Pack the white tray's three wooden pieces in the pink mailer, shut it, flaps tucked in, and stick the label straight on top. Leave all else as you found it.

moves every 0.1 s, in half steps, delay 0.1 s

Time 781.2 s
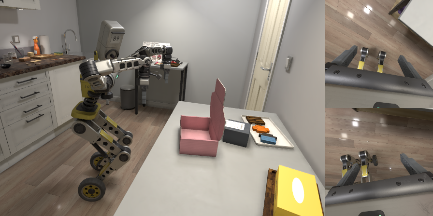C522 R479600526500600500507500400110e419553487 L511594614500600500507500400110e468552671

hold
R500496500 L500496500
R500488500e500488500 L500488500e500488500
R500476500e500474500 L500474500e500474500
R500464500e500464500 L500464500e500464500
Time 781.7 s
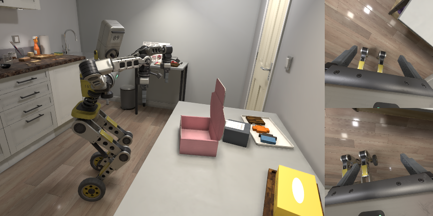C522 R479597526500600500507500400110e419550487 L511591614500600500507500400110e468549671

R500454500e500458502 L500456500e498458498
R500452500e500456502 L500452500e498458498
R500454500e500458502 L500454500e500460498
R500462500e500462500 L500462500e500462500
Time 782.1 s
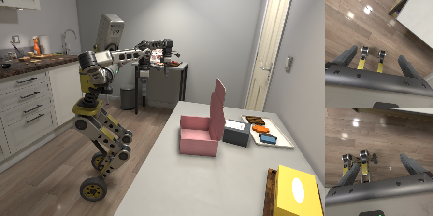C522 R479586526500600500507500400110e419540487 L511581614500600500507500400110e468540670

R500464500e500462500 L500464500e500462500
R500462500e500462500 L500462500e500462500
R500462500e500462500 L500462500e500462500
R500462500e500462500 L500462500e500462500
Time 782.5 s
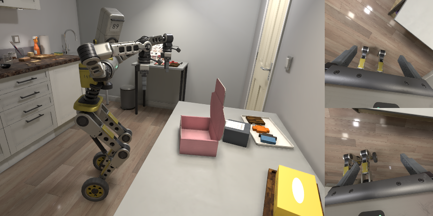C522 R479578526500600500507500400110e419532487 L511572614500600500507500400110e468531670

R500464500e500464498 L500464500e500462502
R500462500e500462500 L500462500e500460500
R500462500e500460500 L500462500e500462500
R500462500e500460500 L500462500e500462500
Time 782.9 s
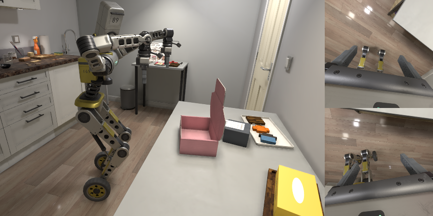C522 R479569526500600500507500400110e419523487 L511563614500600500507500400110e468522670

R500462500e500462500 L500462500e500462500
R500464500e500464500 L500464500e500462502
R500466500e500464498 L500466500e502464502
R500474500e501466496 L500474500e503466505
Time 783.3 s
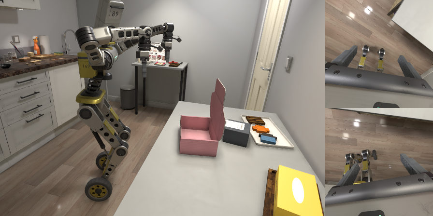C522 R479561526500600500507500400110e419515487 L511555614500600500507500400110e468514670

R500486500e500478498 L500486500e501478504
R500496500e500494500
hold
hold
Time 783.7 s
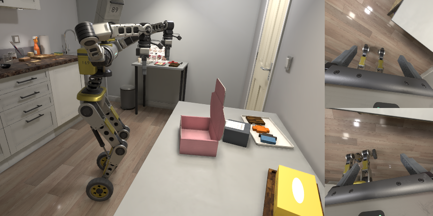C522 R479559526500600500507500400110e419512487 L511554614500600500507500400110e468511671

hold
L500498500
B500500499
B500500493
B500500485
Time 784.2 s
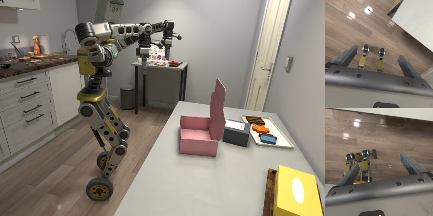C522 R479559525500600500507500400110e418512486 L511554614500600500507500400110e469511670

B500500477
B500500470
B500500462
R498500498 L500500498 B500500455
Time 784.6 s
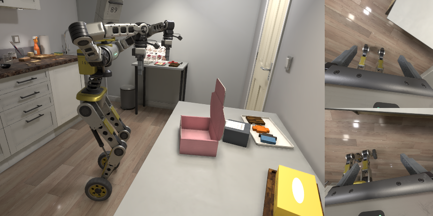C522 R472559519500600500499500400110e407512485 L512554605500600500499500400110e474511663

B500500449
B500500443
B500500437
B500500432
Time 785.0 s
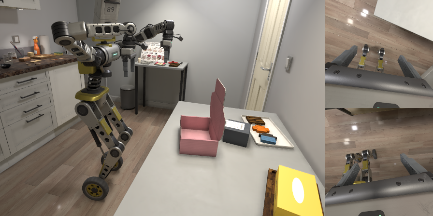C522 R457559507500600500482500402110e385512485 L510554585500600500482500402110e483511648

B500500429
L498498500 B500500425
B500500422
R498500500 B500500421
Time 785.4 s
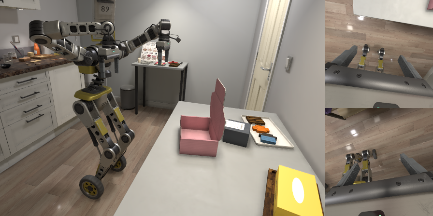C522 R433559496500600500460500408110e357512490 L502553560500600500461500408110e490511627

L500500498 B500500420
B500500419
B500500420
B500500422
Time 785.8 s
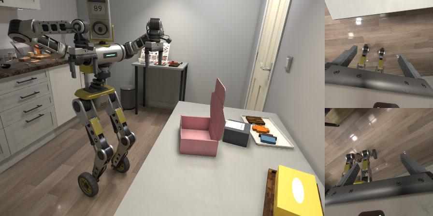C522 R404559490500600500439500421110e329513503 L487553534500600500439500421110e492511602

L500500502 B500500424
B500500426
B500500430
B500500435
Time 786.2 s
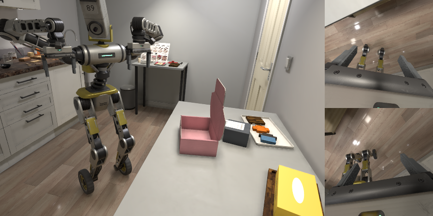C522 R376559491500600500422500437110e308513521 L468554515500600500422500437110e489511580

B500500440
R502498500 B500500445
B500500452
L502500500 B500500459
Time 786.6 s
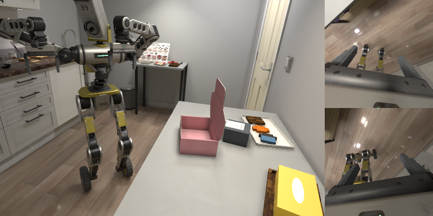C522 R356559496500600500412500453110e294512537 L450554503500600500412500452110e483511564

B500500466
B500500473
B500500481
R502500500 L502500500 B500500489
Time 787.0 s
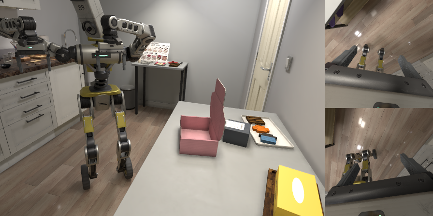C522 R345559501500600500408500462110e289512546 L440553499500600500408500461110e479511557

R502500498
L502500500 B505500500
B513500500
B521500500
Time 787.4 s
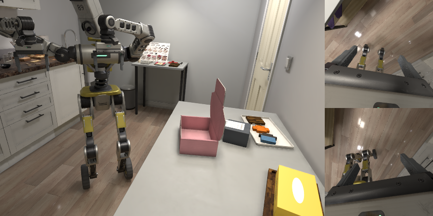C522 R345559500500600500407500463110e290512544 L439553497500600500407500462110e480511554

B528500500
B535500500
B541500500
B547500500
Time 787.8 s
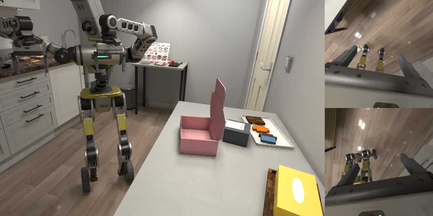C522 R350559488500600500407500463110e295512531 L444553484500600500407500462110e485511540

B553500499
B557500499
B561500500
B564500500
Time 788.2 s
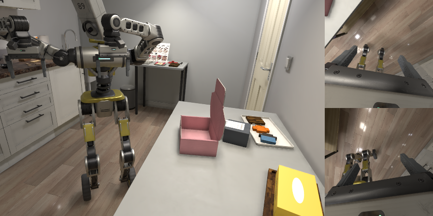C522 R359559465500600500407500463110e305512507 L453553462500600500407500463110e495511517

B567500500
B569500499
B570500499
B569500500
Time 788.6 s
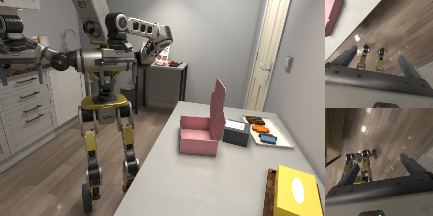C522 R370559437500600500407500463110e316512479 L464553433500600500407500463110e506511488

B568500500
B566500500
B564500500
B561500500
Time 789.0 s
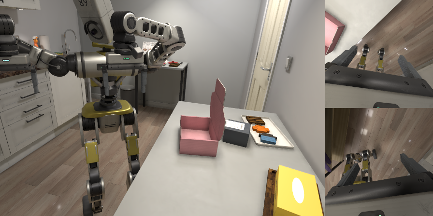C522 R381559409500600500407500463110e327512451 L475554405500600500407500463110e517511460

B556500499
B551500499
B546500500
R500500502 B540500500
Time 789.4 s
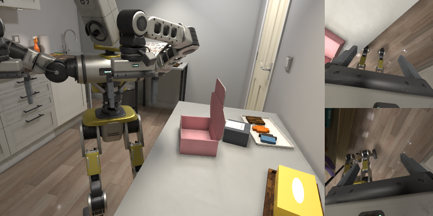C522 R390559386500600500407500463110e336512430 L484554382500600500407500463110e526511438

B533500500
B526500500
B519500500
B511500500
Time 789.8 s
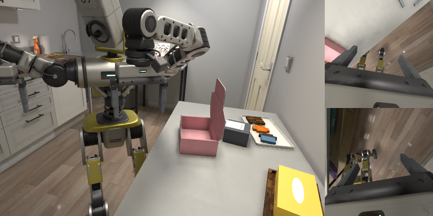C522 R395559373500600500407500463110e340512418 L490554369500600500407500463110e530511427

B504500501
B500500508
B499500521
R502500498 L502500500 B500500536
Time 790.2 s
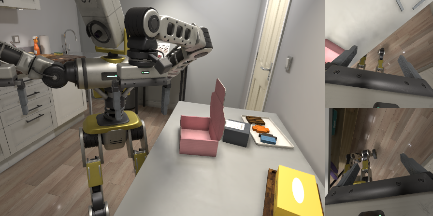C522 R398559371500600500408500461110e342512414 L492553369500600500408500461110e532511429

B501500549
L504500501 B501500558
R502500500 B500500565
B500500570
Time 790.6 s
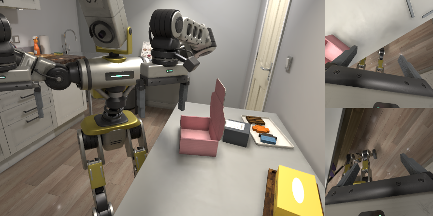C522 R415559364500600500415500447110e355512397 L509553377500600500415500447110e539511444

B500500571
B500500569
R500500500 B500500565
B500500557
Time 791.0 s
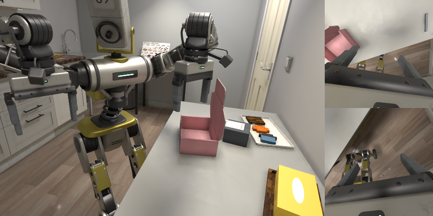C522 R440559360500600500428500430110e374512379 L529553393500600500429500430110e544511465

B500500547
R498500500 B500500535
L498500500 B500500521
L498500498 B500500508
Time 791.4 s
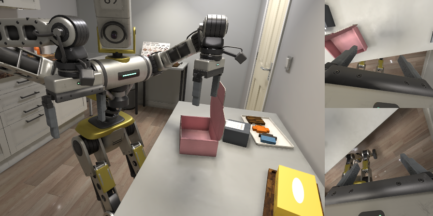C522 R456559360500600500438500421110e386512371 L539553405500600500439500421110e545511476

R498500500
hold
L500500500
R500500500
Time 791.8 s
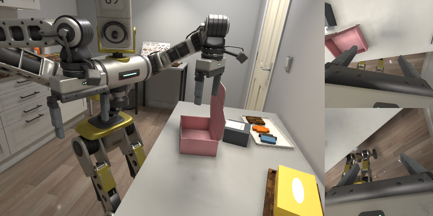C522 R456559360500600500439500421110e385512371 L539553405500600500439500421110e545511476

hold
hold
L511502506
L524506516
L546514530
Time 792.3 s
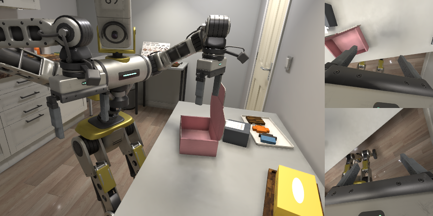C522 R456559360500600500439500421110e385512371 L542554407500600500439500421110e546512477

L564518543500500500496
L576522553500498500500
L582524558498494498500
L581526560499490496500
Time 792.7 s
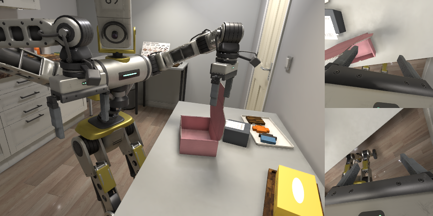C522 R456559360500600500439500421110e385512371 L558559417500600499441500419106e554516489

L581528562499490496497e524512561
L579528564499490496500
L576528567499488494500
L573530571499488494500
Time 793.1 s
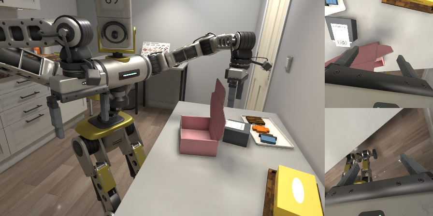C522 R456559360500600500439500421110e385512371 L576565432504600498448501415103e559519503

L571532573499490496497
L569534574499490496500
L566534576499488496500
L562534577497488493500e502518559
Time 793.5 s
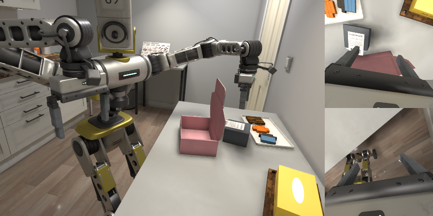C522 R456559360500600500439500421110e385512371 L591573448508600497455501411100e562525517

L560534579499488494496e496514560
L560534581499490496500
L560536581499490496500
L557538582499488494500
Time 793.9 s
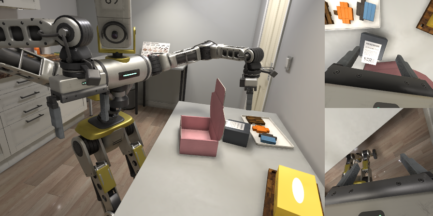C522 R456559360500600500439500421110e385512371 L605581466512599497463501407096e561530529

L555536582499488494497
L555536582499490496500
L555536582497490495500
L555536582499488494500
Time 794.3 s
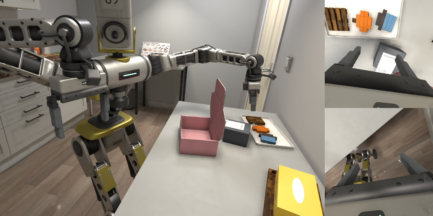C522 R456559360500600500439500421110e385512371 L618589484516599496471501404093e560536539

L555536582499488494500
L556536580499488496500e493514517
L557536582499490496500e496512510
L555538582499490494500e501516504
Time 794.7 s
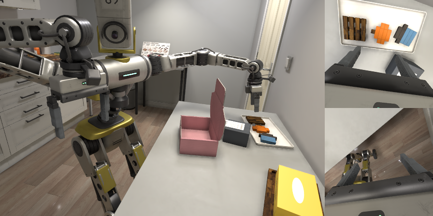C522 R456559360500600500439500421110e385512371 L630597503519598497479501402093e559539543

L554540580499488494500e502518498
L551538571499490494500
L543538560499492496500
L524534536498494498500
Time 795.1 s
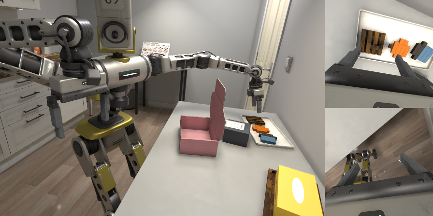C522 R456559360500600500439500421110e385512371 L641606519523597497487500401093e560544541

L510528514
L502516502
L500504498
hold
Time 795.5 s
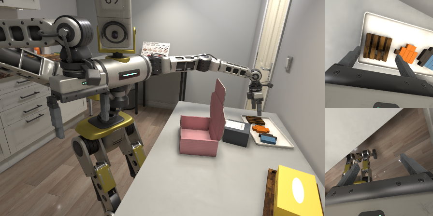C522 R456559360500600500439500421110e385512371 L643610521524597497488500401093e560546540

hold
L490508500
L479518503
L475528504
L477534502
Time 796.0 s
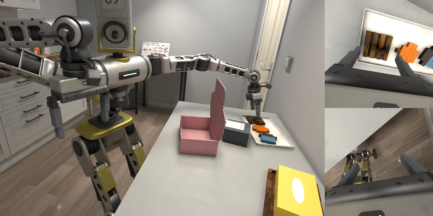C522 R456559360500600500439500421110e385512371 L640612521524597497488500401093e559546544

L486534502
L494528501
L498520500
L500516500
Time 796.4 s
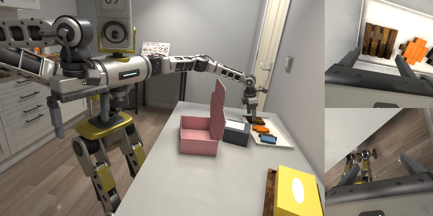C522 R456559360500600500439500421110e385512371 L637619521524597497488500401093e558548545

L502514500
L500512498
L500508498
L500510498
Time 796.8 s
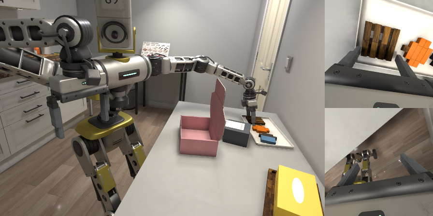C522 R456559360500600500439500421110e385512371 L637621521524597498488500401093e558549545

hold
hold
hold
L500498500500500500478
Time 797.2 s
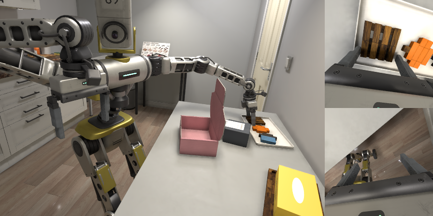C522 R456559360500600500439500421110e385512371 L637623521524597497488500401093e558549544

hold
hold
hold
L500496500
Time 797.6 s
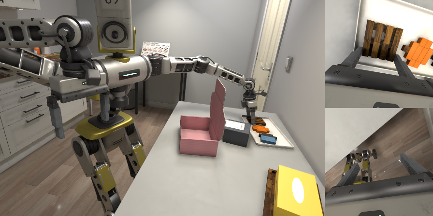C522 R456559360500600500439500421110e385512371 L637623521524597497488500401085e558549544

L500486500
L500474500
L500462500
L500460502
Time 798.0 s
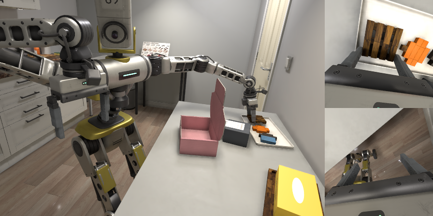C522 R456559360500600500439500421110e385512371 L637617521524597497488500401085e558547546

L500468502
L500482500
hold
hold
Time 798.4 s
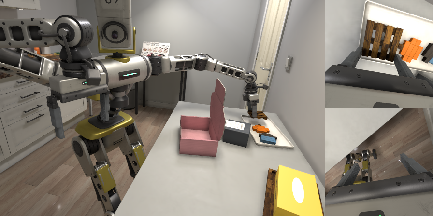C522 R456559360500600500439500421110e385512371 L637613521524597497488500401085e557546547

hold
L498486498
L495470493
L487448482
L477430468
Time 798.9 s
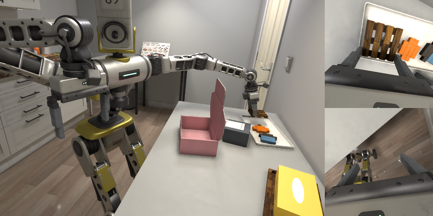C522 R456559360500600500439500421110e385512371 L636608520524597497488500401085e556544548

L465420456498500500500e489474516
L458420446e488474514
L453422443e493476507
L451424443498500500500
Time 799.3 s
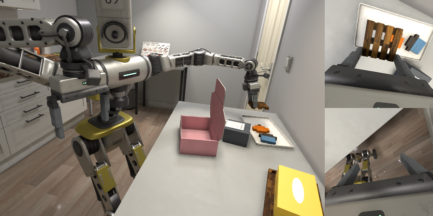C522 R456559360500600500439500421110e385512371 L628591510524597496488499401085e554539551

L449424443
L445426442498500500500
L441430440498500500500
L439432441
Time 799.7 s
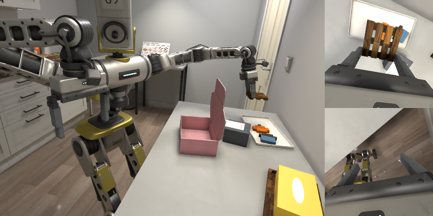C522 R456559360500600500439500421110e385512371 L616574497525597495488498401085e554534551

L435434443498500500500
L432436444496500499500e500470486
L428440447e498466486
L423444451
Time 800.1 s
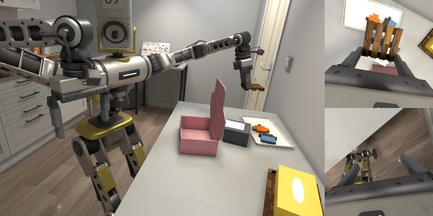C522 R456559360500600500439500421110e385512371 L601559484526596493488496401085e554528548

L419450452
L414454453
L410458457498498500500
L406466458
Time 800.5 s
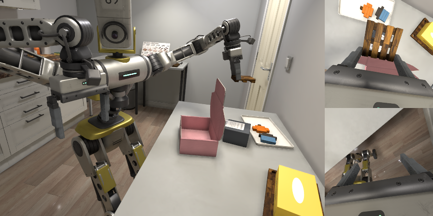C522 R456559360500600500439500421110e385512371 L582548474526596493489496401085e554521543

L403476462500500502500e494462475
L401486463e492460472
L398502467502500502500e495468471
L400520469e497474469
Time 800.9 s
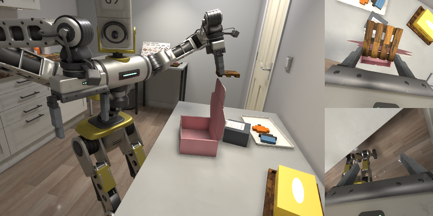C522 R456559360500600500439500421110e385512371 L560543466526596494489496401085e553513536

L413546475e501484472
L428572482502498502500e506494475
L451592488e514510478
L471602493e517522481
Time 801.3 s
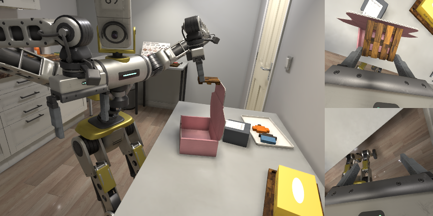C522 R456559360500600500439500421110e385512371 L542556462526596496490498400085e554512530

L486608498502500502500e521530483
L494608499502500502500e523536484
L500608500502498502500e523540484
L504608503e521542481
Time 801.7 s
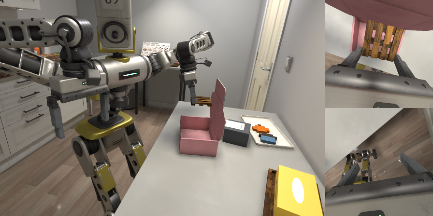C522 R456559360500600500439500421110e385512371 L539580461525597497491499400085e559519526

L506606503e521546481
L506604503500500500500e520548479
L504600503e516548476
L502590500e514546476
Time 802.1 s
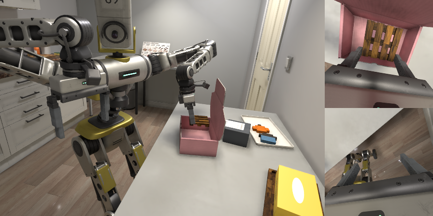C522 R456559360500600500439500421110e385512371 L540604462524597498492500400085e563530521

L502574500e511538482
L500558500
L500542500
L500530500
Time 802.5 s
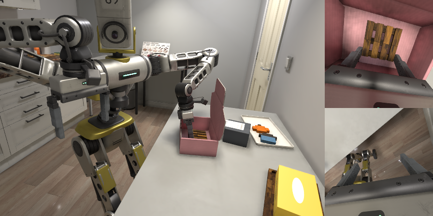C522 R456559360500600500439500421110e385512371 L540619462524597498492500400071e565537517

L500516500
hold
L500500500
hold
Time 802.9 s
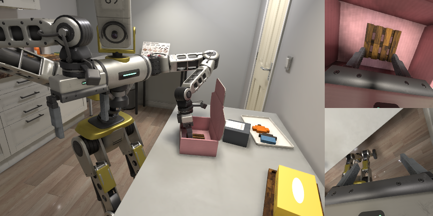C522 R456559360500600500439500421110e385512371 L540621462525597498492500400071e565538517

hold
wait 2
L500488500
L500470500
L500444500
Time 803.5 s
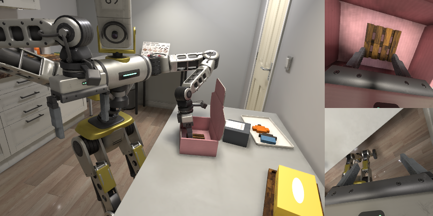C522 R456559360500600500439500421110e385512371 L540619462524597498492500400071e565537518

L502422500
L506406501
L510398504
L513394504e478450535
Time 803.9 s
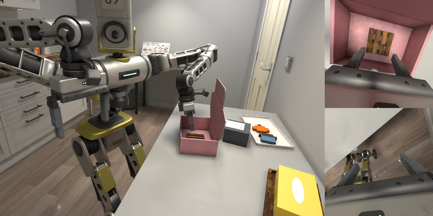C522 R456559360500600500439500421110e385512371 L541601462524597497492499400071e562527525

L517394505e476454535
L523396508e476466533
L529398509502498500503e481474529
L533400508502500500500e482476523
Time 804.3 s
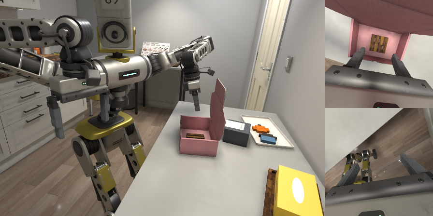C522 R456559360500600500439500421110e385512371 L546578463524597498492500400072e557519533

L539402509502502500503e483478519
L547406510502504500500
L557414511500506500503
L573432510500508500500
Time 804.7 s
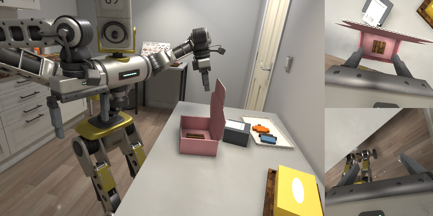C522 R456559360500600500439500421110e385512371 L555556465523597498489500401080e554516537

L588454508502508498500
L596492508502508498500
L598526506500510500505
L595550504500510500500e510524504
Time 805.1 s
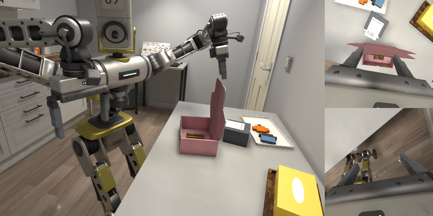C522 R456559360500600500439500421110e385512371 L574549467523597497483501401085e555519537

L589564503500508498503
L583570502501508496500
L581574501498508498503
L581576501498510498500
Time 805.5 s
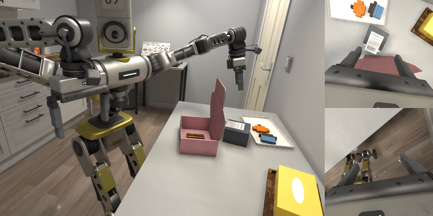C522 R456559360500600500439500421110e385512371 L594563468523597495476501403091e558525536

L581578503500510498500
L579578503500510498500
L577576503498510498500
L577576503498508498500
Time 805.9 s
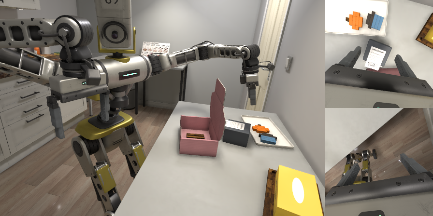C522 R456559360500600500439500421110e385512371 L611579468522597493469501405091e561532532

L576578505498508498503
L576580505500510498500
L574580504500510498500
L564578503
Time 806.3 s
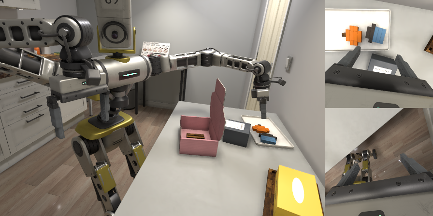C522 R456559360500600500439500421110e385512371 L628596470522597491463500407094e564540522

L551572500498504498500
L529556499
L511538498
L502520498
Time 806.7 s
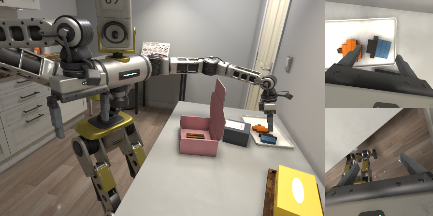C522 R456559360500600500439500421110e385512371 L638610470522597490460500408094e566547515

hold
hold
hold
L498510498500500500497
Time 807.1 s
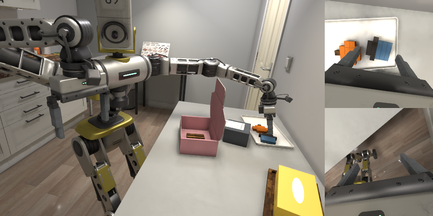C522 R456559360500600500439500421110e385512371 L638611470523597490460500408094e566548515

L498524498500500500496
L500542498
L500550498
L500542500500498500500
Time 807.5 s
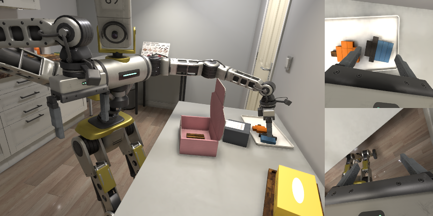C522 R456559360500600500439500421110e385512371 L637618470523597490460500408090e565552513

L500528500
L500516500
L500506500
hold
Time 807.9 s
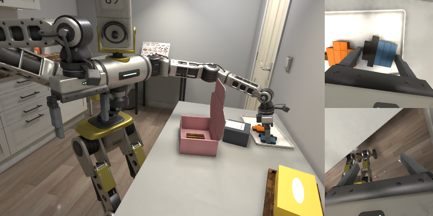C522 R456559360500600500439500421110e385512371 L637624470523597490461500408090e565554512

L500500500500500500477
hold
hold
hold
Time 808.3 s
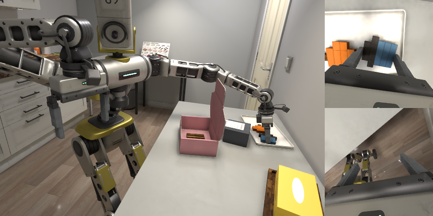C522 R456559360500600500439500421110e385512371 L637624470523597490461500408080e565554512

hold
L500492500
L500480500
L500466500e501476506
L500458500
L500464500
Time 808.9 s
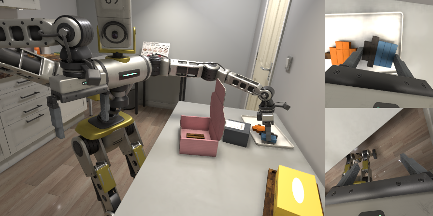C522 R456559360500600500439500421110e385512371 L638618470523597490461500408080e566550513

L500476500
L500488500
hold
hold
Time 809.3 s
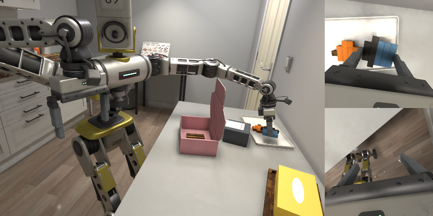C522 R456559360500600500439500421110e385512371 L637614470523597490461500408080e566548514

L498486500
L496470499
L488448500500498500500
L476428498502496500500
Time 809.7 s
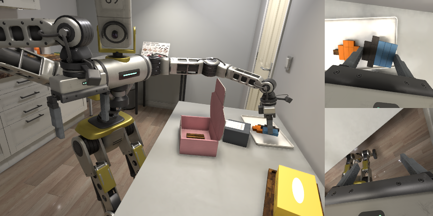C522 R456559360500600500439500421110e385512371 L637609470523597490461500408080e565545516

L464414496500494500500
L454410494500494502500
L446410495500494502500
L442412492500494500500e487454530
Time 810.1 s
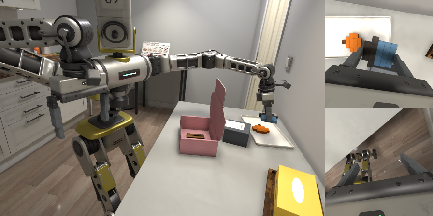C522 R456559360500600500439500421110e385512371 L628590469523597491465500406080e563535525

L439414492500494500500
L434418493502494502500
L432422493502494502500
L430422493500494502500
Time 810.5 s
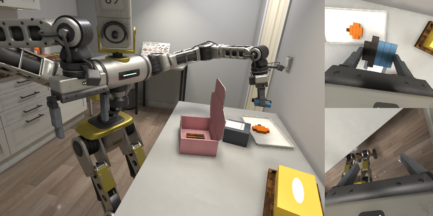C522 R456559360500600500439500421110e385512371 L614571467524597493470500405080e560527530

L426426492500494502500
L420430491500494502500
L416436492
L414442492500496502500e485468508
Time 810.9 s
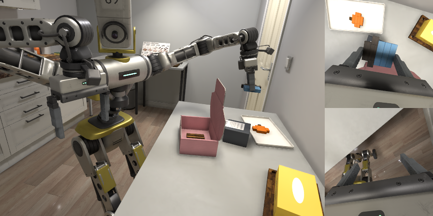C522 R456559360500600500439500421110e385512371 L597555466524597494474500403080e557521534

L410450493500494502500
L404458492502494502500
L400470492502494500500
L398482491500496500500
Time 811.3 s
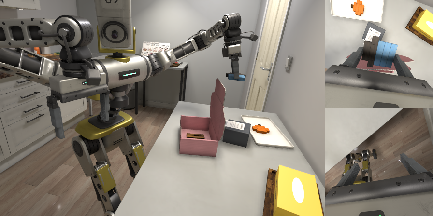C522 R456559360500600500439500421110e385512371 L577544465524597495478500402080e554515534

L398502491500496502500
L402526492500496502500e492486499
L418554493500496502500e496494499
L434576493500496502500e505506495
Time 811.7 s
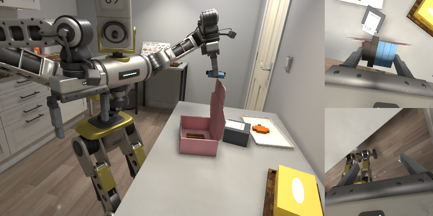C522 R456559360500600500439500421110e385512371 L555547463525597496482501402080e553512534

L457592493500496502500e513518492
L477602494500496502500e516524490
L488604496498496502500
L496604497498496500500
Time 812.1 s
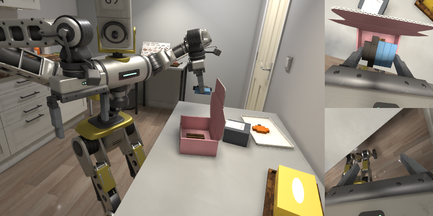C522 R456559360500600500439500421110e385512371 L546568462524597497485501401080e556517532

L502604498500496500500
L505604497500496500500e519534481
L505604497500496500500e518534477
L504602499500496500500e518540477
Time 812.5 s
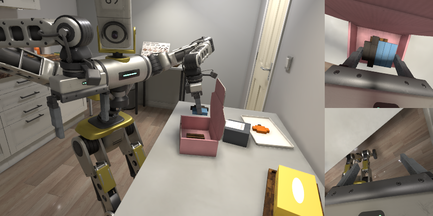C522 R456559360500600500439500421110e385512371 L547592462524597498488500401080e560525528

L504594499498496500500e516540478
L502582500498496500500
L500566500
L500554500500498500500
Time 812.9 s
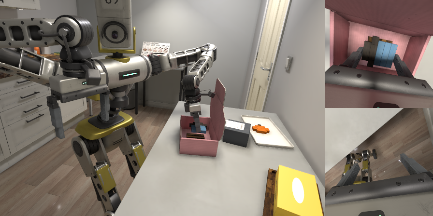C522 R456559360500600500439500421110e385512371 L547612462524597498492500400080e563534523

L502540500
L500530500
L500516500
L500506500500500500515
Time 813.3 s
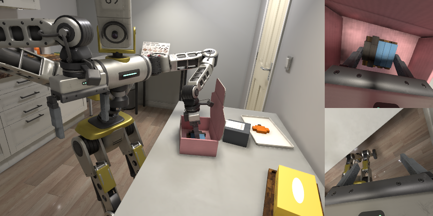C522 R456559360500600500439500421110e385512371 L548620461524597498492500400080e564537521

hold
hold
hold
hold
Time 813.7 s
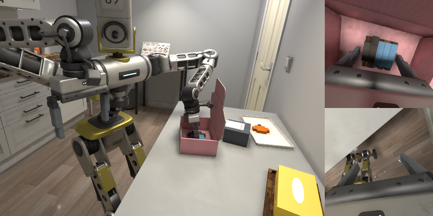C522 R456559360500600500439500421110e385512371 L548621461524597498492500400095e564538521

hold
L500486500
L500472500
L501450504
L502428512500502500500
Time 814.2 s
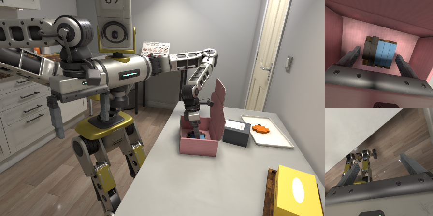C522 R456559360500600500439500421110e385512371 L548616462524597498492500400095e564535523

L506416527e480464558
L511414542500504502500e471470576
L514418553500508502500
L518424562500510502500
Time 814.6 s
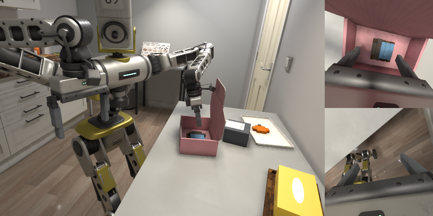C522 R456559360500600500439500421110e385512371 L549597469524597497489499401095e558529540

L521430570499512504500
L524434575499512504500
L530440576500512502500
L536444579502510502500
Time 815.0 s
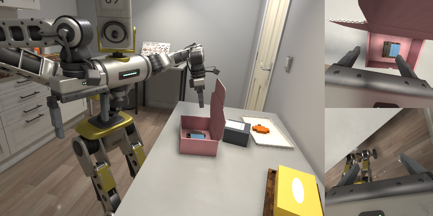C522 R456559360500600500439500421110e385512371 L554582484521598493480497402095e546538562

L542450580502510502500
L550458577502510502500
L565472572502508502500
L579484560
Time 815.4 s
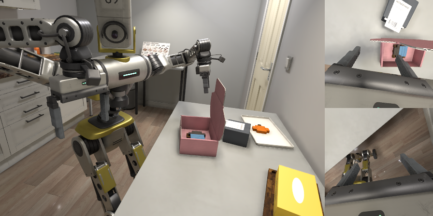C522 R456559360500600500439500421110e385512371 L564571501518598491472497404095e538548570

L591504539502502498500
L598522518500502498500
L599538500
L597546488503498496503
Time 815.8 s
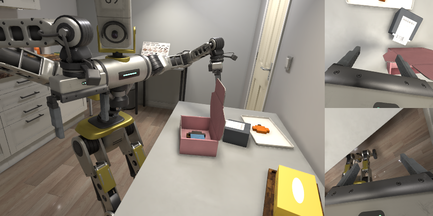C522 R456559360500600500439500421110e385512371 L584573508518598490470496405095e539547569

L595552479
L591554477503496494500e537466458
L591556477503494494500
L591552479501494494500
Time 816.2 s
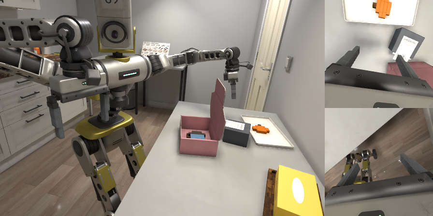C522 R456559360500600500439500421110e385512371 L604584503520598492472498404098e547540561

L589558478503494496500
L591558479503496494500
L591558479
L588558480501498496500
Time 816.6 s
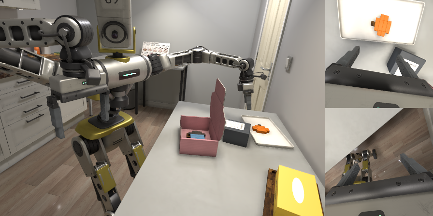C522 R456559360500600500439500421110e385512371 L623596499522597493475499403098e557537546

L580558483
L565556486
L538546492
L515534496
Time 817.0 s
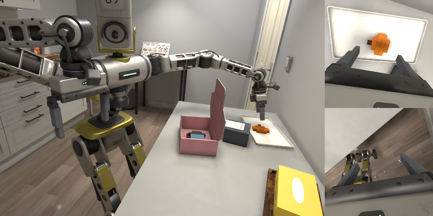C522 R456559360500600500439500421110e385512371 L638608495523597493475499403098e563542531

L504518499
hold
hold
L502514500
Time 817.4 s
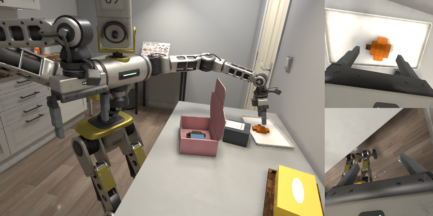C522 R456559360500600500439500421110e385512371 L639611495523597494475499403098e563543530

L502528500
L502542500
L500548500
L500542500
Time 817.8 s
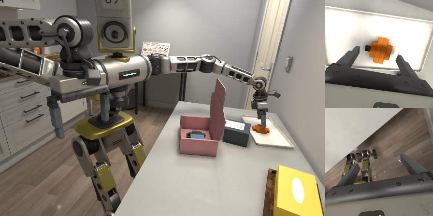C522 R456559360500600500439500421110e385512371 L640618495523597494475500403098e564547529

L500530500
L500516500
L500506500
hold
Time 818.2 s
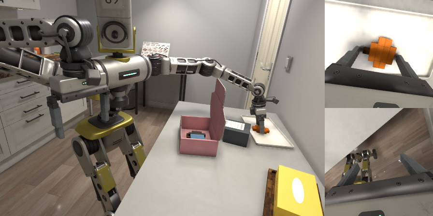C522 R456559360500600500439500421110e385512371 L640624495523597494475500403098e564549527

L500500500500500500469
hold
hold
hold
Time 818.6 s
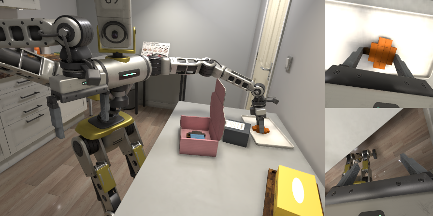C522 R456559360500600500439500421110e385512371 L640624495523597494475500403080e564549528

hold
L500492500
L500480500
Re502500500 L500466500e499476506
L500458500
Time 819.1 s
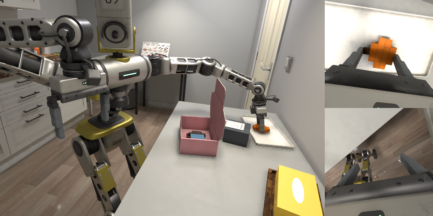C522 R456559360500600500439500421110e385512371 L640620495524597494475500403080e564547528

L500464502
L500476502
L500488500
hold
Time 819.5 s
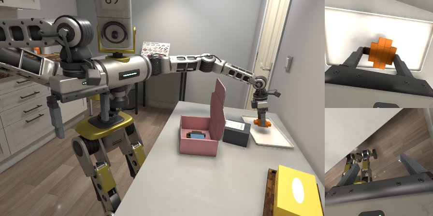C522 R456559360500600500439500421110e385512371 L640614495523597494475500403080e564544529

hold
L498486498
L496470497
L487448496
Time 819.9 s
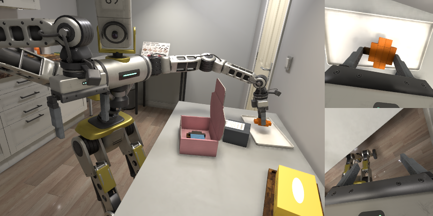C522 R456559360500600500439500421110e385512371 L639610495524597494475500403080e563542530

L473430491
L462418488
L452414482
L446412481500498500500
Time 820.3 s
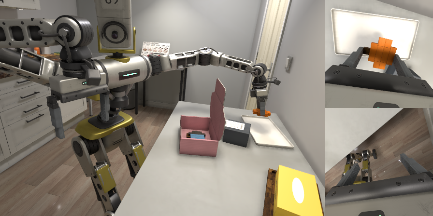C522 R456559360500600500439500421110e385512371 L631593492524597494475500403080e560535538

L442414480500494500500
L438418480e482466521
L437420479500496502500
L433422479500494502500
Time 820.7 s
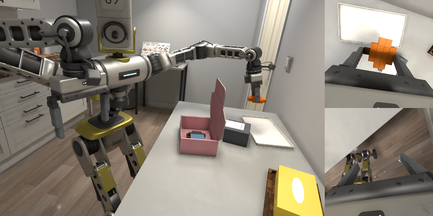C522 R456559360500600500439500421110e385512371 L618574488525597494479500402080e556528544

L431424478500494502500
L429428478500494502500
L424432479502494502500
L420436481502496500500
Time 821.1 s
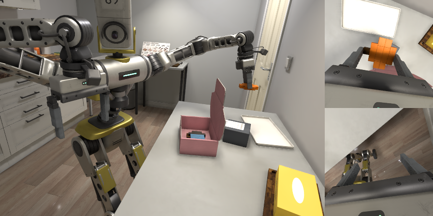C522 R456559360500600500439500421110e385512371 L602558484524597496484500401080e553523546

L416440480500496500500
L412446481500494502500e485472504
L406454480500494502500e486470502
L402466482500496502500e488474500
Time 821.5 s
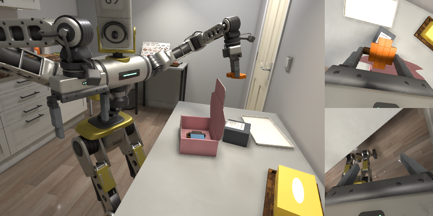C522 R456559360500600500439500421110e385512371 L582546480525597497488500401080e550517547

R500500500 L400480481500496502500e488478498
L400498479500496502500e491480494
L402518478500496502500e493482493
L411542475500496502500
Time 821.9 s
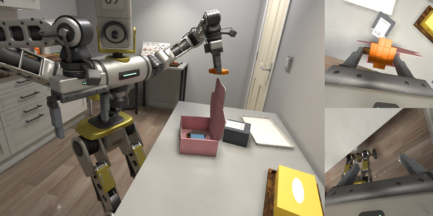C522 R456559360500600500439500421110e385512371 L560545476525597498491500400080e547513546

L426564471
L448584469
L466596470e517504472
L480600472e519508469
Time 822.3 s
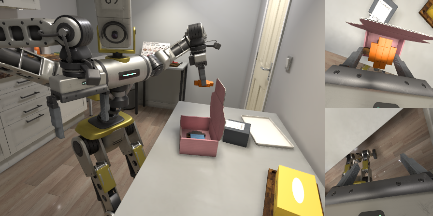C522 R456559360500600500439500421110e385512371 L548562470525597498492500400080e550512541

L488600474e524514463
L496602475e527520460
L502604478e527524458
L503602480e525528458
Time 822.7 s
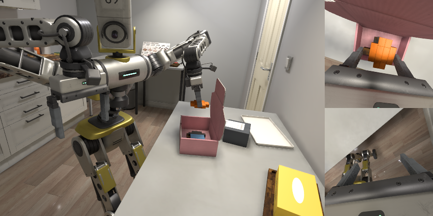C522 R456559360500600500439500421110e385512371 L547585465525597498492500400080e556516532

L505600485e525532460
L504592488
L503582492e523544471
L503566496e519550483
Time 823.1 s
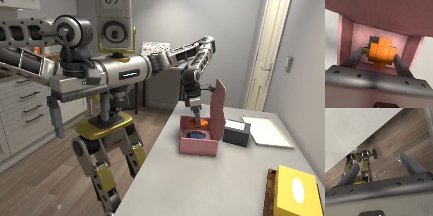C522 R456559360500600500439500421110e385512371 L547606462524597498492500400080e561525524

L502552498e512538486
L500540498e508526487
L500530500
L500516500
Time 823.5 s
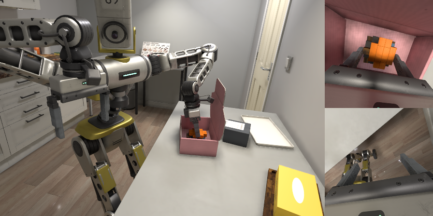C522 R456559360500600500439500421110e385512371 L547616462525597498492500400080e563531521

L500506500500500500515
L500502500
hold
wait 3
L500490500
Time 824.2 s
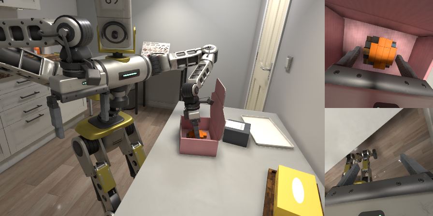C522 R456559360500600500439500421110e385512371 L548617462524597498492500400095e563532521

L500478500
L500460500
L500442500500500500490
L500424500
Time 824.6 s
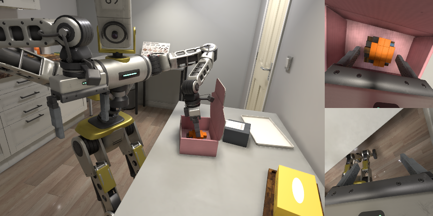C522 R456559360500600500439500421110e385512371 L548610461524597498492500400095e562528524

L500414500500500500482
L500410500e480458521
L500412500502500500487e481458519
L500420500e483468515
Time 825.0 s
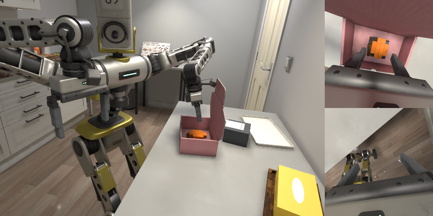C522 R456559360500600500439500421110e385512371 L548591462525597498492500400055e558519529

L500432500500500500496e486476512
L500452500
L500472500
hold
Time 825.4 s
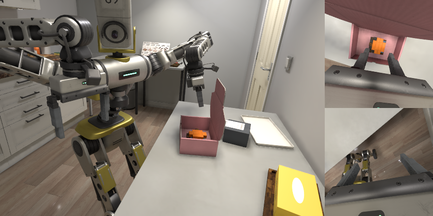C522 R456559360500600500439500421110e385512371 L547577462524597498491500400050e556516531

L500498500
hold
L500500500
B500500501
B500500507
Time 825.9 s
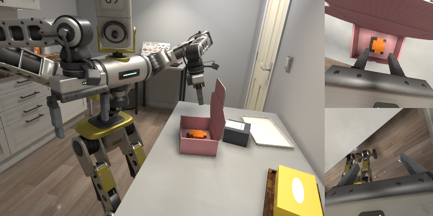C522 R457559360500600500439500421110e386512371 L547577462524597498492500400050e556515531

B500500519
B500500532
R502500500 L502500502500498500500 B500500545
R502500500 B500500555
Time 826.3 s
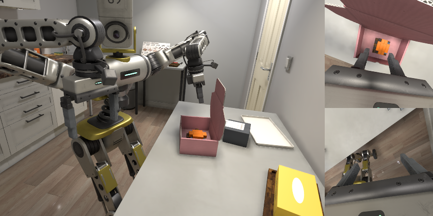C522 R467559361500600500446500416110e396512366 L548577471525597500501500400050e550515541

B500500563
B500500569
R502500500 L500500502 B500500572
B500500572
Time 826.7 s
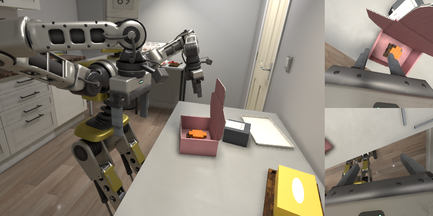C522 R491559368500600500465500406110e420511358 L547577493524597505523500403050e534516561

B500500570
B500500566
R498500500 B500500558
L500500498 B500500549
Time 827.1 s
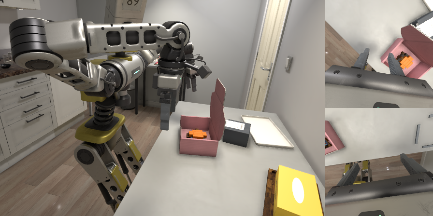C522 R512559380500600500485500401110e445511355 L542577513522597510542500409050e515516577

B500500538
B500500525
B500500512
R498500498 L500500498 B494500503
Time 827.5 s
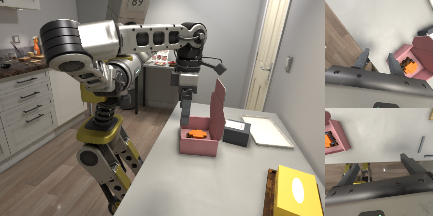C522 R520559385500600500493500400110e455511355 L538577520522597512549500413050e506516583

B481500499
B465500499
B453500500
B449500500
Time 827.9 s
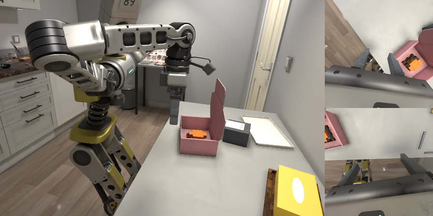C522 R506559386500600500493500400110e441512356 L525577521521597512549500413050e493515583

B454500500
B464500500
B479500500
hold
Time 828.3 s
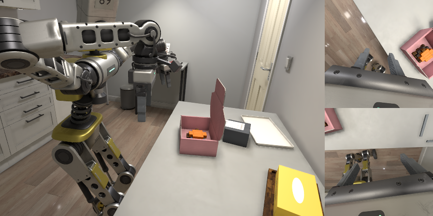C522 R489559387501600500493500400110e424512357 L508576522522597512549500413050e477515584

hold
hold
hold
hold
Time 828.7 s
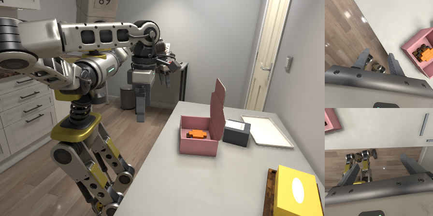C522 R490559387500600500493500400110e425512357 L509577522522597512549500413050e477515584

hold
hold
R500508500e500508500 L500508500e500508500
R500522500e500522500 L500520500e500522500
R500536500e500536500 L500536500e500536500
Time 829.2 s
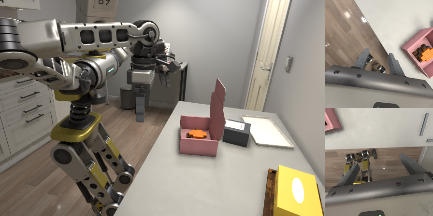C522 R490560387500600500493500400110e425514357 L509578522522597512549500413050e477518584

R500546500e500544498 L500546500e502544500
R500552500e500546498 L500552500e502544500
R500548500e500544498 L500548500e502542500
R500540500e500540500 L500540500e500540500
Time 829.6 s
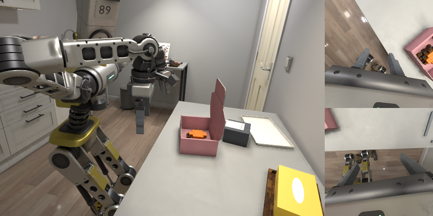C522 R490571387500600500493500400110e425524356 L509589522522597512549500413050e477527584

R500538500e500538500 L500538500e500540500
R500538500e500538500 L500538500e500540500
R500536500e500538500 L500538500e500538500
R500534500e500538500 L500536500e498536500
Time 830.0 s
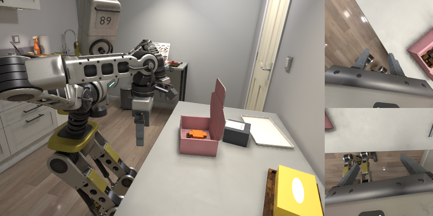C522 R490580387500600500493500400110e425532356 L509597522522597512549500413050e478536584

R500528500e499534504 L500528500e496534499
R500514500e499520504 Le496522499
L500502500
hold
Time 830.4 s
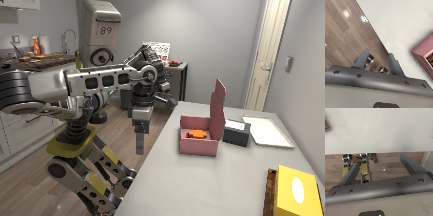C522 R490584387500600500493500400110e425537357 L509602522522597512549500413050e477541584

hold
hold
R502502498496496497500 L506498499498498502500
R509502497493492495496 L512496498493494503500
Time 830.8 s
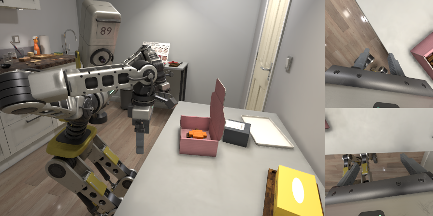C522 R490584387500600500494500400110e425537357 L509602522521597512549500413050e477541584

R515502494487488490500 L523494498489490504500
R520504491484484487496 L531492495487488506500
R524504488480480485500 L538490492483486507500
R528502488476478484497 L542488493481484507500
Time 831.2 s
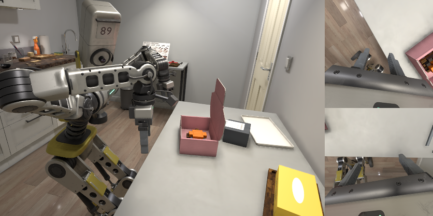C522 R494585385509599490504489401102e425536357 L515600521517599505556495418050e478543585

R530500489477476482500 L546486493481482507500
R531500487477476482496 L548486492478480509500
R531500487476476484500 L550486490478480509500
R530500489476476484496 L550488490478480509500e511504492
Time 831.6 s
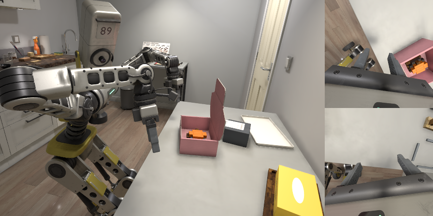C522 R500585382525593475519470407095e426535358 L525597519510599491568486428050e480545584

R530498489476476484500 L548488490478482509500e514502488
R530496489478476484495 L548486490478482509500
R530496493478474484500 L550488490478480509500
R530496493476474484496 L550488490478480509500
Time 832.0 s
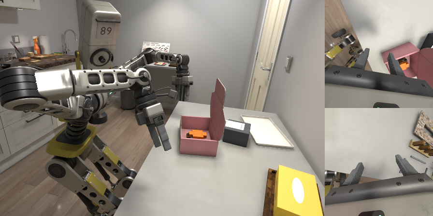C522 R507585380541584465531451419086e425536357 L536594517505597475579481442050e484547581

R530496493476474486500 L550486490478480509500
R529494495478474488496 L551488488478480509500
R527494496478472488500 L551490486478482509500
R525494496478472488495 L551488488478482509500
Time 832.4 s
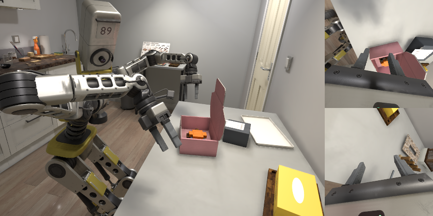C522 R514583379557572461540434437078e425539356 L547591514503592460588479459050e488550578

R525494496478472488500 L551488488479480507500
R524494500478472488495 L553488486479480507500
R522494502478472488500 L551488486480480509500
R522494500478472488495 L547488485480482509500
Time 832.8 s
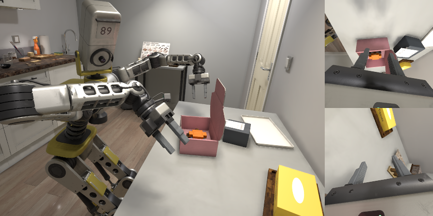C522 R519582378571560463545421459068e423545353 L559589511504584446595480476050e494553572

R520494501479472490500 L543490487481484507500e518506475
R520494503479472490495 L538492488485486506500
R518494503478472488500 L528492492489490502500
R518494503478472488495 L517496495494494501500
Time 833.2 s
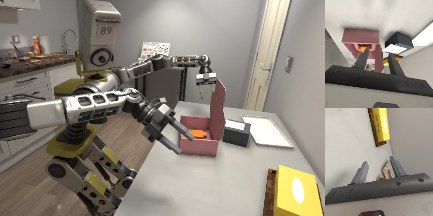C522 R524581378583548471545412483058e420553350 L568586508506577436598483489050e497554567

R515492505480472489500 L508498499496496501500
R515494505480472489497
R515494505480472489500
R513494504480472489500
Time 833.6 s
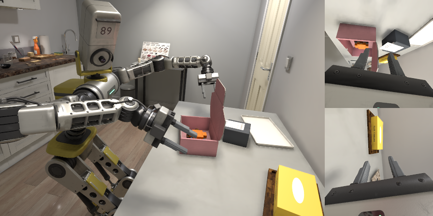C522 R527579379592536484538408508050e415552351 L570586508507575435598483492050e498555566

R513492506480472487500
R513492508480470485500
R513494506480470485500
R513494508482472485500
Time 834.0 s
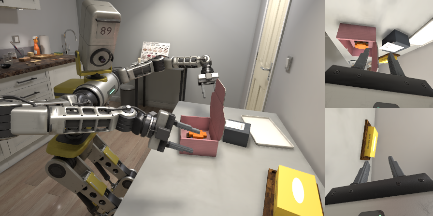C522 R530578381597525500524408530050e412553352 L570586508507575435598483492050e498555566

R513494510482472485500
R513494510480472485500
R513494510481474483500
R514496512483474483500
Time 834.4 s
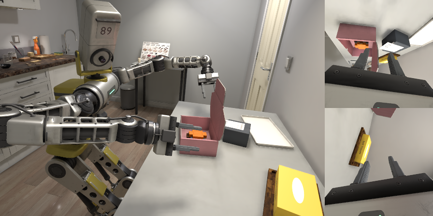C522 R533576383597515518504412547050e412559350 L570586508507575435598483492050e498555566

R514498514481472483500
R514498514481474483500
R515498517480474485500
R517500517478474484500
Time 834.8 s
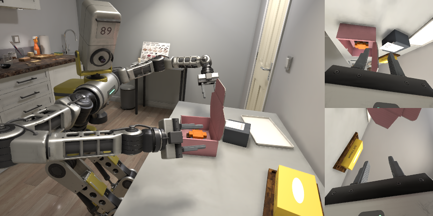C522 R536576386593506537483420558050e416570348 L570586508507575435598483492050e498555566

R517502517478474484500
R515502519478474484500
R515504521478474484500
R517504521478474484500
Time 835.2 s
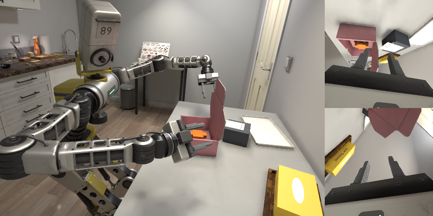C522 R540576390584503554461435565050e424573347 L570586508507575435598483492050e498555566

R519504521478474486500
R519506521476476486500
R519506521476476486500
R519508519476476488500
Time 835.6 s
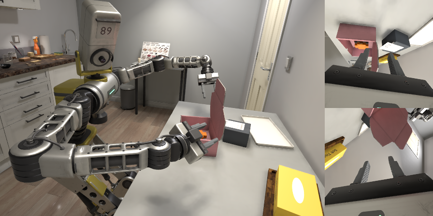C522 R544578395572506569442452566050e434574348 L570586508507575435598483492050e498555566

R521508520474476488500
R521508522474476488500
R519508521473476490500
R519508519473478490500
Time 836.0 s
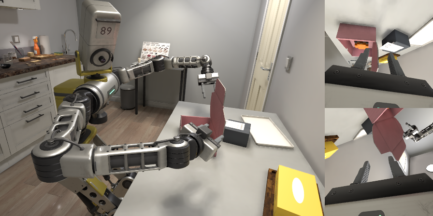C522 R549579399559515579426471561050e446575350 L570586508507575435598483492050e498555566

R521508518471478489500
R519508517471478491500
R517510517475480494500
R516508515477482494500
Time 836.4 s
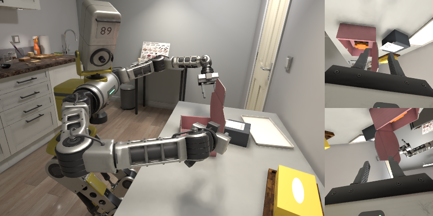C522 R553581403546529584415489551050e457573354 L570586508507575435598483492050e498555566

R511506510483488495500
R507502505490492496500
R504502503494496499500
hold
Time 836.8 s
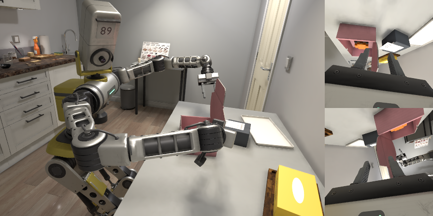C522 R555582405540537584410497544050e462572356 L570586508507575435598483492050e498555566

hold
hold
R502500500498498500500
R506502503494494499500
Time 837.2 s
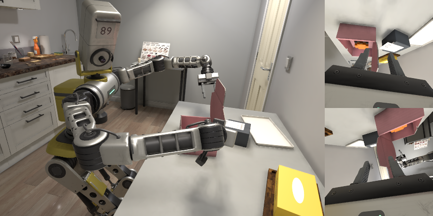C522 R555582405539538584410498543050e463571357 L570586508507575435598483492050e498555566

R509504508488492496500
R509506510483488495500
R511506510478484496500
R514506512474482496500
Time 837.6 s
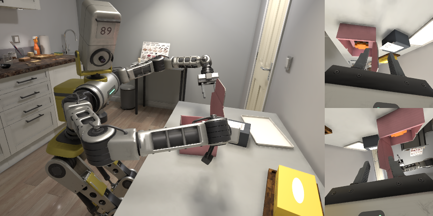C522 R558584407533548582406505534050e468569361 L570586508507575435598483492050e498555566

R516508513472482495500
R514506512472482497500
R512506512472484497500
R512506512474484498500
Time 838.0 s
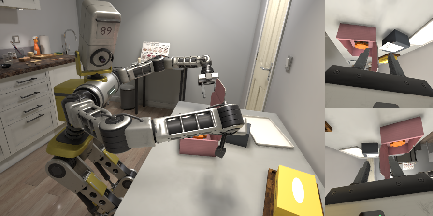C522 R561585410523564574403513519050e477565368 L570586508507575435598483492050e498555566

R511506510476484498500
R507506509480488499500 L500500498
R503504509486494502500 L501500492502502502500
R498504512491500505494 L502502486501502506494
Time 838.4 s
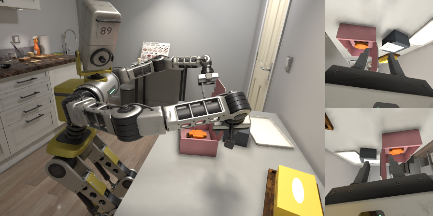C522 R562586412517574565402515508050e483561374 L570586507507576435598484491050e498555565

R499506520496502512500 L502506478500502512500
R501506529499500516490 L498508473501502516495
R503508533501500516500 L497508469501500516500
R503508533502500514500 L497508467502500514497
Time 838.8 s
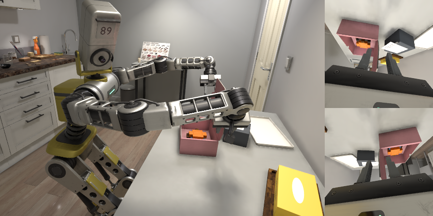C522 R562588418509576564400505508038e487560380 L570588502498576435599495490039e502556557

R502506527500500510500 L499506471501500508500
R501506520 L499506480
R500504510 L498502489
R502500502500500498497
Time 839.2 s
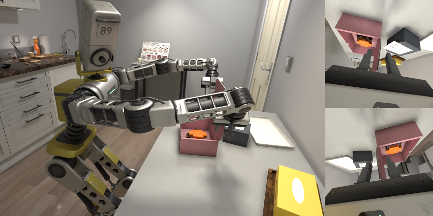C522 R563589422506577564400501508038e489561383 L569589497495576436600499490036e503556553

hold
R500500500500500500465 L502500502500500500464
hold
hold
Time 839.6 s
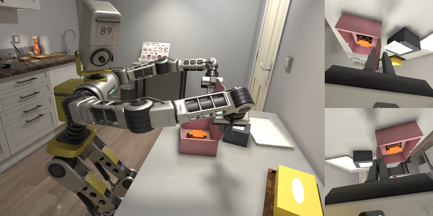C522 R563589422506577564400501508002e489561383 L569588497495576436600499490002e503556553

hold
R500500500500502500500
R498500500500506500500 L498502500500494500500
R496500499500510500500 L496502499500488500500
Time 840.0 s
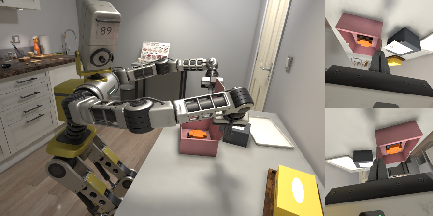C522 R563589422508577564401501510002e488561382 L569588497496576436600499492002e503556554

R494500501500518500500 L494502501500482500500
R491500503500528500500e467490456 L490502500500474500500
R487500504500532500500 L486502498500466500500
R485500504500536500500 L486502498500464500500
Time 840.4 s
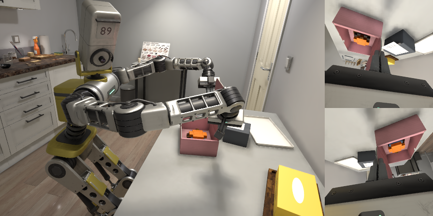C522 R561589423520576562404502529002e481559373 L567588497509576436599499512002e498554565

R487500506502538502500 L487502496500464500500
R489500506502538502500 L487500496500462502500e471468530
R489500508500536502500 L487500496500462502500
R489500508500536500500 L487500494500462500500
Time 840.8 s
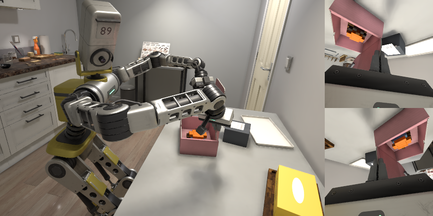C522 R558589424536576554416501555002e473557366 L564588496526576440592499540002e492548572

R489500508500538500500 L489500492500462500500
R490500511500538502500 L489500492500462500500
R490500511500536502500 L489500492500464502500
R490500511500536502500 L489500490502464502500
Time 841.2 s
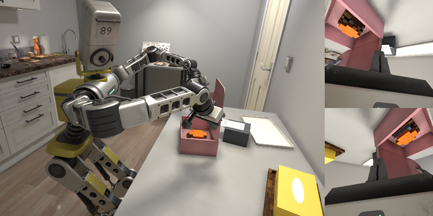C522 R555589426550576542435501576002e468553363 L561589495542576450577499564002e487539572

R492500511500538502500 L490500488502462500500e489462478
R494500511500538500500 L490502488500462500500e497478479
R494500513500536500500 L492502489500464500500e504484478
R496500513500536502500 L494500489500462502500e507484471
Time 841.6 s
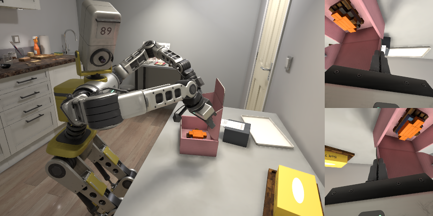C522 R554589429560575526460501592002e468548365 L559589492555575464555499583002e485532568

R496500513502538502500 L494500487500462502500e511488467
R496500513500538502500 L494500487500462502500e512488463
R498500514500536502500 L496502487500462500500
R498502514500536498500 L496502487500464498500
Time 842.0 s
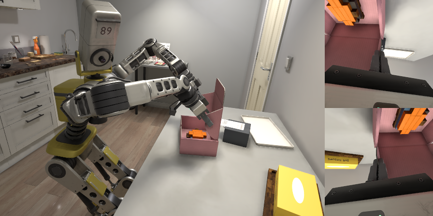C522 R553589432565576508488500599002e472542372 L558589490563576481528500596002e487529559

R492504513502532490500e515476531 L492506487500468490500
R488508512501528482500 L486510489497472481500
R484510512502526476500 L483512491496474477500
R484514510502522474500 L483514493494478473500
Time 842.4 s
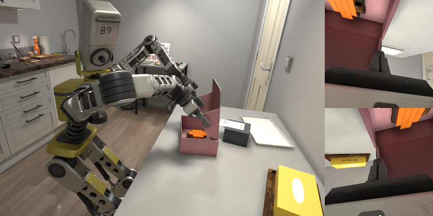C522 R551590434574566492511499599002e475538377 L555590487575566495506501600002e487524550

R485518508501514470500 L482520497497486469500e517514481
R481520503498504465500 L482522501498494465500e526528490
R482522501498500465500 L484524501498500463500
R484522501498500465500 L486524502500500465500
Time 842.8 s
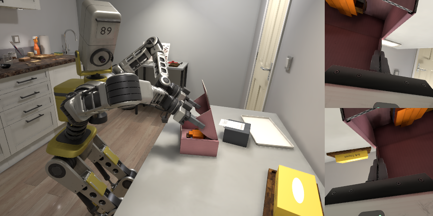C522 R547594435589544487516497599002e479542379 L551594487590544498501504600002e492528546

R486522500495494469500 L487524504501504468500
R488520500492490474500e513514508 L491520505505508472500
R491518507495490483500e509460544 L493514503505508481500
R495510503497492491500e500416575 L497510504504506488500
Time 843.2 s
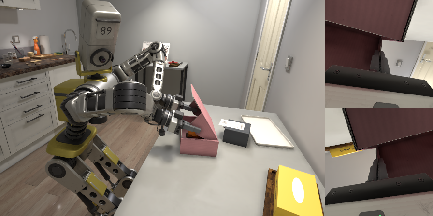C522 R544598435597524490511498599002e482543383 L549598488597524494506502600002e496534542

R498504500498496498500e495436556
R498502498e495476519
hold
hold
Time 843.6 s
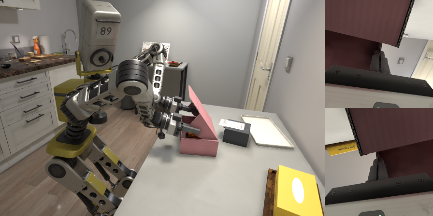C522 R544599435597522491509500600002e482534391 L548599488597522492508501600002e497534542

R500502500502498502514
hold
R502500500500500500500
R502498500
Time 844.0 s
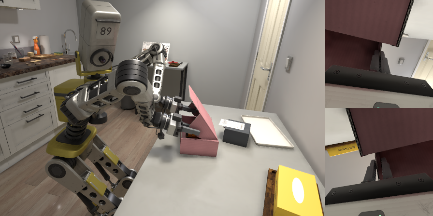C522 R544599435597523491509499600016e482534391 L548599488597522492508501600002e496534542

R500500500
R488500500501502504500e498506488
R471502503502502511500e494512475
R453502504501502518500e487514465
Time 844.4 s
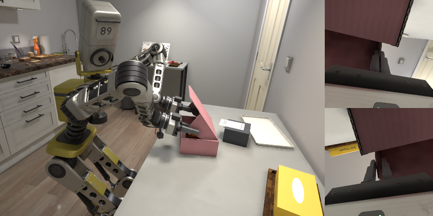C522 R541599435596526491510499599016e481536388 L548599488597522492508501600002e497534542

R443502503502500527500e476506460
R446502497503500531500e467504452
R457498491502500535500e458498450
R475494478502500537500
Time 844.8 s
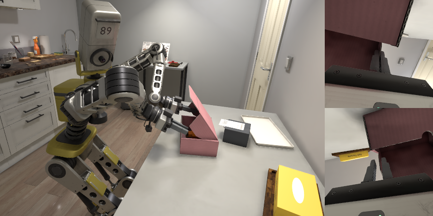C522 R529599435587548491511500599016e474536378 L548599488597522492508501600002e497534542

R491488466502498537500e438498443
R502482466498490534500e440506445
R507478471493482527503e449512455
R509476481491474519500
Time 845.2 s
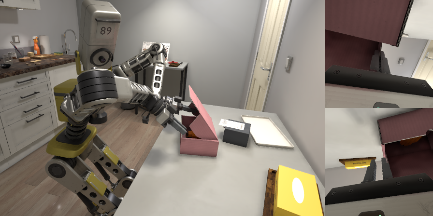C522 R529595428573568496503503600019e461537367 L548599488597522492508501600002e497534542

R510476489489468514500
R511476492486466512500
R513476492486468510503
R511476494486468510500
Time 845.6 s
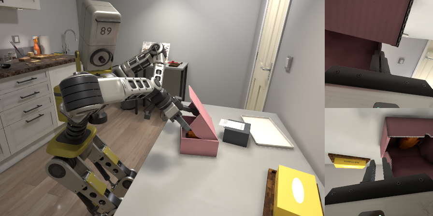C522 R531590426566575507478510597022e455539362 L548599488597522492508501600002e497534542

R511476494486466510500
R513476494489466508500
R513476494489466508505
R513474494486466510500
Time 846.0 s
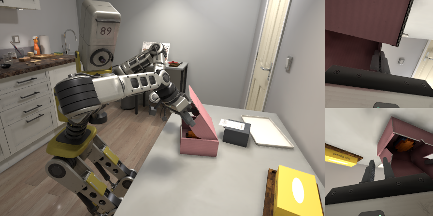C522 R534584424557580516453516587027e454540362 L548599488597522492508501600002e497534542

R517470495486466510505
R521468497488466510500
R522466500488468510507
R528460503487468508500e529478531
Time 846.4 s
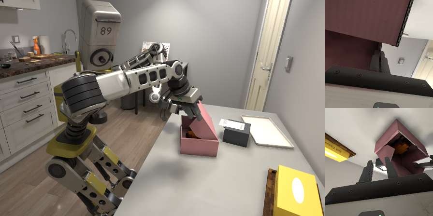C522 R538577424546586521432519570039e459538365 L548599488597522492508501600002e497534542

R532458505487466508507
R532456505486466510500
R532458503488466510507
R531458507489468508500
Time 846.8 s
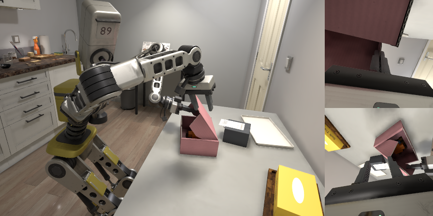C522 R545567425533591523414519548053e468534374 L548599488597522492508501600002e497534542

R530462517487468508506
R523472546489468508500
R514486573490472509503
R510494589491476507500
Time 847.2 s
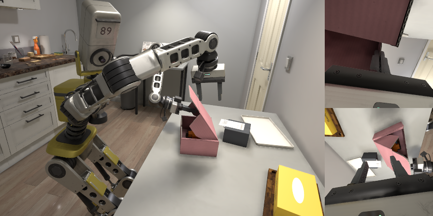C522 R549561434521595522404515525062e478531389 L548599488597522492508501600002e497534542

R503502594491478505500
R488514573493486503500e515492545
R472526546498492502500e497492506
R462530522
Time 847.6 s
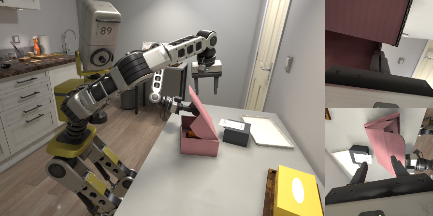C522 R547564451516597519402514512062e482530399 L549599488597522492508501600002e497534542

R460534508500500500500
R467538503
R473546502
R484552501
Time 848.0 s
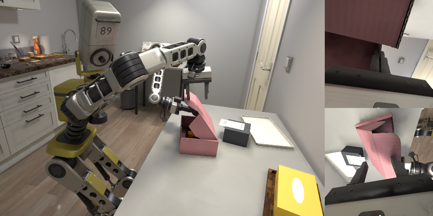C522 R540571452516597519402514512062e480530392 L548599488597521492508501600002e497535542

R494556499
R506556499
R514554498
R523546498
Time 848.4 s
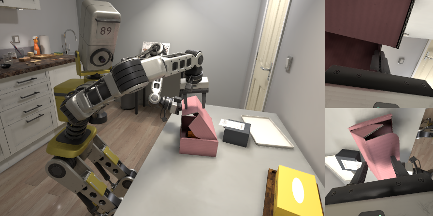C522 R540582452516597520402514512062e481534390 L548599488597521492508501600002e497535542

R527538496
R527530496
R525520496
R506504499
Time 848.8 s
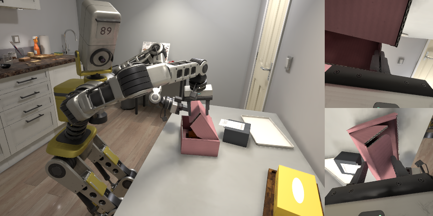C522 R545588451515597519402513512062e484538392 L549599488597522493507500600002e497534542

R488490502500500502500
R479482503502498511500
R477480502503496519500
R483484503501496518500e504494515
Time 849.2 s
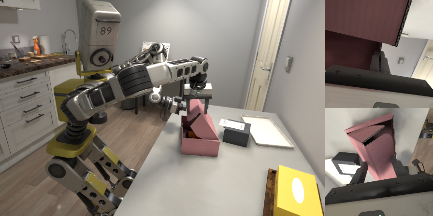C522 R541584452507598521401505511063e484537392 L549599488597522492508501600002e497534542

R489492502500496512500
R496496501501498506500
hold
hold
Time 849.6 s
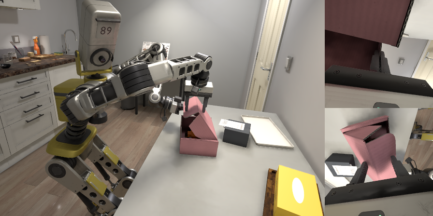C522 R540583452501598521400499509063e485536394 L548599488597522492508501600002e497534542

R500502500
L500500500502498500514
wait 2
L502500500
hold
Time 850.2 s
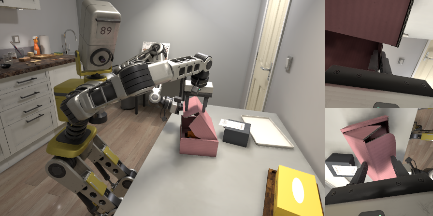C522 R540583452501598521400499509062e485536394 L548599488597522493507501600016e497534542

hold
L498500500500500502500
L488502500499502504500
L473504502500502510500e489484506
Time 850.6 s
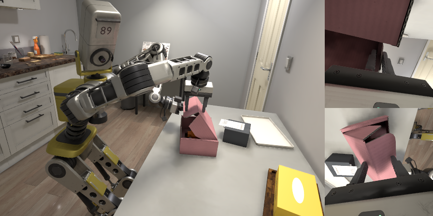C522 R540583452501598521400499509062e485536394 L547599488597524492508501600016e496534542

L455502505503502519500e480474513
L442502507504500527500e474470524
L447502512503500533500e468468535
L461498518502500537500e462468546
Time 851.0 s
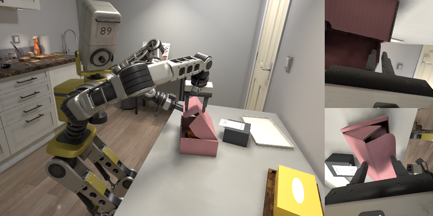C522 R540583452501598521400499509062e485537394 L536599490590542492509500600016e491528547

L481492529504500537500e455472562
R500502500 L500486536504500537503e459492576
R498504500498500498500 L524476538500500536500e470518586
R496504499499502496500 L543464535498504536503e475524575
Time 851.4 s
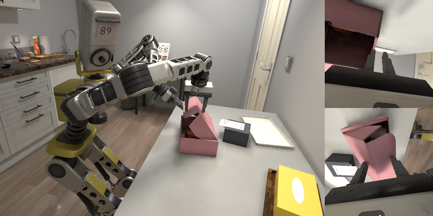C522 R540583452502598521400500509062e485536394 L536596497575566493509501600019e483526564

R494506499499502494500 L561456526497506532500
R492508499499502492500 L577452513496506526510
R490510498500502490500 L588468496498504524500
R488512498500502490500 L592488481500504522512
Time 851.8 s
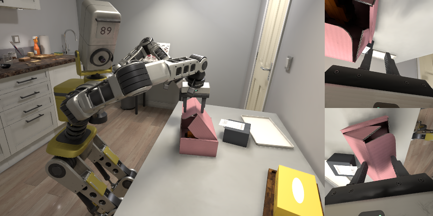C522 R538585452508598520401506511062e482535390 L552587500559580488511506599032e484530567

R488514498500502488500 L593502467501502518500
R488514500498502488500 L590512458501500516523
R488512500500502490500 L576528444503500517500
R490510500499502492500 L556540430503500519524
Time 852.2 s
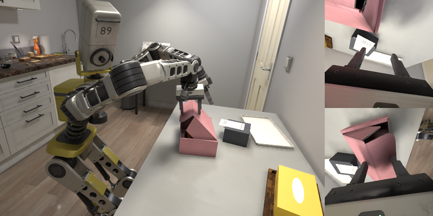C522 R535587452518597519402515512062e479534386 L571589490546588489512507599067e497537549

R494508499499502494500 L529546424501500516500
R496506499 L508546428502500512509
R498502500500500498500 L501536447501500506500
L500522465501500504500
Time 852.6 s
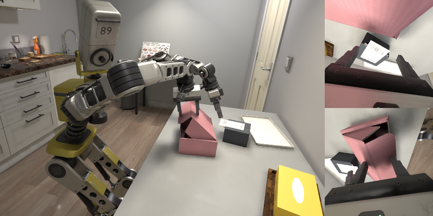C522 R534588452521596519403519513062e478534385 L575599476536593489511507599100e503546532

L501510484
L499504494500500500500
hold
R500502500
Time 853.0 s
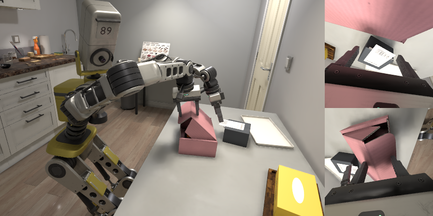C522 R534588452521596519403519513062e478534385 L575600473536593490511507599100e503547529

hold
hold
L502500500
hold
L502500500
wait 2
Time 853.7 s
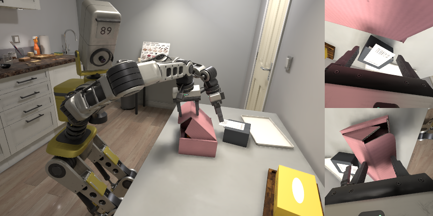C522 R534588452521596519403519513062e478534385 L575600474536593490511507599100e503547529

hold
L497508495500500502500
L494518487501500504507
L492530476501502508500
L489540470502502514500
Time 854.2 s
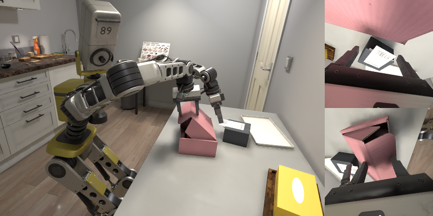C522 R534588452521596519403519513062e478534385 L574602472533594490511507599107e504549526

R498502500500502498500 L485544467501500516500
R496504497499504496500 L483540469501500516500
R498508498499504494500 L485528479502502512500
R502510498499502492500 L490514488501502508500
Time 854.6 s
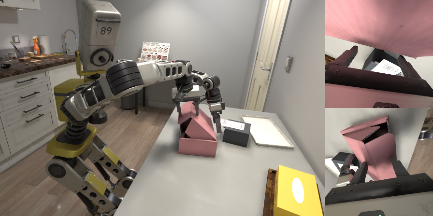C522 R534589452524595518403521515062e477533384 L571611465522597491511507599107e505556517

R504510499499502492500 L495506495
R504508499499502494500 L498502498500500502500
R506508499499502494500
R507510497499502494500
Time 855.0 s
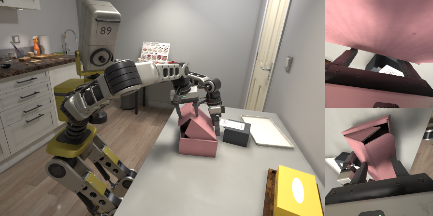C522 R534590452529594517405527516062e476533384 L570612464519598491511507599107e504557515

R511516498
R516522499499500496500
R516524499499500496500
R512522498501500496500
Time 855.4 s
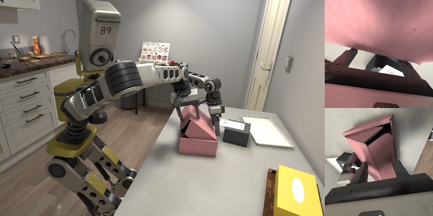C522 R537594451532593516406530516062e478534384 L570612464519598491511507599107e504557515

R508520499501502494500
R506516499499502494500e498496502
hold
R504506499500500498500
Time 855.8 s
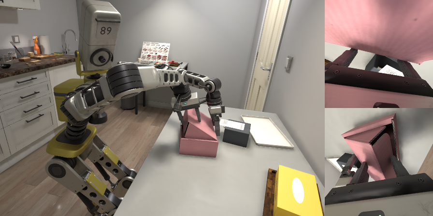C522 R538597451536592516407533517062e478534384 L570612464519598491511507599107e504558515

hold
hold
R507510497499500496500
R507516495498498489500
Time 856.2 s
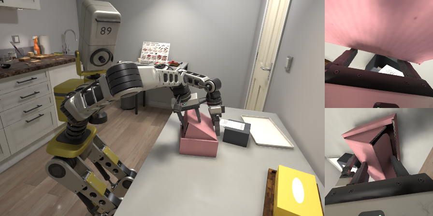C522 R538597451536592516407534517062e477535384 L570612464519598491511507599107e504557515

R501518496497500483500
R496516497499504482500
R494512501501502496500
R491510503502496514510 L500500500
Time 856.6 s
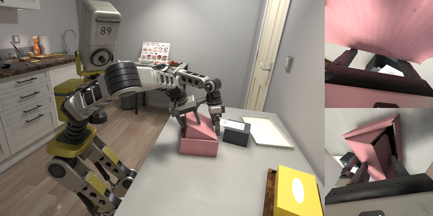C522 R538601450546587515412544518063e476534383 L570612464519598491511507599107e504557515

R489512506501496520500 L504490501
R488512510501496518513 L508476501500500500500
R480518511503496521500 L510462502492498499500
R477520506503496521500 L510454500484496499483
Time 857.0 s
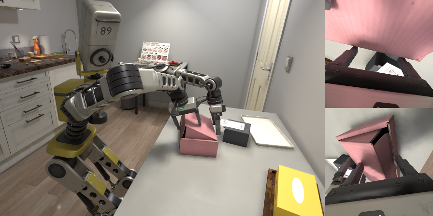C522 R535603452534593517406532515087e479536384 L571609464519598490511508599107e504556515

R481524503501496518500 L512456502473494502500
R490526500502496514500 L511462506467494501478
R494528501e508508503 L510466512465492500500
R496524501 L509472518464492500483
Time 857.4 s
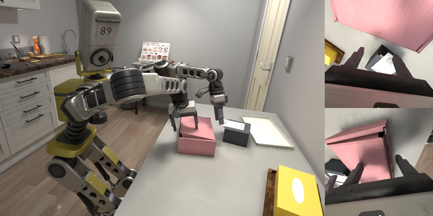C522 R532607452523595519403521513086e480539384 L573599465519594471506529596074e505553526

R498514502 L508484526464492500500
L505496531463492502483e498512587
L505502531463492502500
L507504532465494500486
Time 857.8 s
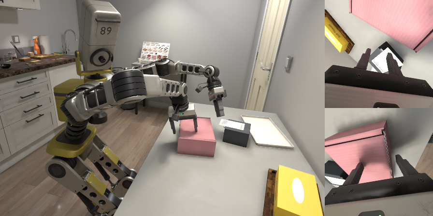C522 R532609452524595519403521513087e481539384 L575596471521582447500554584040e505556545

L507506530465494500500
L505506531464492500500
L505508531464492500500
L505510531465494500500
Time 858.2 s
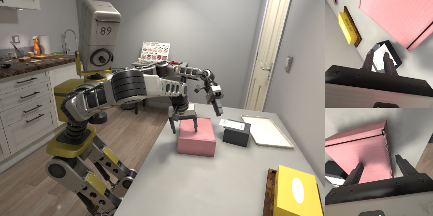C522 R532609452524595519403521513087e481539384 L576597478525565428495575566026e503565560

L503512529465494502500
L501514529463494502500
L500516526464494500500
L498518526464492500500
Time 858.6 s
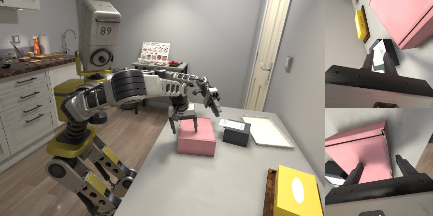C522 R532609452524595519403521513087e481539384 L577600484528543414492590543026e499578569

L496520524465492500500
L496522522465494500500
L498522514467494501500
L499520506471494501500
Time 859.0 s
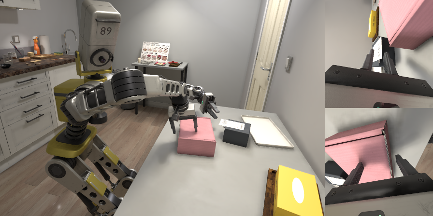C522 R532609452524595519403521513087e481539384 L576605489533519408490598517026e493593573

L503512492482496501500
L507504483
L505500485498500500500
hold
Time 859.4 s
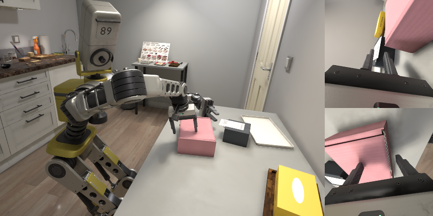C522 R532609452524595519403521513087e481539384 L577606487535509407489599505026e493597571

hold
hold
R498494502 L503500496
R500482500499500504485 L506500491
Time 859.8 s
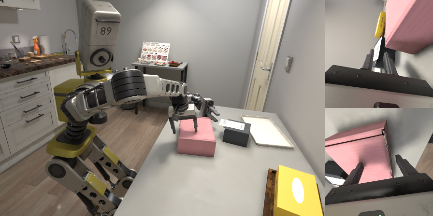C522 R532609452523596518403521513086e480539384 L577607487535509407489599505026e493598570

R515462492499500504500 L505500485
R531452485497500504460 L505500483
R551454474495500507460 L507500481
R566462466494498511460 L510500479
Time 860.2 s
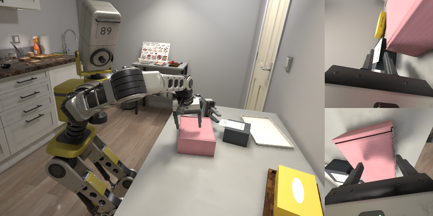C522 R538600449519597516402517513078e481538386 L578606483535509407489599505026e495598568

R567470464494498511460 L509502481
R558474471495500507460 L507500483
R542480479497500506469 L506500487
R527488486 L504500487
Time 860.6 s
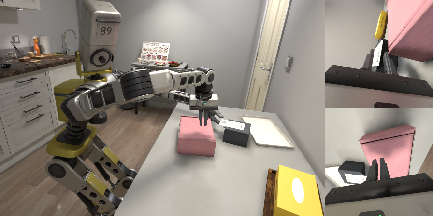C522 R551594442512598514401510512003e486541392 L580607479535509407489599505026e497598564

R513494494498500500500 L502500490
L501500496
L500500498
hold
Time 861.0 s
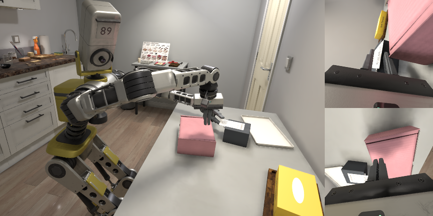C522 R552593442512598513401510511003e487541393 L580607478535509407489599505026e497598563

hold
L500500500500500500474
hold
hold
hold
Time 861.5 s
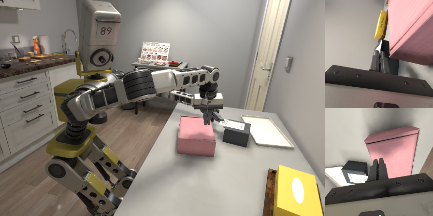C522 R552593441512598513401511511003e487541393 L580607478535509407489599505000e497598563

L500496500
L500488502
L500478502
L499470504
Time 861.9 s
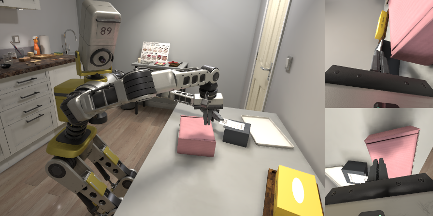C522 R552593441512598513401511511003e487541393 L580605478535509407489599505000e498596564

L499460506
L497446506
L487436494500496500500
L466438472500492502500
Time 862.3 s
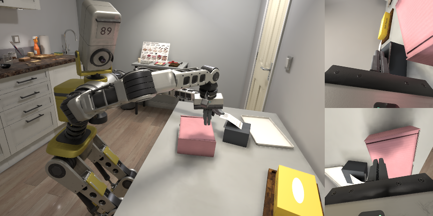C522 R552593441512598513401511511003e487541393 L580594479536509407489599505000e498590567

L444450458501488504500
L424468455501484504500
R500500500 L411484463499484504500
L403494472499484504500
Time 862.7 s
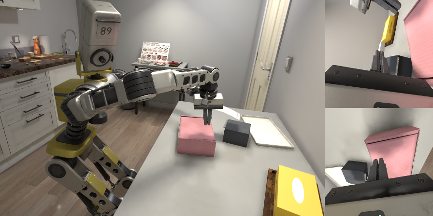C522 R552593441512598513401511511003e487541393 L566585470545510411486599504000e495576576

L401502475499484504500e484396513
L401508475501484504500e491410492
L411518477503482505500e499430482
L422528479503484505500
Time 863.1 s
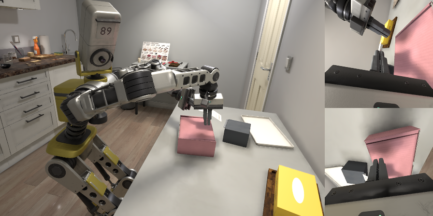C522 R552593441512598513401511511003e487541393 L544586465556512418482598502000e493556575

L446532485503488505500
L473530493502492502500
L492522497
L498510498
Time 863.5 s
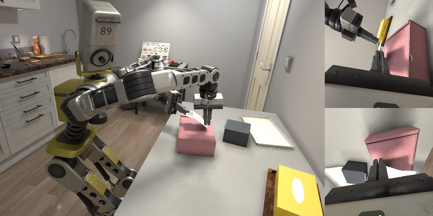C522 R552593441512598513401511511003e487541393 L534592463562515423479598502000e495556571

hold
hold
hold
R500504510 L500508500
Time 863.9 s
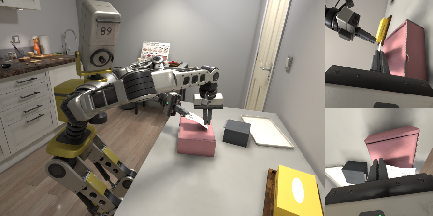C522 R552593441512598513401511511003e487541393 L534593462562515423480598502000e495556571

R502508525 L500518502
R505514545e515498535 L499530504
R508518562 L499536504
R507526570 L498532502500502500500
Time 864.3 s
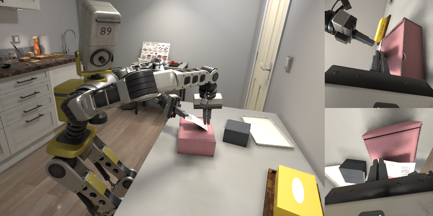C522 R553595449512598513401510511003e490541400 L534598463562515423480598502000e496561571

R505536566 L500522500
R503542541 L500510500
R502544514
R500534500
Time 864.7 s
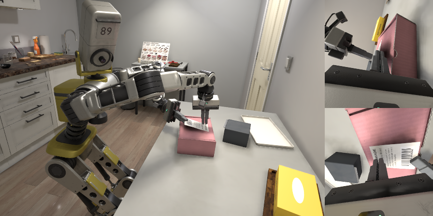C522 R554604460512599512401510511003e494545406 L533602463561514422480598502000e497564571

R500522498
R500512500
hold
hold
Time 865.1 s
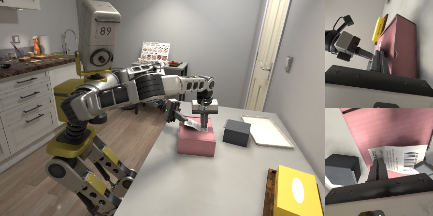C522 R554606460512598513401511512003e494546406 L534602463561515422480598502000e497564571

L500500500500500500513
hold
hold
hold
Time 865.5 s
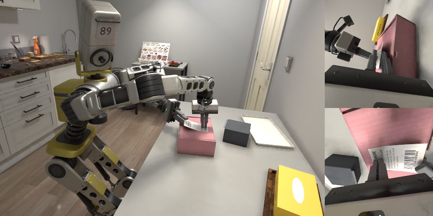C522 R554606460512598513401511512003e494546406 L533601463561515422480598502013e497564571

L494500501
L483498503
R498502500 L466496509502502502500e493486507
R496488499500500502500 L452494518501502506500e485480518
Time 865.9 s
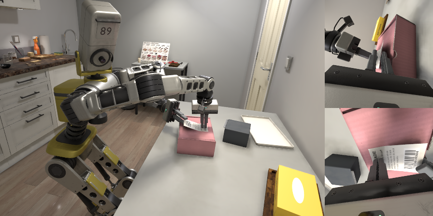C522 R554606460512598513401511512003e494546406 L531601463561515422480598503013e496562572

R480482501501500504500 L448494532500506510536
R453488504501500506500 L451494551503510517500
R448502506501500508500 L461496550503512519540
R469516503 L474498536502508514522
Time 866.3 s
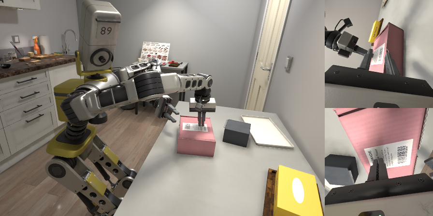C522 R547604461508599513401507512003e492543403 L520600472555522419470595506058e486559584

R490522500 L487500520501504508500
R498514500
hold
hold
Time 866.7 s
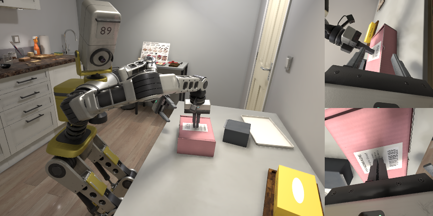C522 R545607461507599513401506512003e492544402 L517600476551525418466594507070e482559587

R500500500
R496486499500500502500
R479480503501500504500 L500500500
R453488504501500508500e486480488
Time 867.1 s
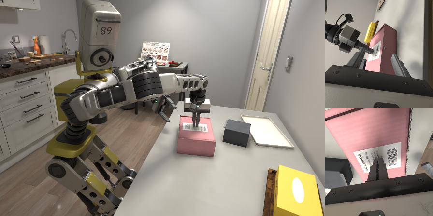C522 R543605461505599514401504512003e491543401 L517600476551525418466594507070e482559587

R448504506501500508500
R471518503
R490520500
R498514500
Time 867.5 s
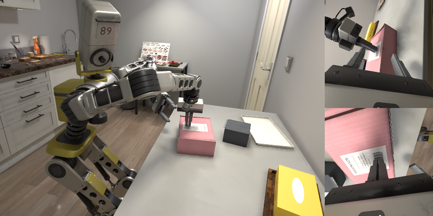C522 R536607462502599514401500512003e490541399 L517600476551525418466594507070e482559587

hold
hold
R500500500
R500492500
R498474498500500502509
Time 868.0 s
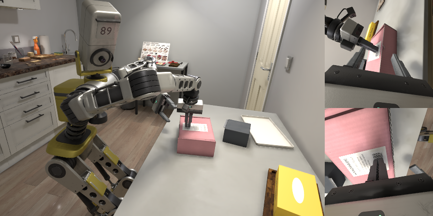C522 R536607462502599514401500512003e490541399 L517600476551525418466594507070e482559587

R497452491
R498440475500500500539
R495438455
R493442446500500500530
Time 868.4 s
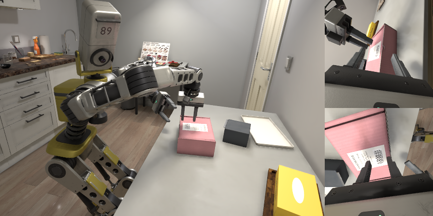C522 R535594457502599514401500512047e486537395 L517600476551525418466594507070e482559587

R494448450
R496460463500500500508
R498474475
R498488488
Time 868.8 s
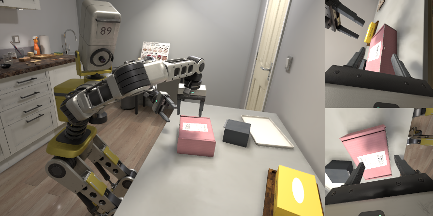C522 R534585448502599514401500512080e482535389 L517600476551525418466594507070e482559587

R499494496
hold
hold
hold
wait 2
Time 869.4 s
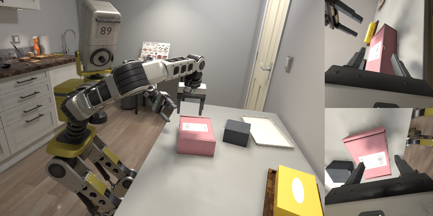C522 R533585447502599514401500512080e481535389 L517600476551525418466594507070e482559587

R502502500
hold
hold
hold
hold
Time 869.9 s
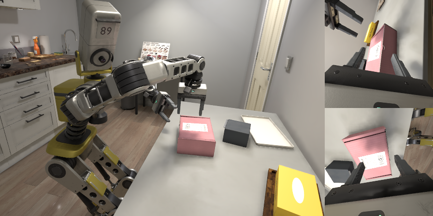C522 R534585448502599514401500512080e481535389 L517600476551525418466594507070e482559587

hold
hold
hold
hold
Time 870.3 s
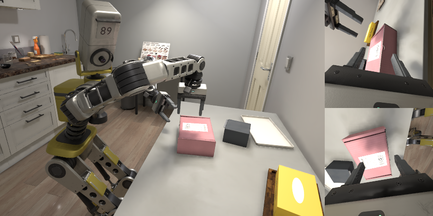C522 R534585448502599514401500512080e481535389 L517600476551525418466594507070e482559587

hold
hold
hold
hold
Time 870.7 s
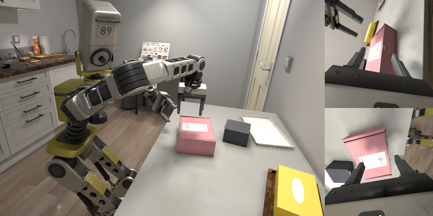C522 R534585448502599514401500512080e481535389 L517600476551525418466594507070e482559587

done
